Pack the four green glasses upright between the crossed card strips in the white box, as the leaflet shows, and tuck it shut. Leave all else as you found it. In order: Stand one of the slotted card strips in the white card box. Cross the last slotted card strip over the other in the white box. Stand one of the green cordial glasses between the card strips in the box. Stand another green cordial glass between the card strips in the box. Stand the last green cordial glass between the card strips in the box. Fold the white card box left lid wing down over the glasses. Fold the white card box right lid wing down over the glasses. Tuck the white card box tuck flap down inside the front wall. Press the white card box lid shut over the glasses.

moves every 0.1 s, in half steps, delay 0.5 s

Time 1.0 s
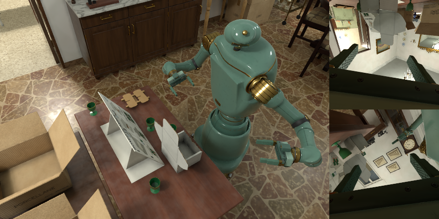C547 R538739511545507411585467540110e564759605 L609721394402507519480477405110e687738448

hold
R502492512495498491500 L481490506506504507500
R505480530489496476495 L448478516515512516492
R504468543482496468500 L430466519521516523500
R503460545478496467493 L434458516526516525493
R502456548476496468500 L441456512526514525500
R500454548474496468494 L444454509526514525492
R495452552472498469500 L446450508526514525500
R489450553472500471493 L449448505528512523493
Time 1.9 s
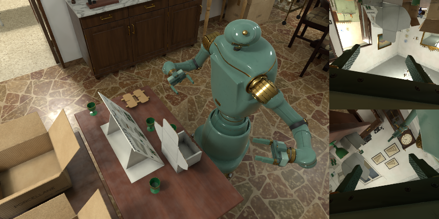C547 R538735516547494412579458545105e568759606 L600717396403495526476483404102e682743444

R484452557470502471500e535510479 L452446502530512522500
R479454561470504471492e534512475 L455446497532512522493
R475454562469506472500 L457446494533512519500
R469456564469508472493 L458446492532510517497
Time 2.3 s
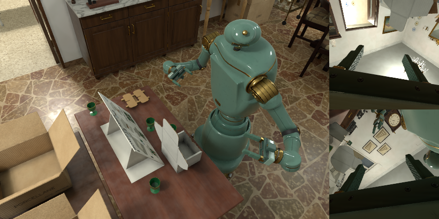C547 R538726526544468416568450554092e575760605 L588708398410472533467497406087e672750437

R463458565469510474500 L461446487534510517500
R459462567471510473500 L462448484536510514500
R455466566471512473500 L463450480537508512500
R453468564472516471500 L464452477537508512500
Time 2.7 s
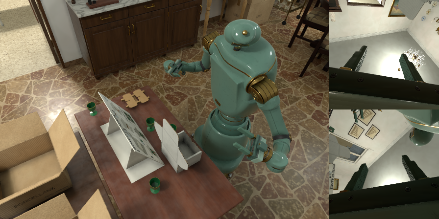C547 R533716539533444424559449563077e582762602 L578696398419451532457512410073e660756432

R446472564474516470500 L465454475537508512500
R441476560476516470500 L465458473538508507500
R435480555478518469500 L464462471539508505500
R431486550481518466500 L465464469539506505500
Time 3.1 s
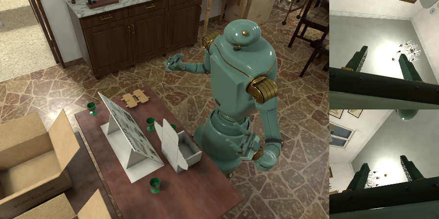C547 R525709552515425435554451568070e586764597 L570685395427436524448528419070e650759427

R427492541485516465500 L465468469539506503500
R424496531487516464500 L465472467538506501500
R420502520490514461500 L464478465540506501500
R419508510494512460500 L464482465539506499500
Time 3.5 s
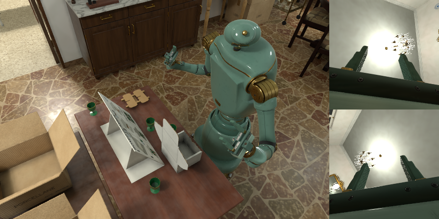C547 R512704565491415448552451570070e588765593 L562676389433427510440545433070e641759423

R421514501498510459500 L463484467539506497500
R422518492500508458500 L463488467541506496500
R424524483504508457500 L464492469540504494500
R427526478506506458500 L464496469539504492500
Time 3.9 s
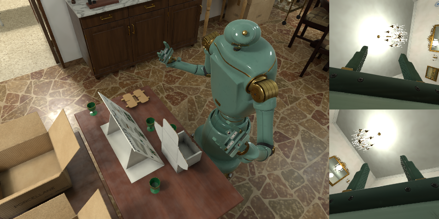C547 R497703571464417457546444569070e586766592 L554670382434425494436560452070e636757418

R433530472509504460500 L464500471539504492500
R438532467511504459500 L463504474539504490500
R442534465515506460500 L464506477538504488500
R448534466516506462500 L466510479538504487500
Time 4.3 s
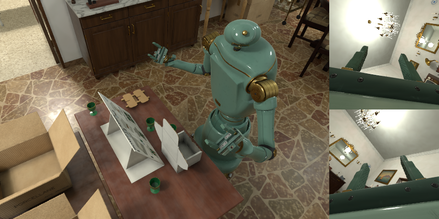C547 R480707570440431460532433567070e583765596 L546667376432431477435572474070e635751409

R454534466518506463500 L468514483538502487500
R459534468520508463500 L468516485537502485500
R465532473521510465500 L471518488535502483500
R468530478522512468500 L476520490534500481500
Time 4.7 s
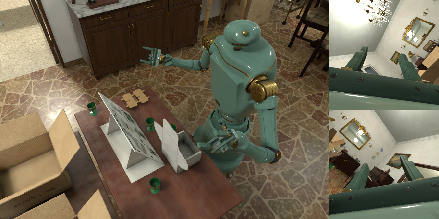C547 R467713563422454458514421560070e576760607 L538667371427443462439580498070e635743401

R473528481524512470500 L479522494535498479500
R475526480522510470500 L482522497535498479500
R478528467518500470500 L487524500533496478500
R478532446514488469500 L492526502530496474500
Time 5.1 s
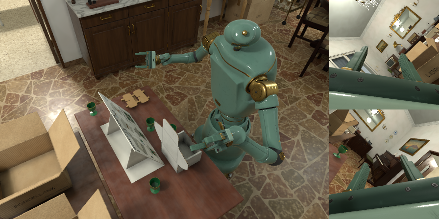C547 R458721557411481458495413549070e564749620 L531671367421463451448583521070e632735394

R483532436511480467500 L501524504527494473500
R491526436509476466500 L509522503525490472500
R499520440507476467500 L516522504524490470500
R504516443507476467500 L522524504522492470500
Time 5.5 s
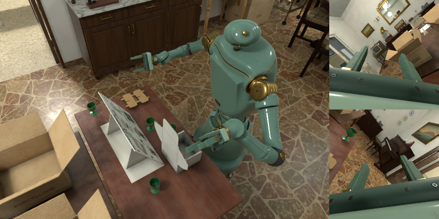C547 R452727551408506462479409536070e549738626 L527676367418488444460582541070e628728389

R510512443507476467500 L516538504521502473500
R512510442507476467500 L499554504524512476500
R511512440507476467500 L484566503527518477500
R507514441505476467500 L470568503527520479500e489506503
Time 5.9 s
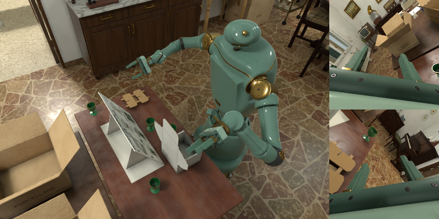C547 R450733538419530450453415525070e535727625 L528681368421516440474580555070e623721386

R508510456503482474500 L465568502527522479500e478508504
R504502478502490487500 L463566503525522480500e474506504
L476548503519516486500e480504502
L490520503510508493500
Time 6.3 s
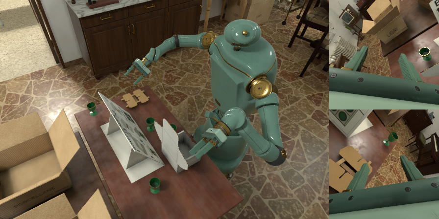C547 R452737527437551441432428511070e525721619 L528691368423539450492573568070e624718385

R502498501 L501504502
hold
hold
L500498500
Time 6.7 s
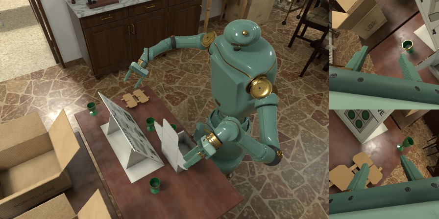C547 R452738521449559437423436503070e520720614 L521705369424557469512560579070e619719386

R502496499 L500496500e506492498
R502484501499500502500e504484501 L502482501499500502500e522460491
R502466501e506466500 L506464500e536426489
R503452503e506452498 L506450500e535412492
R502452501e505450496 L504452499e524418497
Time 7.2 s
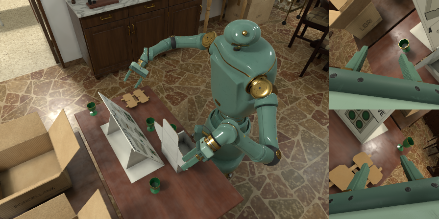C547 R452738521449558437423436503070e520720614 L521705369424558471514558580070e619719386

R500466500e505458494 L502466499e517436501
R498482499e503472495 L498482499e511458501
R500496500501500498500e501490498 L499496498e506480498
Le501494498
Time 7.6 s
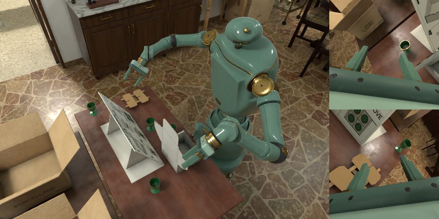C547 R453731521448557437424435504070e521714614 L521699369424557470513559580070e624706384

L500500500500500500500
hold
hold
B501499501
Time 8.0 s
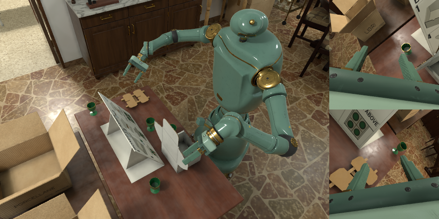C547 R453727521449558437423436504070e522708613 L521694369424557470514559580070e627697384

B504496503
B508493505
B512489508
B516485511
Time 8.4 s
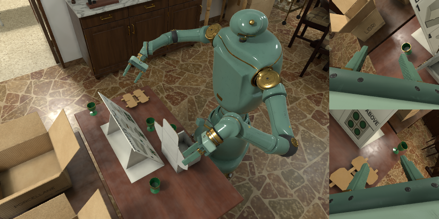C547 R452727521449558437423436504070e522708613 L521695369424558470514559580070e627697384

B519482514
B522480515
B524479516
B525478517
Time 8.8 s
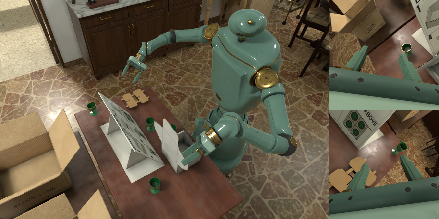C547 R449727520450558436423436502070e517708613 L519695369424557469512559580070e625697385

B525477518
B524477517
B522479516
B521481515
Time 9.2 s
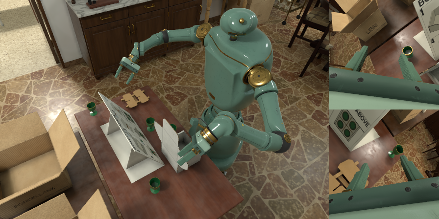C547 R438727516453558434423436499070e502708612 L514695368425557466509559580070e620697389

B518484512
B514487509
B510491507
B506495504
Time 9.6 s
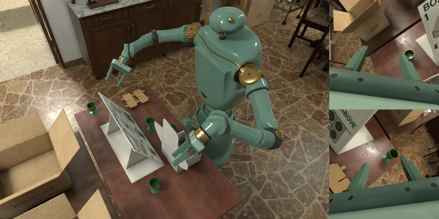C547 R425727511456558432423436495070e485708610 L509695367427558462505559581070e614697393

hold
hold
hold
hold
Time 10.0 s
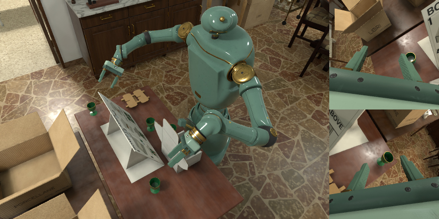C547 R418727508458558431423437493070e474708609 L506695367429558460503559581070e610697396

hold
R525522513505492488500
R548546527509482474500
R559554537510478470500
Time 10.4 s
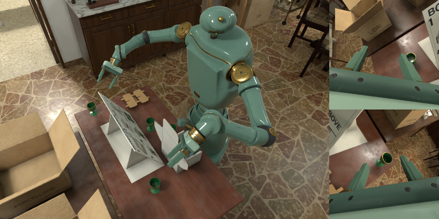C547 R417727507458558430423436493070e473708608 L506695366429557460502559581070e609697396

R562550538510476470500
R564548539509476468500
R565546543509476468500
R566546547510476470500
R571546548511476467500
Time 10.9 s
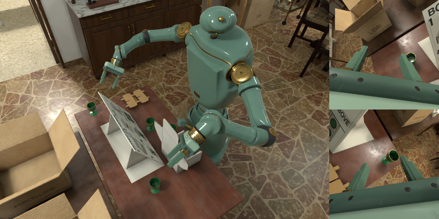C547 R423733511471565430417446484070e475706613 L506695366428557460502559581070e609697396

R572544553511476467500
R574544557509476468500
R578542564510476470500
R576538565510476472500
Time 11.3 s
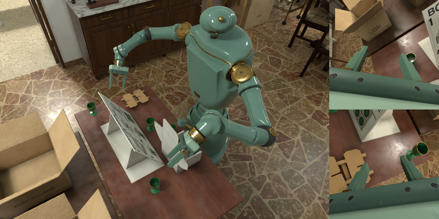C547 R437743520497573432412466467070e478705618 L506695366428557460502559581070e609697396

R548522542507484481500
R520508517
hold
hold
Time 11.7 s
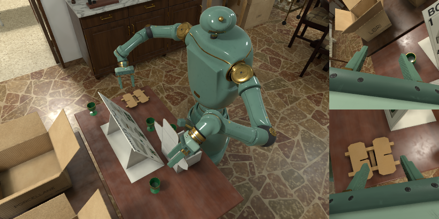C547 R451752531524576439414488451070e481703623 L506695366428557460502559581070e609697396

R504532499 L472486533514506504496
R505562496 L447474568526512511492
R506566498 L440468591531516514492
R502548499500500500492 L450470599531520512492
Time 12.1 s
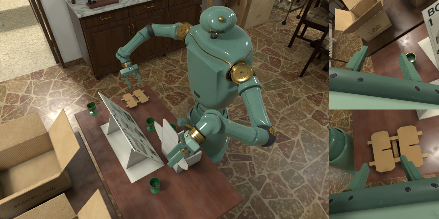C547 R460756538537575445418500443070e482703625 L506695366429558460502559581070e609697396

R502526501 L465474607530522510492
L478484613529524506492
R501500502500502500492 L493494617528526502492
L508502617525526499492
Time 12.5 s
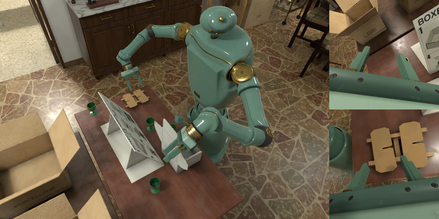C547 R460765538538574445418500443070e483707623 L499691375424558471504549587058e601698395

R500498500500500500492 L520514615522528496492
R500494500 L530524612520528492492
R500470500500500500492 L540534605519530488492
R503446495499500502500 L548540596518530482494
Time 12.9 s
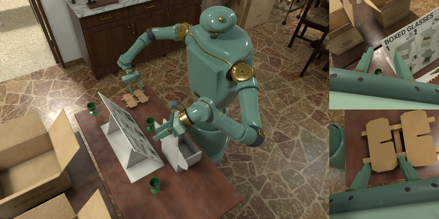C547 R461769538538574445418500443056e483709622 L492687398418558496517530594042e596698396

R509438474494498508500 L553546584516528476500
R515446452488496514500 L552552570513526475500
R524454428483496520500 L549554552512526471500
R530460414478496523500 L545554539510524470500
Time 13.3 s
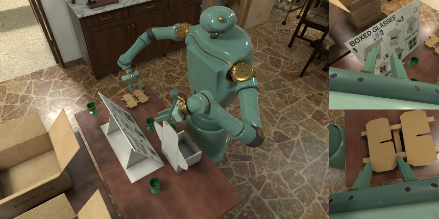C547 R460769538538574445418500443055e483708623 L497690422422560520535515592026e599699396

R533464409475496526500e492518480 L542556523509522468500
R535468410475494526500 L539554511507520467500
R537468414475494528500 L533552498506518465500
R537470416475496528500 L527546492505516467500
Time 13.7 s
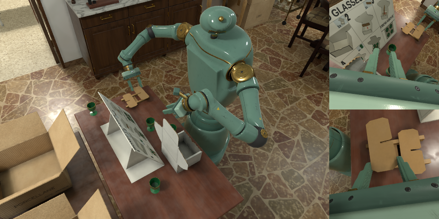C547 R462757531533574441419491442055e482706623 L507700438438568541554498584024e602699396

R540472419475496526500 L517530493504510480500
R543474420475496526500
R545476422475494528500 L502500499499500498500
R546476423477494528500
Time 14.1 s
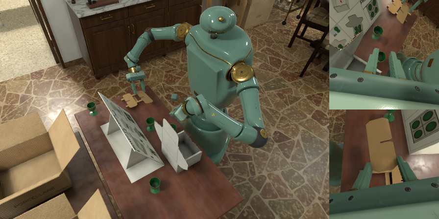C547 R470750512523568430425467443055e480711618 L516712442463577552563480575024e600699396

R546476425477496528500 L500500500
R549474427475496528500
R551474426475496526500
R553474428475496526500e538564432
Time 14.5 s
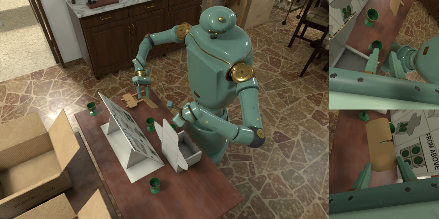C547 R478744495513558419436443449055e480720609 L518717441475579556565470570024e599699396

R555472427477496528500e546562430
R557470426475496528500e547556427
R559470426475496528500e546548425
R554472431478496525500e544540430
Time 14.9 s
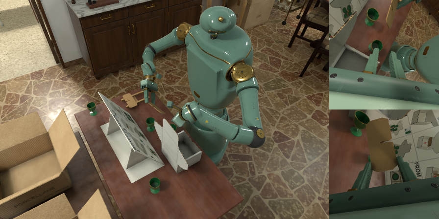C547 R488739479506545411451423458055e484732597 L518717441476579556565470570024e599699396

R535482458486496517500e530522455
R514494485e514508485
Re504502499
hold
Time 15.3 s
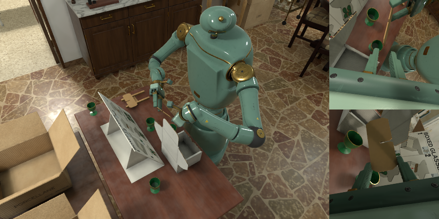C547 R499732464501529404469409472055e493743582 L518717441476579556565471570024e599699396

R500500500
hold
L497508509
L490526524
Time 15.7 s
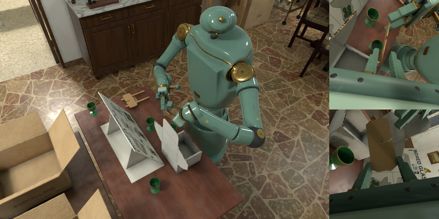C547 R505729456501520402479404480055e497746576 L518717441476579556565471570024e599699396

L486540538
L485544540e481540514
L488534531e484530511
L494516514e493514504
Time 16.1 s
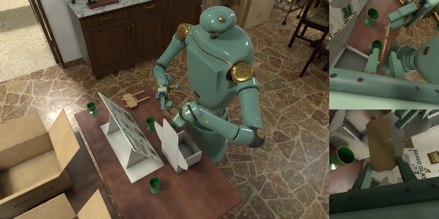C547 R505729456501520402479404480055e497746576 L518717441475579556565471570024e598700396

hold
hold
L502498501500500500492
hold
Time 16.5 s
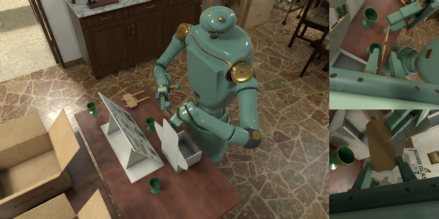C547 R505729456501521402478404480055e497746576 L515725448476579556565470570024e595706398

L501500502500500500493
hold
L500498500500500500497
L502498499
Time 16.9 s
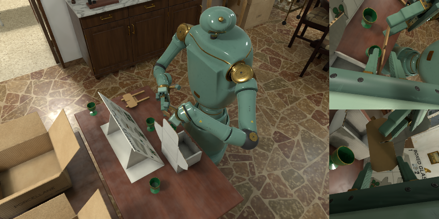C547 R505729456501521402479404480055e497746576 L515726449475579556565471570022e595706398

L502498501500500500497
hold
hold
hold
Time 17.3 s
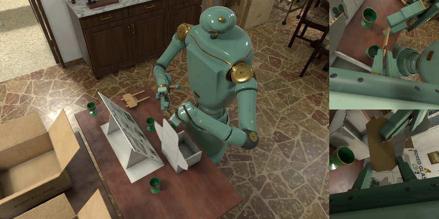C547 R505729456501520402478404480055e497746576 L515726449475579556565471570003e595706398

hold
hold
R500500500500502500521
hold
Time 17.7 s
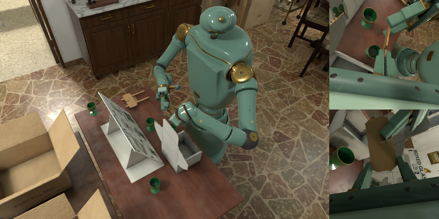C547 R505729456501520402479404480055e497746576 L515726449475579555564471571002e595706398

hold
L500500500
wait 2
R488500514
R463500536
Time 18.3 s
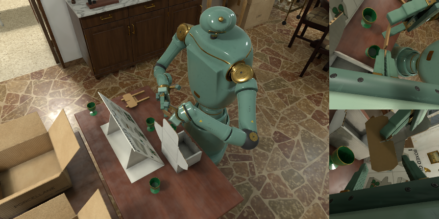C547 R505729456500521402478404480076e497747576 L515726449475579556565470570002e595706398

R439506560505500494500 L513504479495506506500
R427516576513504481500 L530516441489516514500
R426524581521506473500 L547524413485522519500
R428528578524508470500 L553528400484524522500
R431528577524508470500 L552528401484526522500
R435530574524508470500 L550528403483526520500
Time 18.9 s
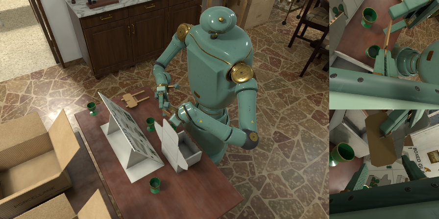C547 R500729461500521402478405480076e492742584 L515726449475579556565471570002e596706398

R438530571524508470494 L540522425486520515500
R442530570524508470500 L522510462492510509500
R445528567524506470500
R447528566524506470500 L500500500
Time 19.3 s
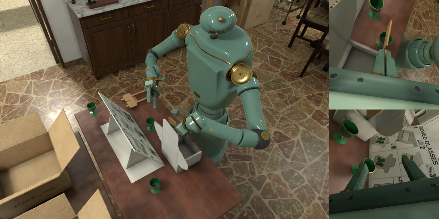C547 R485735478501535406459415467076e483728602 L524732430472581552578488561002e613704398

R449526566524508470500
R452528563524508470500
R454528562524508470500
R454526562524506470500
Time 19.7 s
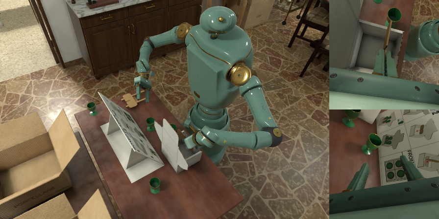C547 R472741492505551414440433457070e479715612 L531735418470582549585500552002e619701398

R455524564524506470500
R453526564524508470500
R451526565526508469500
R451526565526508469500
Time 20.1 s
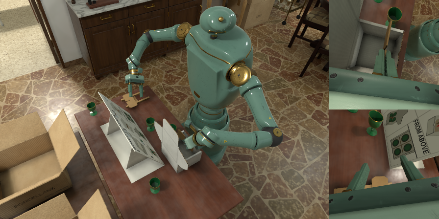C547 R461747506514563423425456450070e478708616 L531735418470582549585500552002e619701398

R461520551520506475500
R481510527
hold
hold
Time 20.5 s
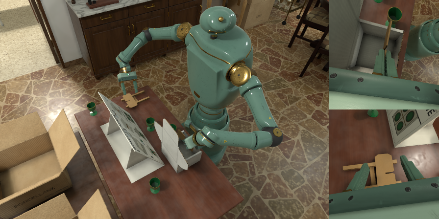C547 R451753519525571434416482449070e476706615 L531735418470582549585500552002e619701398

hold
hold
R501530502 L491528498500502500500
R501560502 L484558496500504500500e480542510
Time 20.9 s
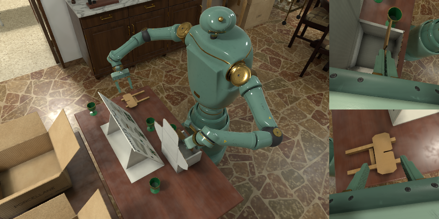C547 R444756528533574441413500451070e474705613 L530735418470582549585500552002e619701398

R501568502 L483578499
R500550500500500500492 L488580502
R501526502 L493576504
R500508500501500502492 L493570504498500501500
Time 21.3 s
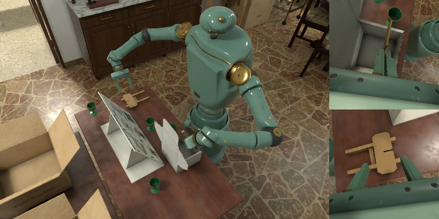C547 R444757527533574441413500451070e475706612 L530736418470582549585500552002e618702399

L496556501
R501500502500500500492 L500542500498500501516
L502522499
R500500500500500500492
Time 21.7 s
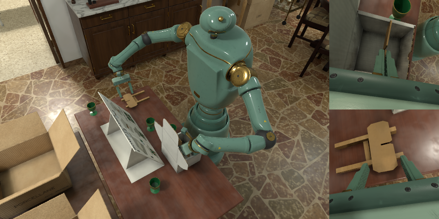C547 R444769528533574442413500451062e475711610 L527752418471581550586500551002e615712402

hold
R500494500
R502470499
R503442495499502498500 L501492502
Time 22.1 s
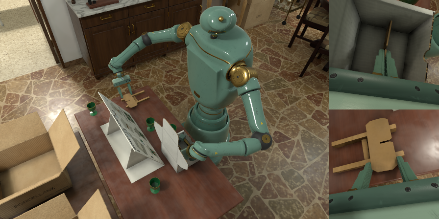C547 R444769528533574442413500451055e475711610 L526763418471582550586500550015e614716404

R508424477496506493500 L503460503
R514420456490512486500 L504424505
R519422438485516479500 L507406510502498499500
R524424426482518474500 L506406521504494499500
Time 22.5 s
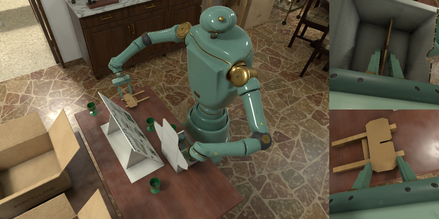C547 R444769528533574442413500451055e475710610 L526763418471582549586501551018e614716404

R524430420479520473500 L494422535510482499500
R524438420479520473500e492504480 L475436549515470500500
R522444420481520472500 L464446553516466499500
R522448420482522474500 L460450548517464501500
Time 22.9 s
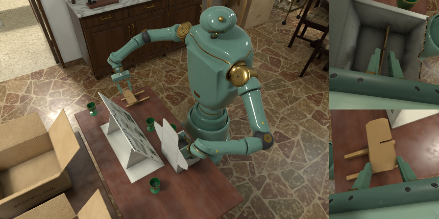C547 R446754521534570437410504456055e474707610 L527753419470582549586501551018e616710401

R522450420480522475500 L456454542517462501500
R522452422480520475500 L455456539515464502500
R521456423481522472500 L453458537515464502500
R521456423481522472500 L452460533516462504503
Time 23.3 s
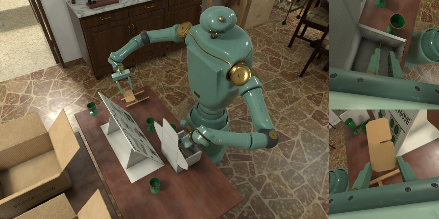C547 R451740505536553424407517468055e472707606 L524737427464579549577496564018e616706399

R521454423480522475500 L452462529516462504500
R521454423480522475500e495514462 L454464527516464504503
R519452423482522474500 L451466523516464504500
R518454428482520476500 L451468523514462504500e452518506
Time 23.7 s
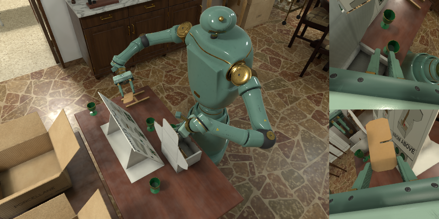C547 R455730488532536413408532479055e471712599 L515728435451574547558488580018e611707399

R511470455489512484500 L450470521514462504500
R504488484494506495500 L450472521514462504500
R501498502 L451474519514462506500
L453474518514462506500
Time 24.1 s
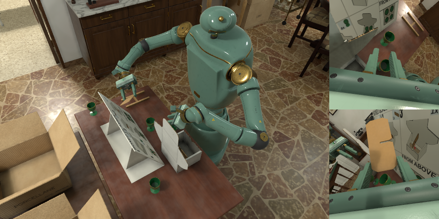C547 R460720472524519405413548488055e470715591 L505720442438568540535478591024e603709399

L455476518514464506500
L456478520514464506500
L458480521515462508500
L460482520517462507500
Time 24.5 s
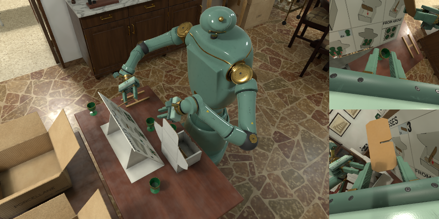C547 R461715464517510402417555491055e470715588 L494714446427563528510469595024e591712401

L463482522517464507500
L463484524514464506500
L466484527515464508500
L469484528515464508500
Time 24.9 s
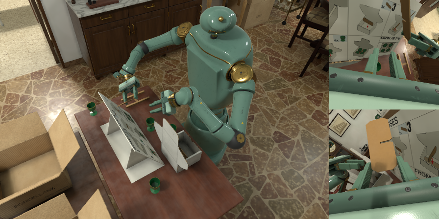C547 R462715464517510402417555491055e470715588 L484709450419557514486459590024e579714405

L474486531515464508500
L478488530515466508500
L487492521510478505500
L496496507
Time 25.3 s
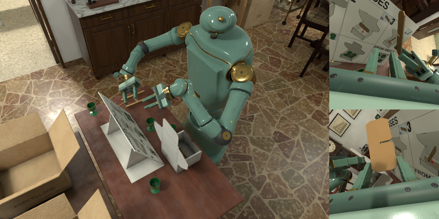C547 R462715464517510402417555491055e470715588 L476706454415553498466448578024e565716413

hold
hold
L476506505
L455514509499500502500
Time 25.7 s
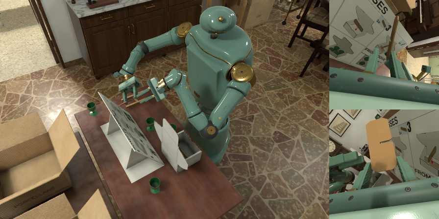C547 R461715464517510402417555491055e470715588 L471703460415549483452438562024e554718423

L447520505
L455520497
L474512495
L491504498
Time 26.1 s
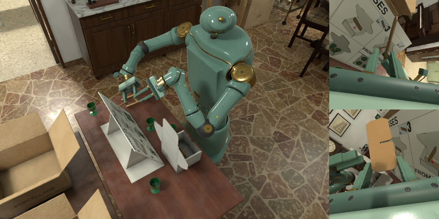C547 R462715464517510402417555491055e470715588 L470703460415549482451437561024e553718423

hold
L502500499500500500492
hold
L501498502500500500493
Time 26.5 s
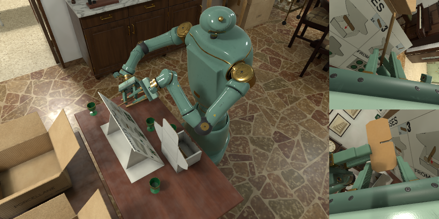C547 R461715464517510402417555491055e470715588 L460707461414548481451437561024e550718426

L501498502
L500498500500500500497
hold
R502500499500500500500 L502498499500500500497
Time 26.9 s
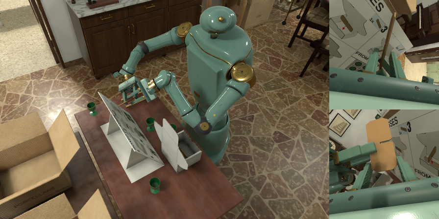C547 R461715464517510402417555491055e470715588 L459707461414548482452437561016e550718426

hold
hold
hold
R500500500501500502521
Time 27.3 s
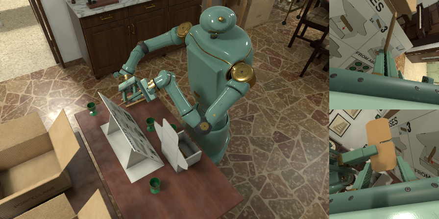C547 R461715464517510402417555491055e470715588 L459707461414548482452437561003e550718426

hold
L501500502
hold
hold
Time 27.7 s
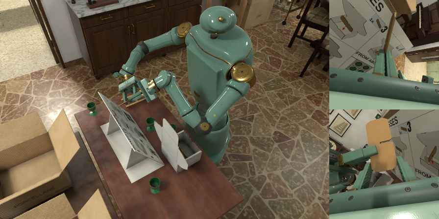C547 R462715464518510402417556491055e470715588 L459707461414548482452437561002e551718425

hold
R504502505
R508516527
R511532549501500502492 L506498500501502498500
R487544562509500508500 L533492498507508488500
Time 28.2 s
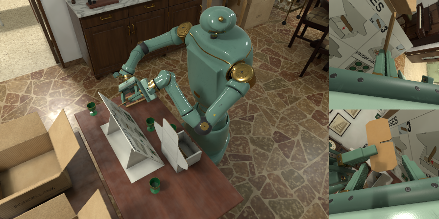C547 R461715464518510402417555491076e469715587 L459707461414548482452437561002e550718426

R459548565517500516492 L563486494512512478500
R435544561523500522500 L577484491515516473500e522476462
R423542557526498524492 L581486490516518470500
R418538552526498525500 L581488490515518468500
R416536546526500525492e484468501 L581492490514520469500
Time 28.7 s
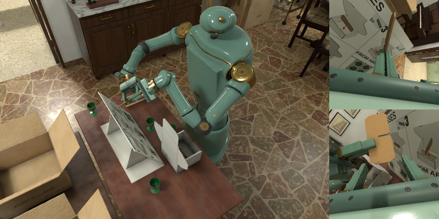C547 R463720471517511402416554491068e472717595 L460707461415550483451437561002e551718424

R413530543526500525500 L581494490514520469500
R410526540528500525492 L582498488511522467500
R411524537528500525500 L581502486509522468500
R411524537526500525492 L583508483507522469500
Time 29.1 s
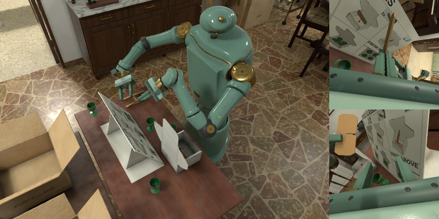C547 R448729483515530406409541499052e472712600 L476705459425566499447441561002e557712416

R411526537526500525500 L585516478505524469500e557478468
R411526537529500527492 L584524473503524470500e558484472
R409526538529500527500 L583536464499524469500e561488475
R415524538526500524500 L581546457493522469500e562490477
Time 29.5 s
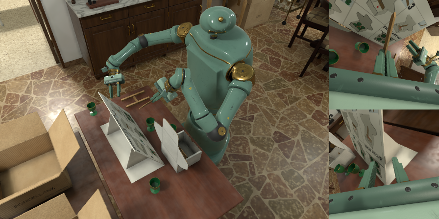C547 R430736492508549413403523504036e468707597 L493704456442580514444448565002e566704406

R447514526517500516500 L576556448486520473500e564494483
R482506510 L571566439480516477500e563500487
L561568432475510480500e560506492
R501498498500502500497 L553570428470506484500e555510496
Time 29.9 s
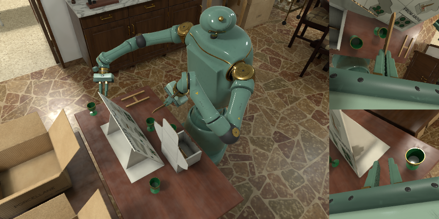C547 R411742500498565424400504506020e465703588 L510709451463590524446458573002e578700400

R500498500498502501497 L546572423467502487500e552514501
L540568425468500491500e549518504
R500498500500500500500 L525542451477498494500
L511514480
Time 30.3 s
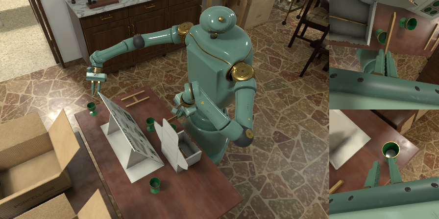C547 R401745504492572431400494505020e464701585 L525721440482597517450476583002e592701397

hold
hold
hold
hold
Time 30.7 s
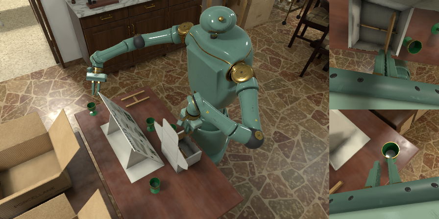C547 R401744504492572431400494506017e464701585 L533735425490599496450498586002e601704397

R501516477 L484520496500500500505
R499532454 L470542492
R499540448 L472556492
R497534457 L486556494e500548521
R498528467 L498552499e506546521
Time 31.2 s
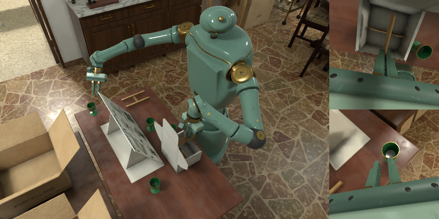C547 R401744504492572431400494506017e464701585 L533736423490599494449500586002e601704397

R500524473501500502495 L500550500
R499516484 L502546499
R500506494500500500497 L502542499
R501498502 L499538496
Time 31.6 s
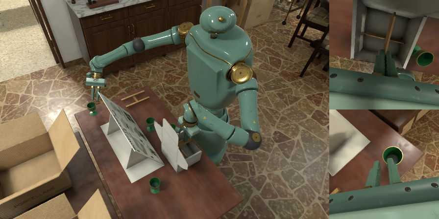C547 R401751495492572431400494505017e464704574 L528744422491599495449500586002e599712400

R501498502500500500497 L497532490
L497528490
R500494500 L498526494500500500512e502522514
R502472499 L499516498
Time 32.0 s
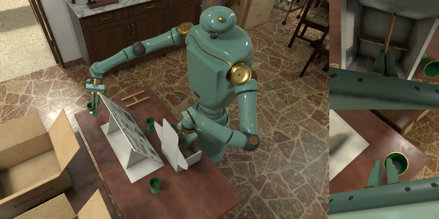C547 R401755490492572431400494505008e465705568 L528755422490599495449500586002e601719404

R504446501498502501497
R526430503494506502500 L502500499498500501500
R552432505490512503500e498484597 L502492501
R573440507486516502505 L501460502
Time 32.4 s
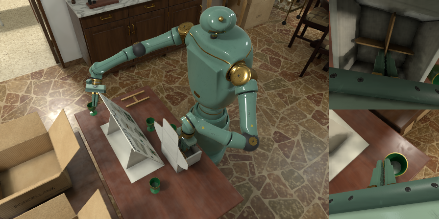C547 R401755490492572431400494505005e465705568 L527762420490599495449500586003e602723406

R586450509482518501500 L500426500
R594462513482518501500 L501408496
R599466516482518501500 L504408486501504502500
R601470516481518499500 L513422461502516508500e525460480
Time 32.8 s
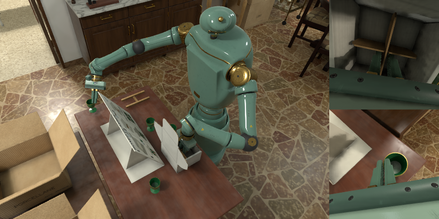C547 R404744491489570430401493509004e463702581 L527763420490599494449500586014e602724407

R601468516481518499500 L522436433502528512500e552478491
R597462510485516500500 L525454417501534516500e561490500
R588456509487512500500 L523464411501534516500e558498505
R556470504492508500500 L522474412501534516500e545508510
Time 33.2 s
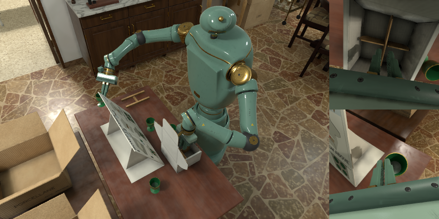C547 R422735493478562425403493523004e467699601 L527748419490599494449500586014e600712401

R519488501 L516482414499534517500e529516512
L511492417499534517500e512524513
L506500423499534517504e496528514
R500500500498500501500 L501506427499534519500e481532512
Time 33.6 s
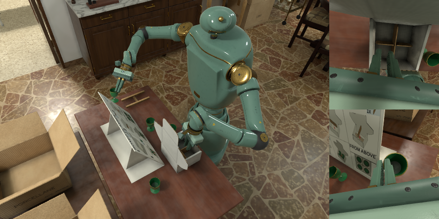C547 R442727496468553421407497536004e472700612 L532736405479598498468495594014e612710400

L494510431499534519500e468532512
R501500502 L485518438501532518500e455528509
L479520446499532519500e448522507
L472522456499532519500e439518506
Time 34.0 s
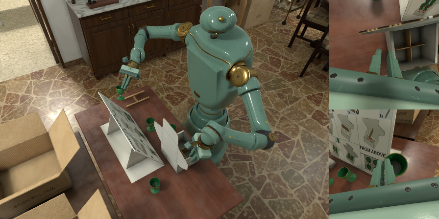C547 R447725497466551421408498538004e472700612 L535733387468594505492492599017e615714403

L462524465499532519500
L449524478499532519500
L440524489499532519500
L427522501498532521500
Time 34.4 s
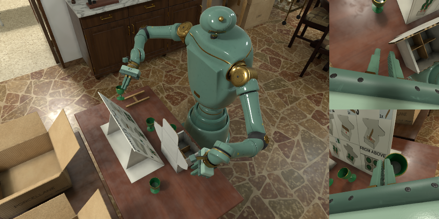C547 R447725497466550421408498538004e473700612 L533736373457589515518492598018e607719404

L416520513498532521500
L406516526498530520500
L406510535499526517500
L439504527499516511500
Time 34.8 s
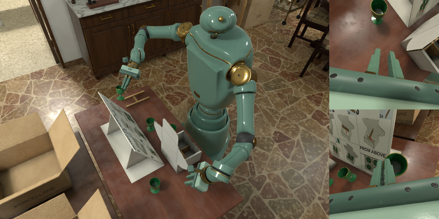C547 R447725497466550421408498538004e473700612 L524740366450582527541496591018e592720405

L474500512
L497498503498502501500
hold
hold
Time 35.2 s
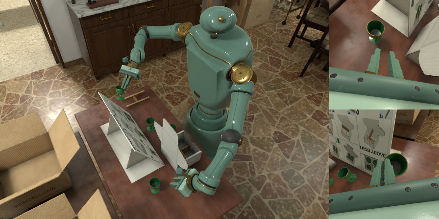C547 R447725497466550421408498538004e473701612 L507744369445574539561503579018e575716407

hold
hold
L481522514
L464544527
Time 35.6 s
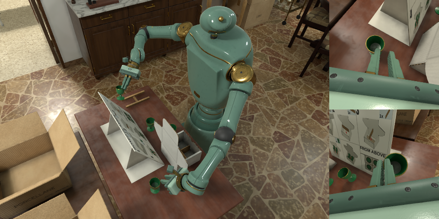C547 R447725497466550421408498538004e473700612 L502745371445573542565506576018e573715408

L461550531
L471538521
L486520510
hold
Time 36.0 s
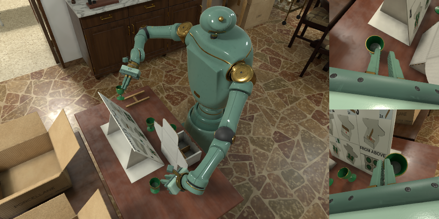C547 R447725497466550421408498538004e473700612 L500746372445573541565506576018e572715408

L500498500
L500498500500498500495
hold
L502498501500500500496
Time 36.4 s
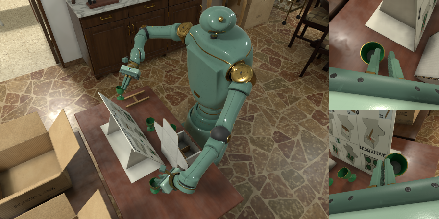C547 R447725497466550421408498538004e473700612 L494754377445573542565506576018e569718411

hold
L500498500500500500497
L500500500
hold
hold
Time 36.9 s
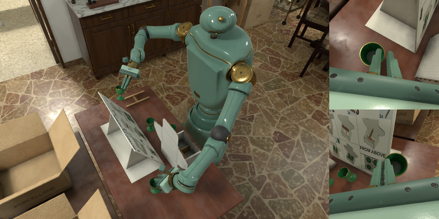C547 R447725497466550421408498538004e473700612 L494754377445573541564506576008e569718411

hold
hold
L502496499
L502476499
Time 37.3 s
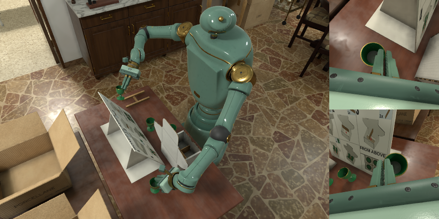C547 R447725497466550421408498538004e473700612 L494754377445573541565506576005e569718411

L500450500
L502434491498494501500
L502430480499486502500
L505434469499478502500e505492490
L507444462498474501500
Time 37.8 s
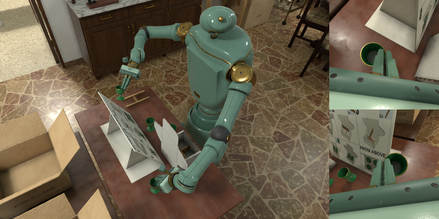C547 R447725497466550421408498538004e473701612 L494753377445573541565506576005e569718411

L505468474498482501500
L501488489
hold
hold
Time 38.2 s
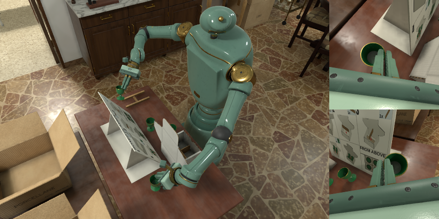C547 R447725497466550421408498538004e473700612 L494739373441573535557507582005e570716409

L501498502
B498504500
B495512500
B491520500
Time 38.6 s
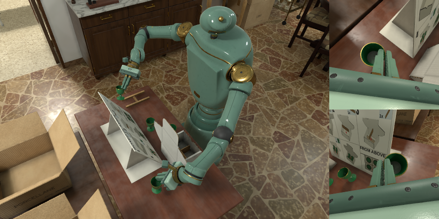C547 R447725497466550421408498538004e473701612 L495735369438573530550508586005e571715409

B488528500
B485535500
B482540500
B480545501
B478548500
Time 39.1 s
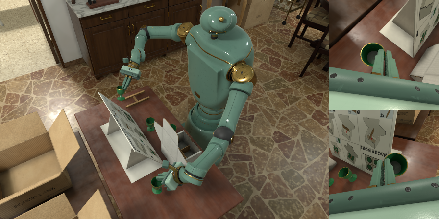C547 R449725495466550420408498538004e477700610 L497735368438573530550508586005e575715406

B478549500
B478549500
B480547501
B481544500
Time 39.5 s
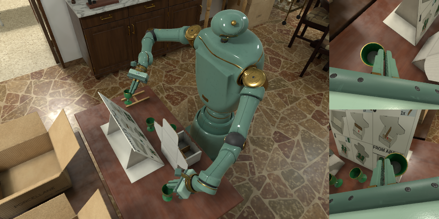C547 R463725485466550420408498538004e491701599 L511735358438573530550508586005e590715395

B483538500
B486531500
B489524500
B493516500
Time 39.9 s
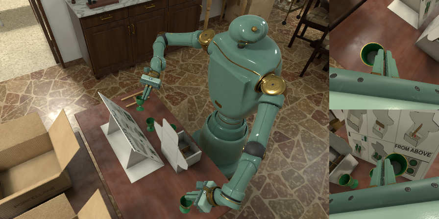C547 R482725472466550421408498538004e509701586 L530735345438573530550508586005e608715383

hold
hold
hold
hold
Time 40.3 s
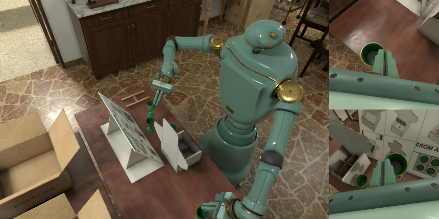C547 R495725463466550421408498538004e522701578 L543735336438573530550508586005e620715374

hold
hold
hold
hold
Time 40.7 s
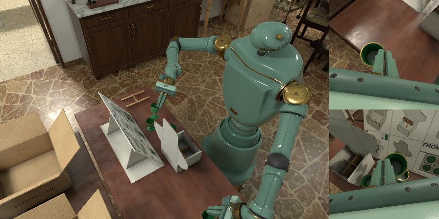C547 R497725461466550420408498538004e523701577 L545735334438573530550508586005e622715373

hold
L492494542502494499500
L484488586501488498500
L486482613501486498500
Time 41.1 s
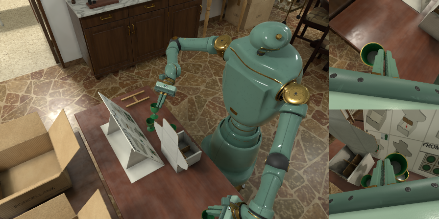C547 R498725461466550420408498538004e523701577 L546735334438573530550508586005e622715373

L490472612504488499500
L491470609504488501500e518540526
L491472609502488499500e510534526
L490474614502488499500e505528524
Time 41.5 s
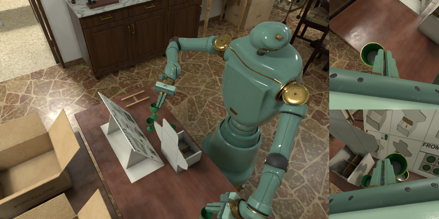C547 R498725461466550421408498538004e523701577 L544734342438573527546507589005e624722376

L488478612502488499500e498522521
L484486612502488501500e491520526
L480492613501490502500e483520532
L477498611498490501500e474520537
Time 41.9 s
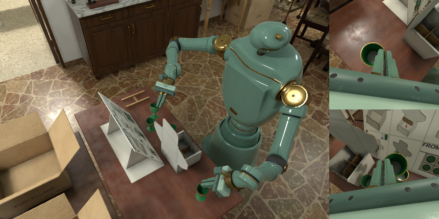C547 R498725461466550420408498538004e523701577 L542728365435573521537506593005e629731382

L475506610498490501500e470522545
L472516607500490500500e466524554
L471518599501492502500
L481512562
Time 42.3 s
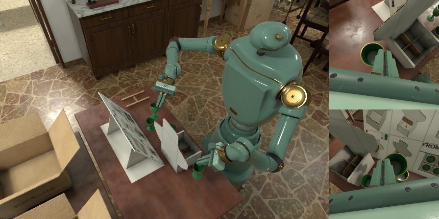C547 R498725461466550420408498538004e523700577 L539725388433573515528505596005e627736387

L493504525500498500500
L501500502
hold
hold
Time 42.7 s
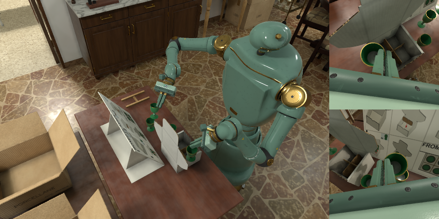C547 R498725461466550421408498538004e523701577 L533728410432573510521506598005e620740398

hold
R528502469508496498500 L472504496498498501500
R556506435517494495500 L442512495
R566502415522494496500 L443528496
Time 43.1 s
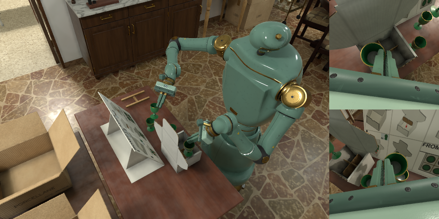C547 R498725461466550420408498538004e523700577 L532728413432573510520506598005e619741400

R566496413520494496500 L464542498501498502500
R567496417518494497500 L485558500
R565500418518494497500 L497568503
R565510418518494497500 L501572502e533528519
R561516425516494497500 L502566501
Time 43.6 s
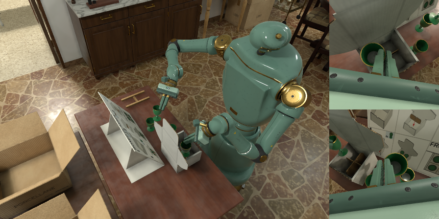C547 R505726453469557424407497535004e518703563 L524730413432573509519506598005e615740402

R541510454 L502554501
L502536501500500500510
R502498501500500500500 L501520502500500500508
hold
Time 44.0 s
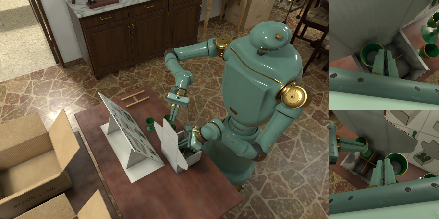C547 R518726435474568431405495531004e514703539 L521743413432573508518506598005e620744405

hold
hold
hold
L501492502
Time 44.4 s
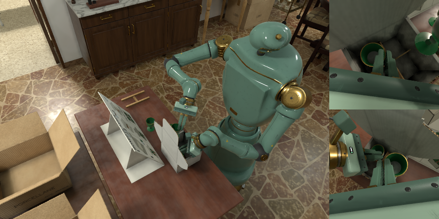C547 R525728427476572434404494528004e515703530 L521753413432573509518506598016e623747407

L501464502
L501434498
L509418487500504500500
L514422477502508499500
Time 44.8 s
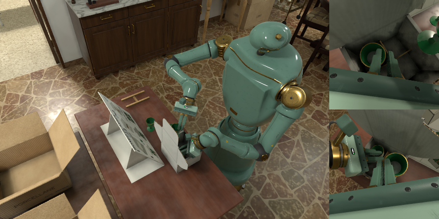C547 R525728427476572435404494528004e515703530 L521754413432572508518506598013e623747407

L511452482
hold
hold
hold
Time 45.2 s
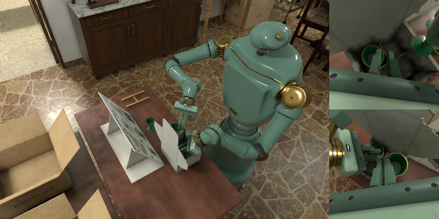C547 R525728427476572435404494528004e515703530 L521745413431572509519506598013e619744404

L502498499500502500500
hold
hold
hold
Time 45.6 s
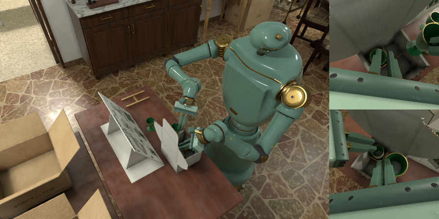C547 R525728427476572435404494528004e515703530 L523736410432573511522505597013e618741401

hold
R489506472
R479516444500502500500e509502453
R480534441e511510455 L500500500
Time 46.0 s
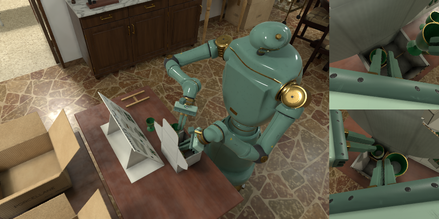C547 R525728427476572435404494528004e515703530 L523736410432573512523505597013e618741401

R488546460 L500500500
R494560481
R500570494
R501576498
R502570499
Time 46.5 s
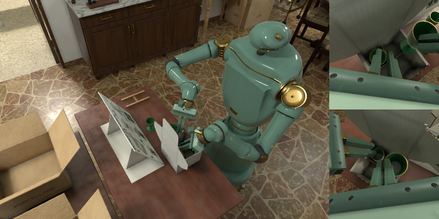C547 R522731420476572435405494529004e516703523 L523736410432573512523505597013e618741401

R502554499
R502538501501500502510
R501520502501500502509
R501506502500500500500
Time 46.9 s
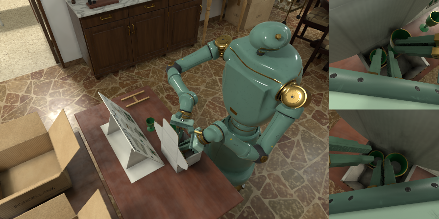C547 R521744416476572435405494529004e519711522 L523737410432573512523505597013e618741401

hold
hold
hold
R502492499
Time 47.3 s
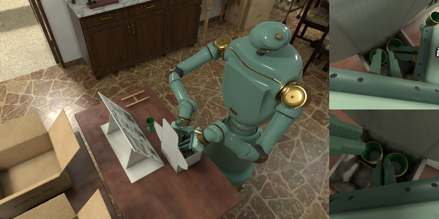C547 R521755416475572435405494529014e522716522 L523736410432573512523505597013e618741401

R502462499
R499432504500502500500
R487426525499510498500
R473440550499518496500e479466534 L500500508499502498500
R459460573498526494500 L492510544502512493500
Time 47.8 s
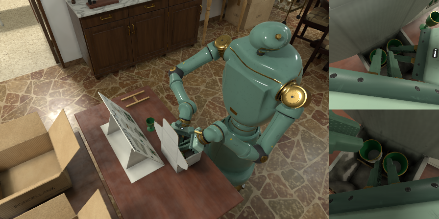C547 R521755416475572435405494529013e522716522 L523737410432573512523505597013e618741401

R451478588500534494505 L484518584505524488505e465494529
R446494598500538494500 L480520606506532486500e455492537
R446504598498536492500 L481516610506534484500e452486535
R447512600498536492500 L483514610504534484500e450482536
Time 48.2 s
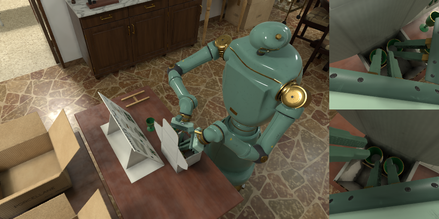C547 R519743419473572436406495534013e518710526 L523737410432573512523505597013e618741401

R447516600500538494500 L485512603504530486500
R448518599500538494500 L491508566503520491500
R448520597500536492500 L497500524
R448516597500536492500
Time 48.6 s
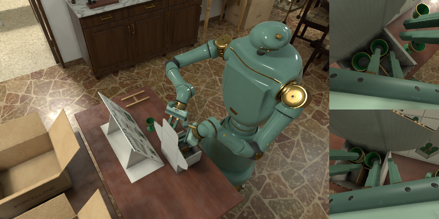C547 R509739437462573443416499555018e516708541 L520740427442577526540500592018e609739407

R452512592500534494500
R470506559499522498500
R490502524500510500500
R501500502
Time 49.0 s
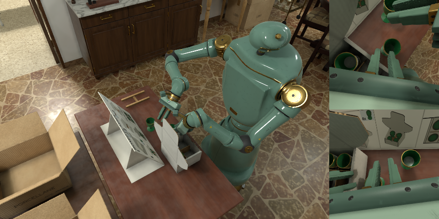C547 R498742457452575454434504575018e518708556 L517742444455581536556494583018e603736412

hold
hold
hold
R483524484e497504484 L489526512
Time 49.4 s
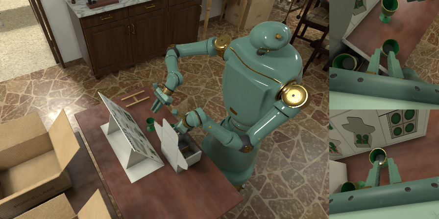C547 R489744473447576463450506586018e520706565 L517742444455581536556494583018e603736412

R464550469 L476550524
R460554470 L474554525
R471542480 L479540519
R486522489 L489522512
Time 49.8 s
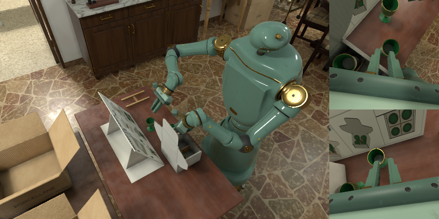C547 R489745472446576464450506587018e520706564 L517742444455581536555494583018e603736412

L497506505
R500498500500500500500
R501498502500500500495 L502498499500500500495
hold
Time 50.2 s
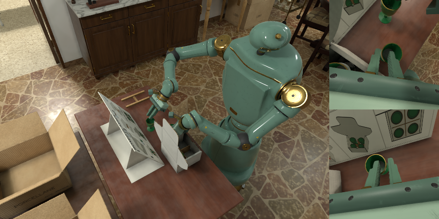C547 R482754467447576464450506587018e519710558 L512752448455581537555493583018e602737417

R500500500500500500496 L500500500500500500496
hold
R502498499500500500497 L500498500500500500497
hold
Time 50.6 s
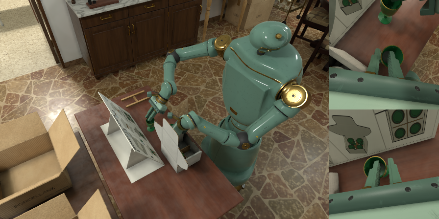C547 R482755466447576464450506587013e519710558 L511753449455581537556494583013e602737417

hold
hold
L502498501501500502497
hold
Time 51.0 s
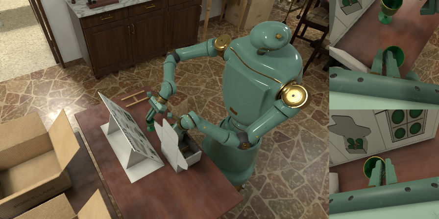C547 R482755466447576464450506587005e519710558 L511753449455581537555494583005e602737417

R500496500 L502494499
R500480500 L500470500500500500505
R500464500 L502442499500498500500
R502456501 L512416492502492499500
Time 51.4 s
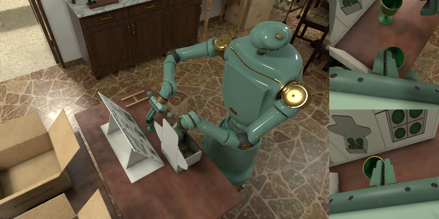C547 R482755466447576464450506587005e519710558 L511753449454581537556494583005e602737417

R502458501 L524406482504486499500
R502472499 L538412466503478497500e495486470
L550424450503474497500e507490460
L559448432501472498500e526498446
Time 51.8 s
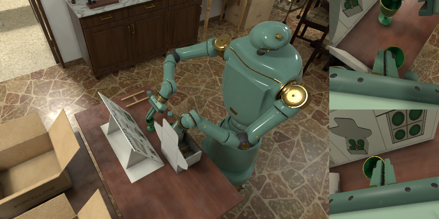C547 R481752466447576464450506587005e519709558 L511747449454581536555494583005e601736417

L563474418499474498500e542504437
L563494410496476499500e554510438
L557504412494480500500e559512445
L537504443496488499500
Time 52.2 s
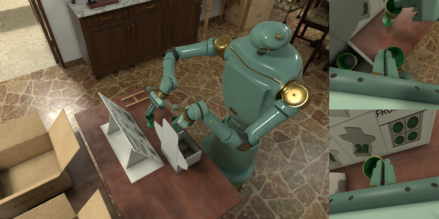C547 R482746466447577464450506587005e518707558 L519729442450581531542491590005e600733410

hold
hold
L500500500
L498502501
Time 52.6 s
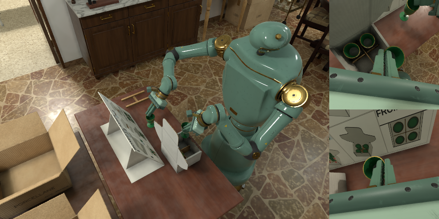C547 R482746466447576464450506586005e518707558 L531727424445581520526494596005e610734398

L476510511
L454520522
L458536519
L475552508
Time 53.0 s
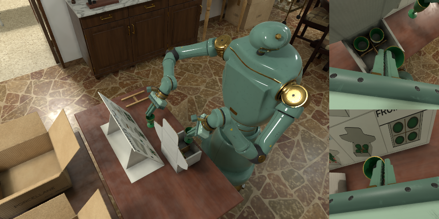C547 R482746466447576464450506587005e518707558 L533727422445581519524494597005e612734396

L491564498e524536530
L497570497e531536528
L499568496
L501562496
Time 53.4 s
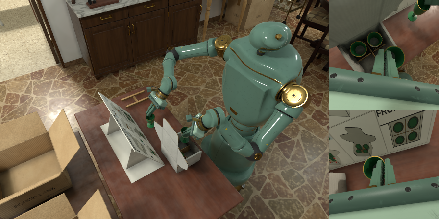C547 R482746466447577464450506587005e518707558 L526731425446582519525494597005e609735402

L501550498
R507496496500498500500 L502536499500500500510
R533478479500484500500 L502518501500500500508
R564458458499468498500
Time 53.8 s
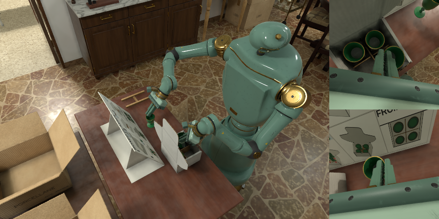C547 R482746466447576464450506587005e518707558 L524745424445581519524494597005e614742407

R579444445499462498500
R582442438498460499500e486478469 L500492500
R578442435498460501500e484476461 L500466500
R577444431500460500500 L499434498
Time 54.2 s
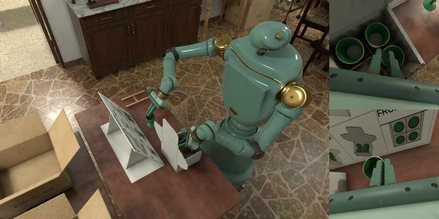C547 R484745465448577462446506584005e518707558 L524754424445581519524494597015e618744408

R579452430500460500500 L500420487501506502500
R581462428500460500500 L501418475502512506500
R582476425498460501500 L503430455504520507500e488468462
R583492423500462500500 L507440439507526510500e498470459
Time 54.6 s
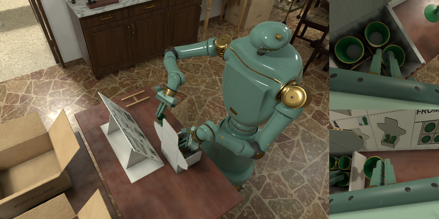C547 R501733452462576448425507566005e515703552 L524751424445581519524494597013e616744408

R582510425500462500500 L506450431508530512500e503470455
R579522430501464502500 L506458431505530511500e504470457
R550520458500478500500 L506474457504518507500
L502490487501506504500
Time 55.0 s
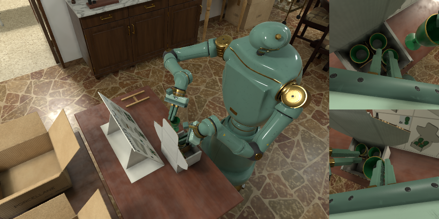C547 R518725437478576439409507541005e513700539 L524735419444579524532494594013e612737401

hold
R499498502 L501500502
R500500494 L503498497499502498500
R503508470500498500500 L514492485494512495500
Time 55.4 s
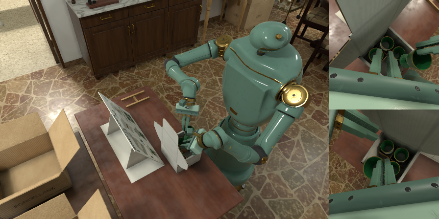C547 R532729424492577436402506520005e515703526 L526727406445574538550493586013e612732393

R505518446 L527482473488522493507
R505534446501498502500 L532472461483526493500
R501548462 L531464457483528491512
R495562483 L524460455482528489500
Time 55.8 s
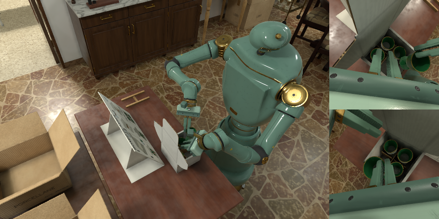C547 R532729423492576436402507519005e516703526 L526727406445574538551493586013e612731393

R493572496 L517460453484528488500
R494574502 L505464453483526486500
R496568501 L492468452483526486500e471418480
R496552501 L475476451483524486500e460412491
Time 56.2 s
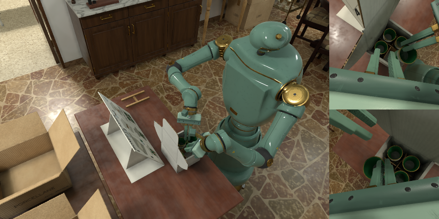C547 R533736413493577436402506518005e519707517 L531722399456581539565499576026e613722383

R499536502500500500510 L467484453483522486500e452418508
R501518502500500500508 L477492471489514491500
R501506502
L500500500
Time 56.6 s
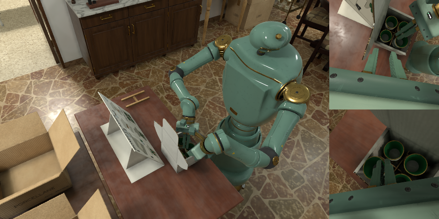C547 R532750413493577436402506518005e522715518 L532715389472589535579501562026e608706376

hold
hold
R500492500
R500462500
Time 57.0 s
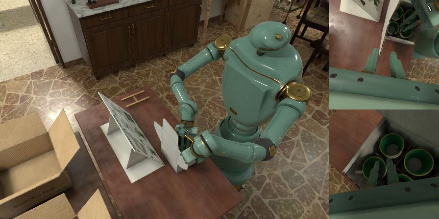C547 R531755413493576436402506518013e523718519 L527713382482593531585499552026e602694378

R499428504500498500500
R485420521498488499500
R470428540495478497500
R453442558493470498500
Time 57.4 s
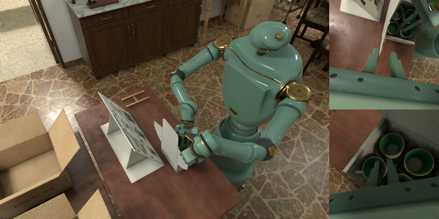C547 R531755413493577436402506518013e523717519 L527713382481593530585500553026e602695378

R446450571493466498508
R440458579491464497500
R438462579489466497505
R434468578487466498500
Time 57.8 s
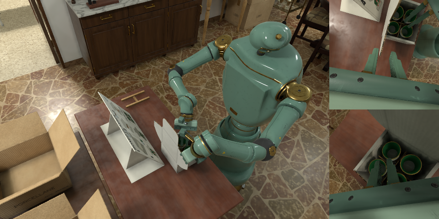C547 R528741417499575434401507510013e518710524 L527713382481593531585500553026e602695378

R430470573485464498500
R428474559483464499500
R423478542481464499500
R422486511482466501500
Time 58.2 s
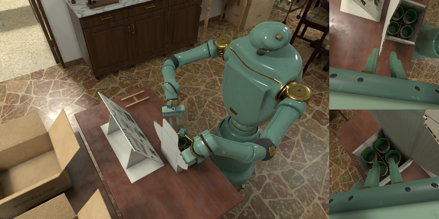C547 R516732432516571431401508486026e515706540 L527713382481593530585500553026e602695378

R427490487480470502500
R457494482488482502500
hold
hold
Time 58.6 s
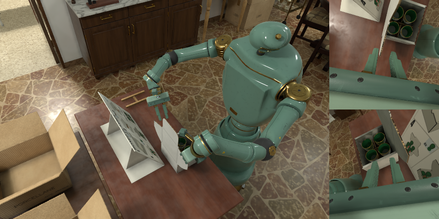C547 R501726444534563430408505460026e515705546 L527713382481593530585500553026e602695378

R501500502
R500500500500500500500
hold
R507508489 L498516507
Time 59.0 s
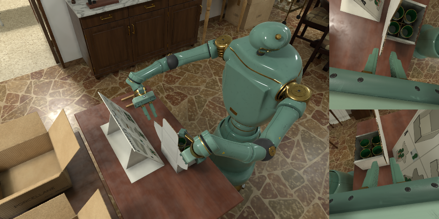C547 R490725442544556430415500447026e514703534 L527713382481593530585500553026e602695378

R519522471500504500500 L491546517498502501500
R527534458 L486566523500504500500
R528534456 L486566523
R522524468 L491548517
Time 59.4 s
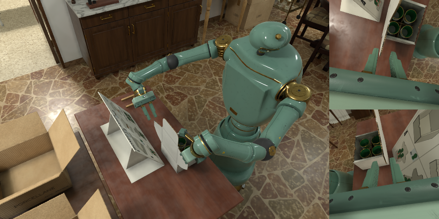C547 R490725442544556430415500447026e514703534 L527713382481593530585500553026e602695378

R512510484 L497524509
L501504504498500501500
R501500502
R501500502500500500492 L500498500500500500492
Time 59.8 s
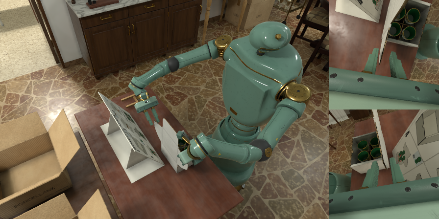C547 R495731435543556429414501448026e516707530 L525725386482593531586500551026e601702381

L500498500
R500498500500500500492
L502498501500500500492
hold
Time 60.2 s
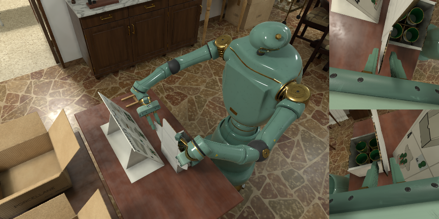C547 R496732433543556429414500449026e517708529 L524728387482594530586500551026e601704382

L502498499500500500497
hold
R502498501 L500498500500500500497
R502498501501500502503
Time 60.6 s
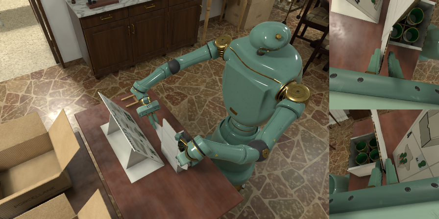C547 R496732433543556429414501449009e517708529 L524728387482593531586500551010e600704382

R501498502501500502503 L501498502500500500504
R500498500498500501503
R502498499498500501494
R502500501500500500500
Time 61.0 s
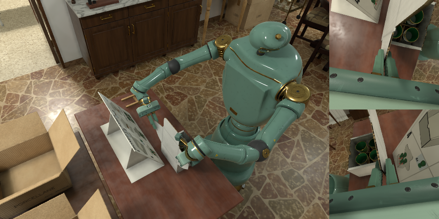C547 R496732433543556429414501449009e517708529 L524728387482593531586500551003e600704382

hold
hold
hold
R502500501500508500500 L503500503500492500500
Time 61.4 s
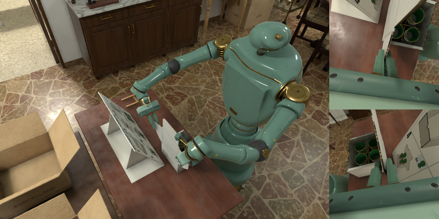C547 R496732433542556429414500449003e517708529 L524728387482593531586500551003e600704382

R507500504500522500500 L508500506498478501500
R512500507500534500500 L511500507498466501500
R515500508500538500500 L511498509500462500500
R514500506500538500496 L511498509502464499500e520520492
R516500504500538500497 L509498510500464500500
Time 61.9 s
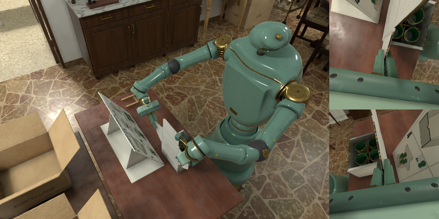C547 R496732433542556429414500449003e517708530 L524728387482593531586500552003e601705382

R516500504500538500505 L510500512500464500500
R516500504500536500504 L508500512500466500500
R513498500498522501500 L504498507500478500500
hold
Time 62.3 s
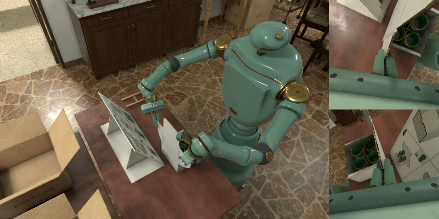C547 R499732434525557421405500470004e517712542 L526728389475594525571500570004e606709379

R500498500500500500500
hold
hold
R506500500500516500500 L504498507500484500500
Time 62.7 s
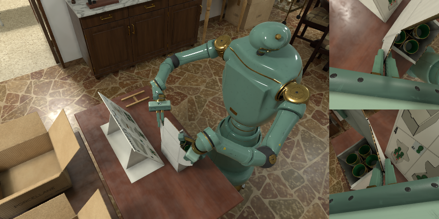C547 R502733435504557418400500496004e518712549 L528728391469593518552500586005e609711378

R513500500500532500500 L506498513500468500500
R518500499500538500500 L507498515500462500500
R518500497500538500500 L507498515500462500500
R519500494500540500500 L504498513500462500500
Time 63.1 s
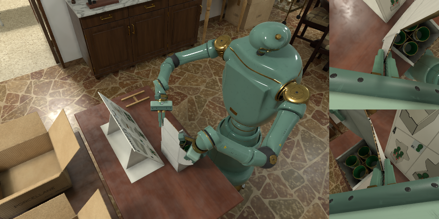C547 R502733435503556418400500496004e518712549 L528728391469593518550500586005e609710378

R519500494498540501500 L504498513500462500500
R517500493498540501500 L502498514500462500500
R515500493500538500500 L500498515500462500500e493498504
R516500491500538500500 L498498515500462500500
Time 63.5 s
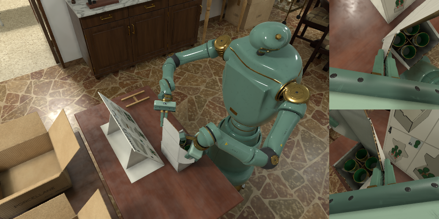C547 R504733435486557419401500517004e519715550 L529728393466594511531500595004e611711377

R516500491501540502500 L498500515500462500500
R516500491501540502500 L498498515500462500500
R516498489500540500500 L498498513498462501500
R513498488500540500500 L498498513498462501500
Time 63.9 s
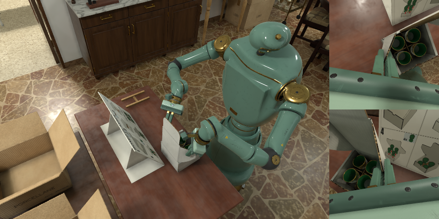C547 R508733433464556426410500544004e522721542 L529728396465594501504500600004e611709376

R513500488500540500500 L496498514500460500500
R513500488502538501500e544522424 L496498514500460500500
R513500488502536501500e545516428 L496498514501464502500
R510500491500524500500 L497498509501478502500
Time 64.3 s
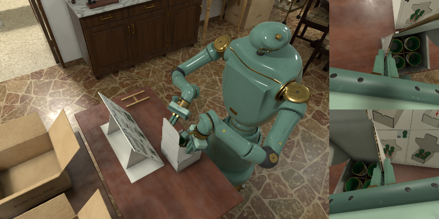C547 R511733431445556438426500567003e528728529 L529728399466594492476500597004e608707377

R506498498500510500500
R502500501
R502500501500500500497 L501498502500500500497
hold
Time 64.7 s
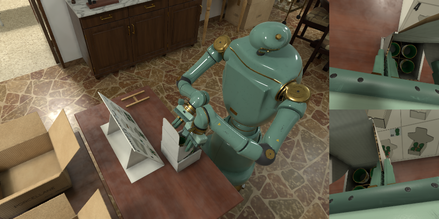C547 R513732429430556456447500585003e537733514 L528728401470593482450501587004e604703378

hold
hold
hold
hold
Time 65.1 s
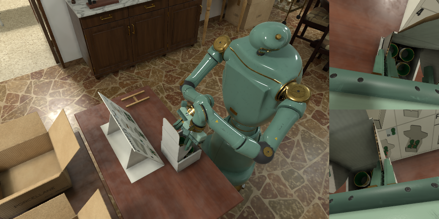C547 R513732428427556461453500588003e539734512 L528728402470593480444500583004e603702379

R502500501501500502500 L502498499498500501500
R507506504494500514500 L510504505491500511500
R513512509487500525500 L520510511484500524500e529536493
R516516512485500532500 L526514515481500529500e536546493
R516516512485500532500 L523518514481500529500
R514520511485502532500 L521522513481500529500
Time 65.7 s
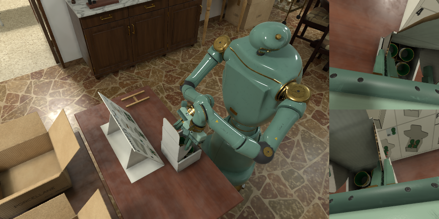C547 R513733428427556461453500588002e539734512 L528728402470593480445500583002e603702379

R513520509485502532500 L521522513481500529500
R513520509485502532500e500504515 L521524513481500529500
R511520507486500529500 L518522511483500526514
R506512505491500519500 L512516507490500516500
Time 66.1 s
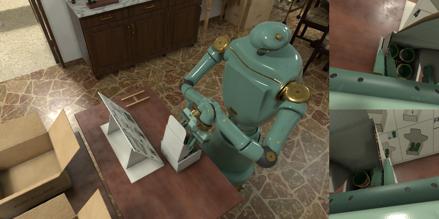C547 R517736430418536455453502588002e538736520 L532731405452582469445499583002e611711377

R502504501
hold
hold
hold
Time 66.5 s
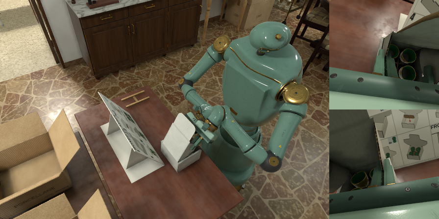C547 R519740432413511452452503588002e538737524 L535735407436565460445497584010e618719377

L505494503498500501500
L527472515498504499500
L549448529499508496496
L541436532508510491500
L521436529518510484494e469462493
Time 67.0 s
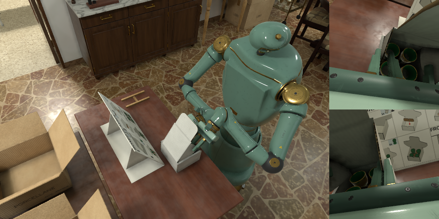C547 R520741432413508452452503588002e538737524 L536736407435563459445497584016e619720377

L504436526525510480500
L499434525529510479500
L497432526533512479500
L497432526533512479497
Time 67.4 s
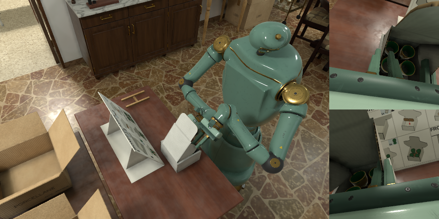C547 R520741432413508452452503588002e538737524 L543729411434564461448498586012e619719377

L497432524533512478500
L492434523529510479500e475442499
L471440515521508485500
L449454505512504492500
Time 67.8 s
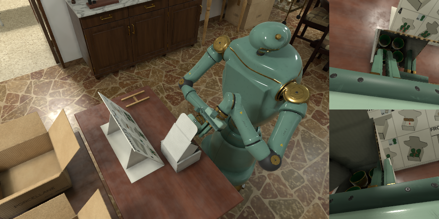C547 R520741432413508452452503588002e538737524 L544716416441578479454490588008e611706374

L443484498506502498500
L451512496
L471536500e486544523
L492546507499500502500e498550515
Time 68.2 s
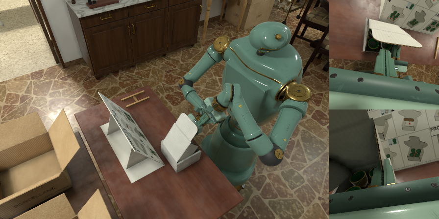C547 R520741432413508452452503588002e538737524 L542703421454589501459478588000e606694374

L518552520497500505500e512550507
L534552529495500506500e521546500
L535560527493500506500e524552503
L527568519495500506500e528564508
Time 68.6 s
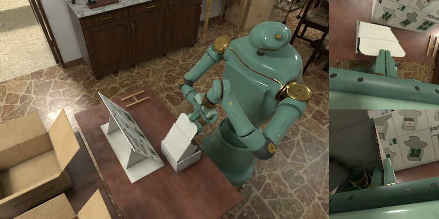C547 R519741432413508452452503588002e538737524 L531701421456590505460475588000e600696380

L516576512495500506500e530576516
L506578505495500506500
L493576496497500505500
L482566489499500502500
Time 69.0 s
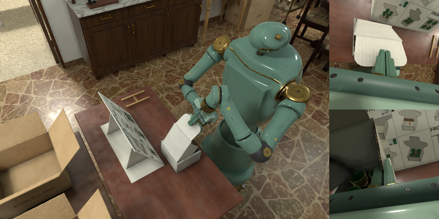C547 R520741432413507452452503588002e538737524 L535711425453588503461476589001e604706380

L484544488498500501500
L494518493
hold
hold
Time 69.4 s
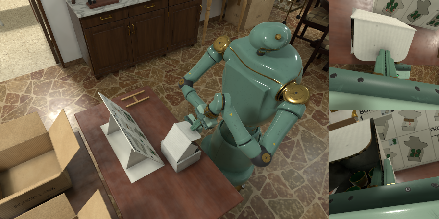C547 R520741432413507452452503588002e538737524 L537726427448586500462477589000e610721385

R501498502500502500514 L498502499
L496498499
R500498500502500499500 L496492501
R507500504 L497488503500502500500
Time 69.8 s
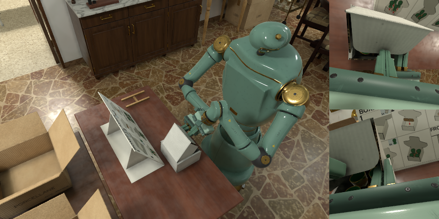C547 R519741432412507452452503588002e538737524 L535732425447585500462477590000e612725386

R536498523502496501500 L499490502
R561496544504494501500e514520531
R546496555505492496500e500510548
R507496558505492488500e481492562
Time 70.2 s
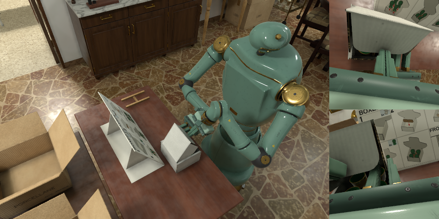C547 R519741432412507453453503588016e538738524 L535732425448585500462477590001e611725386

R459492556508490477500e460468575
R429486549510490470500e445446579
R421474536509488466500e441434568
R427466522508488464493e445428554
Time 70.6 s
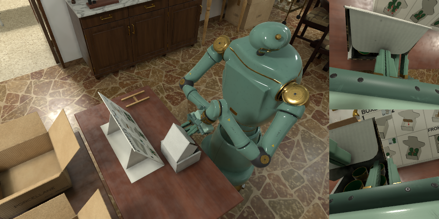C547 R527740438414509450450501586016e539740530 L535731425448585500463477590000e610724386

R439460506507488462500e452430533
R450456494505488463493e457430517 L500500500
R461454482505486463497
R471454473505486463500
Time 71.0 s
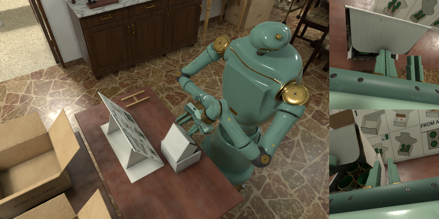C547 R518738448421526445444505583016e529730545 L534731425447585500463477590000e610724386

R483456463505486463497
R491460457504484463497
R500466452504484463500
R509472447504484463500
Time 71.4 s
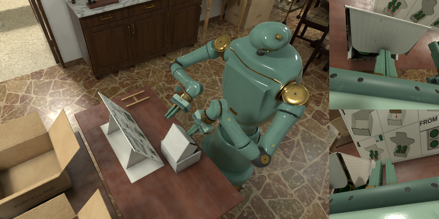C547 R506730449436547440439517578009e520716550 L534731425447585500463477590000e610724386

R519478444504482463500
R526486442502482464500
R534496440502482464500
R540506440502482466500
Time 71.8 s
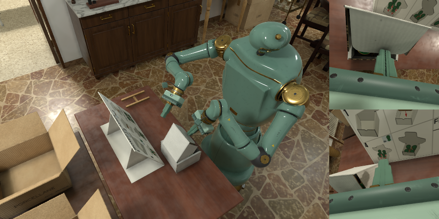C547 R502721441457564436437530572000e515706543 L534731425447585500463477590000e610724386

R547516440502482466500
R553524446503484468500 L501502502
R551526474501490481500 L507516504e509518510
R546526507500496494500 L513532509
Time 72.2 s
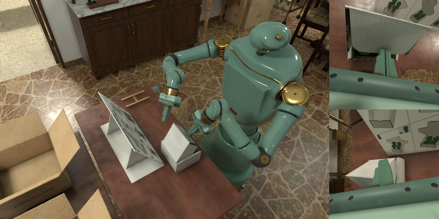C547 R506718429484573434439545565000e514702531 L534731425447585500463477590000e610724386

R541530525 L516540512
R539530524 L516538510
R527522515 L510524505
hold
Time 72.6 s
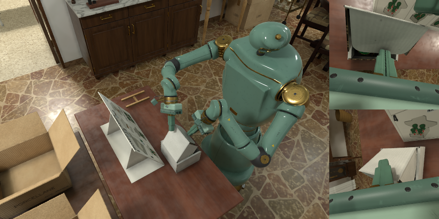C547 R516721417509576435443557559000e517703521 L534731425447585500463477590000e611725387

hold
hold
R508508506499502498500 L501506498500502500500
R516516510499506498500 L503514497500506500500
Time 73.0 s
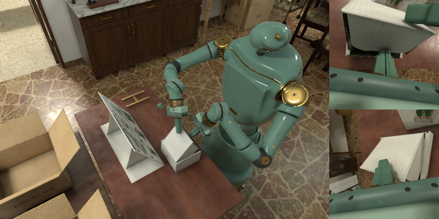C547 R524727421510575435444558559000e517708525 L537739427448585500463477590000e615730388

R518522511 L506520500
R518522511 L507518504
R513520509 L511510507
R511518507 L513502509
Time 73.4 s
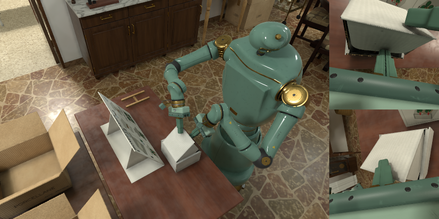C547 R525727421510575435444558559000e517708526 L538739427448585500463477590000e616731388

R510518505 L516498510
R508518506 L518498511
R507516504 L525494513
R507516504 L527492515
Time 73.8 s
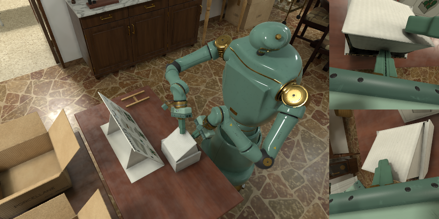C547 R528732423509575435446559560000e518711528 L539743428448585502465477591000e619733389

L518494511
R502504501 L507498504
R501500502
R501500502501500502500
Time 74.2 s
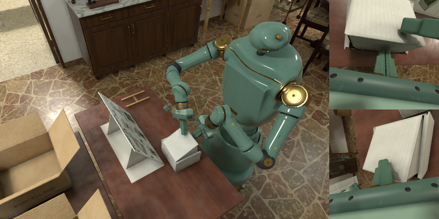C547 R530735424509575435446559560000e519713530 L542743430447585502465477591000e620733388

hold
hold
hold
hold
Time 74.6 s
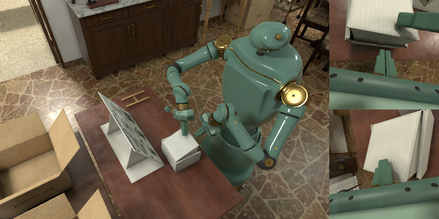C547 R531737425509575435446559560000e519714530 L545742431447585502465477591000e620733388

L501498502
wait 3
R507518504502502499500 L504472493500500500516
R513534509502504499500 L510446484500500500533e487468477
R513542509 L513434479e484456469
R511540507 L511434480500500500516e485450465
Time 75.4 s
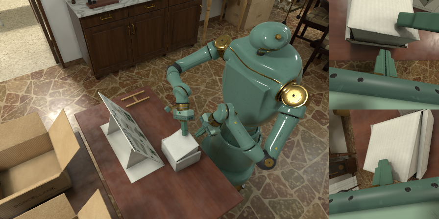C547 R531737425509575435445558560000e519714530 L545742431448585502465477591000e620733388

R507534504 L510434478e485444463
R505526503 L511438480
R503516503 L507460488
hold
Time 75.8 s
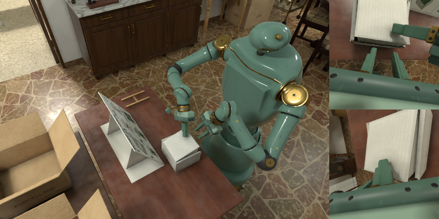C547 R533742426508576435447558561000e521717531 L547734429447585502465477591033e618727384

hold
hold
hold
R500470500500500500510
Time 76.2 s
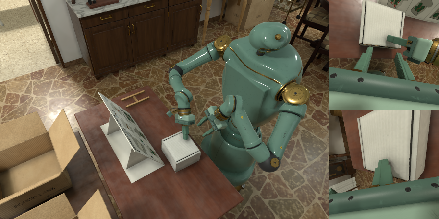C547 R534748426508576435447558561000e522720533 L549722425447585502465477591050e616717377

R500440500500500500526
R502416499
R502412499500500500524
R502408499
R502414499
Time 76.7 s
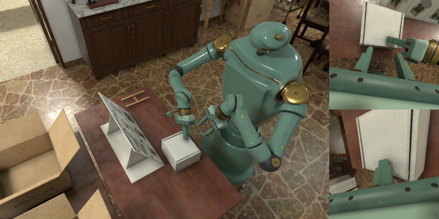C547 R534748427508576435447558561000e522720533 L549722425448585502465477591050e615717377

R502446499
R502480499
hold
hold
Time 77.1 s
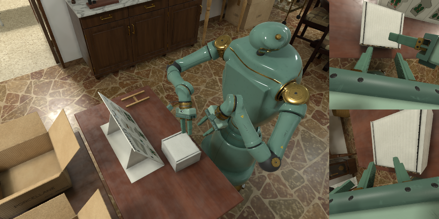C547 R533731427507576435447558561050e517709530 L549722425448585502465477591050e615717377

hold
R501498502
hold
hold
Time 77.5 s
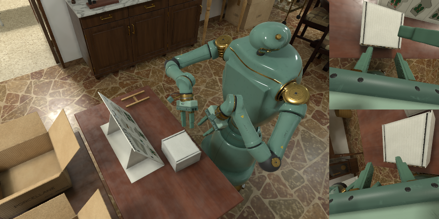C547 R534722426508576435446558561050e515705528 L549722425448585502465477591050e615717377

hold
hold
hold
hold
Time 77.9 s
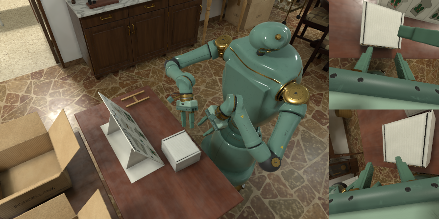C547 R534722427508576435446558561050e515705529 L549722425448585502465477591050e615717377

hold
hold
hold
hold
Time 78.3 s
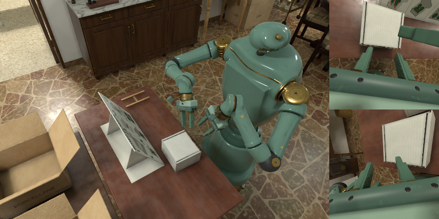C547 R534722427508576435446558561050e515705529 L549722425448585502465477591050e615717377

done
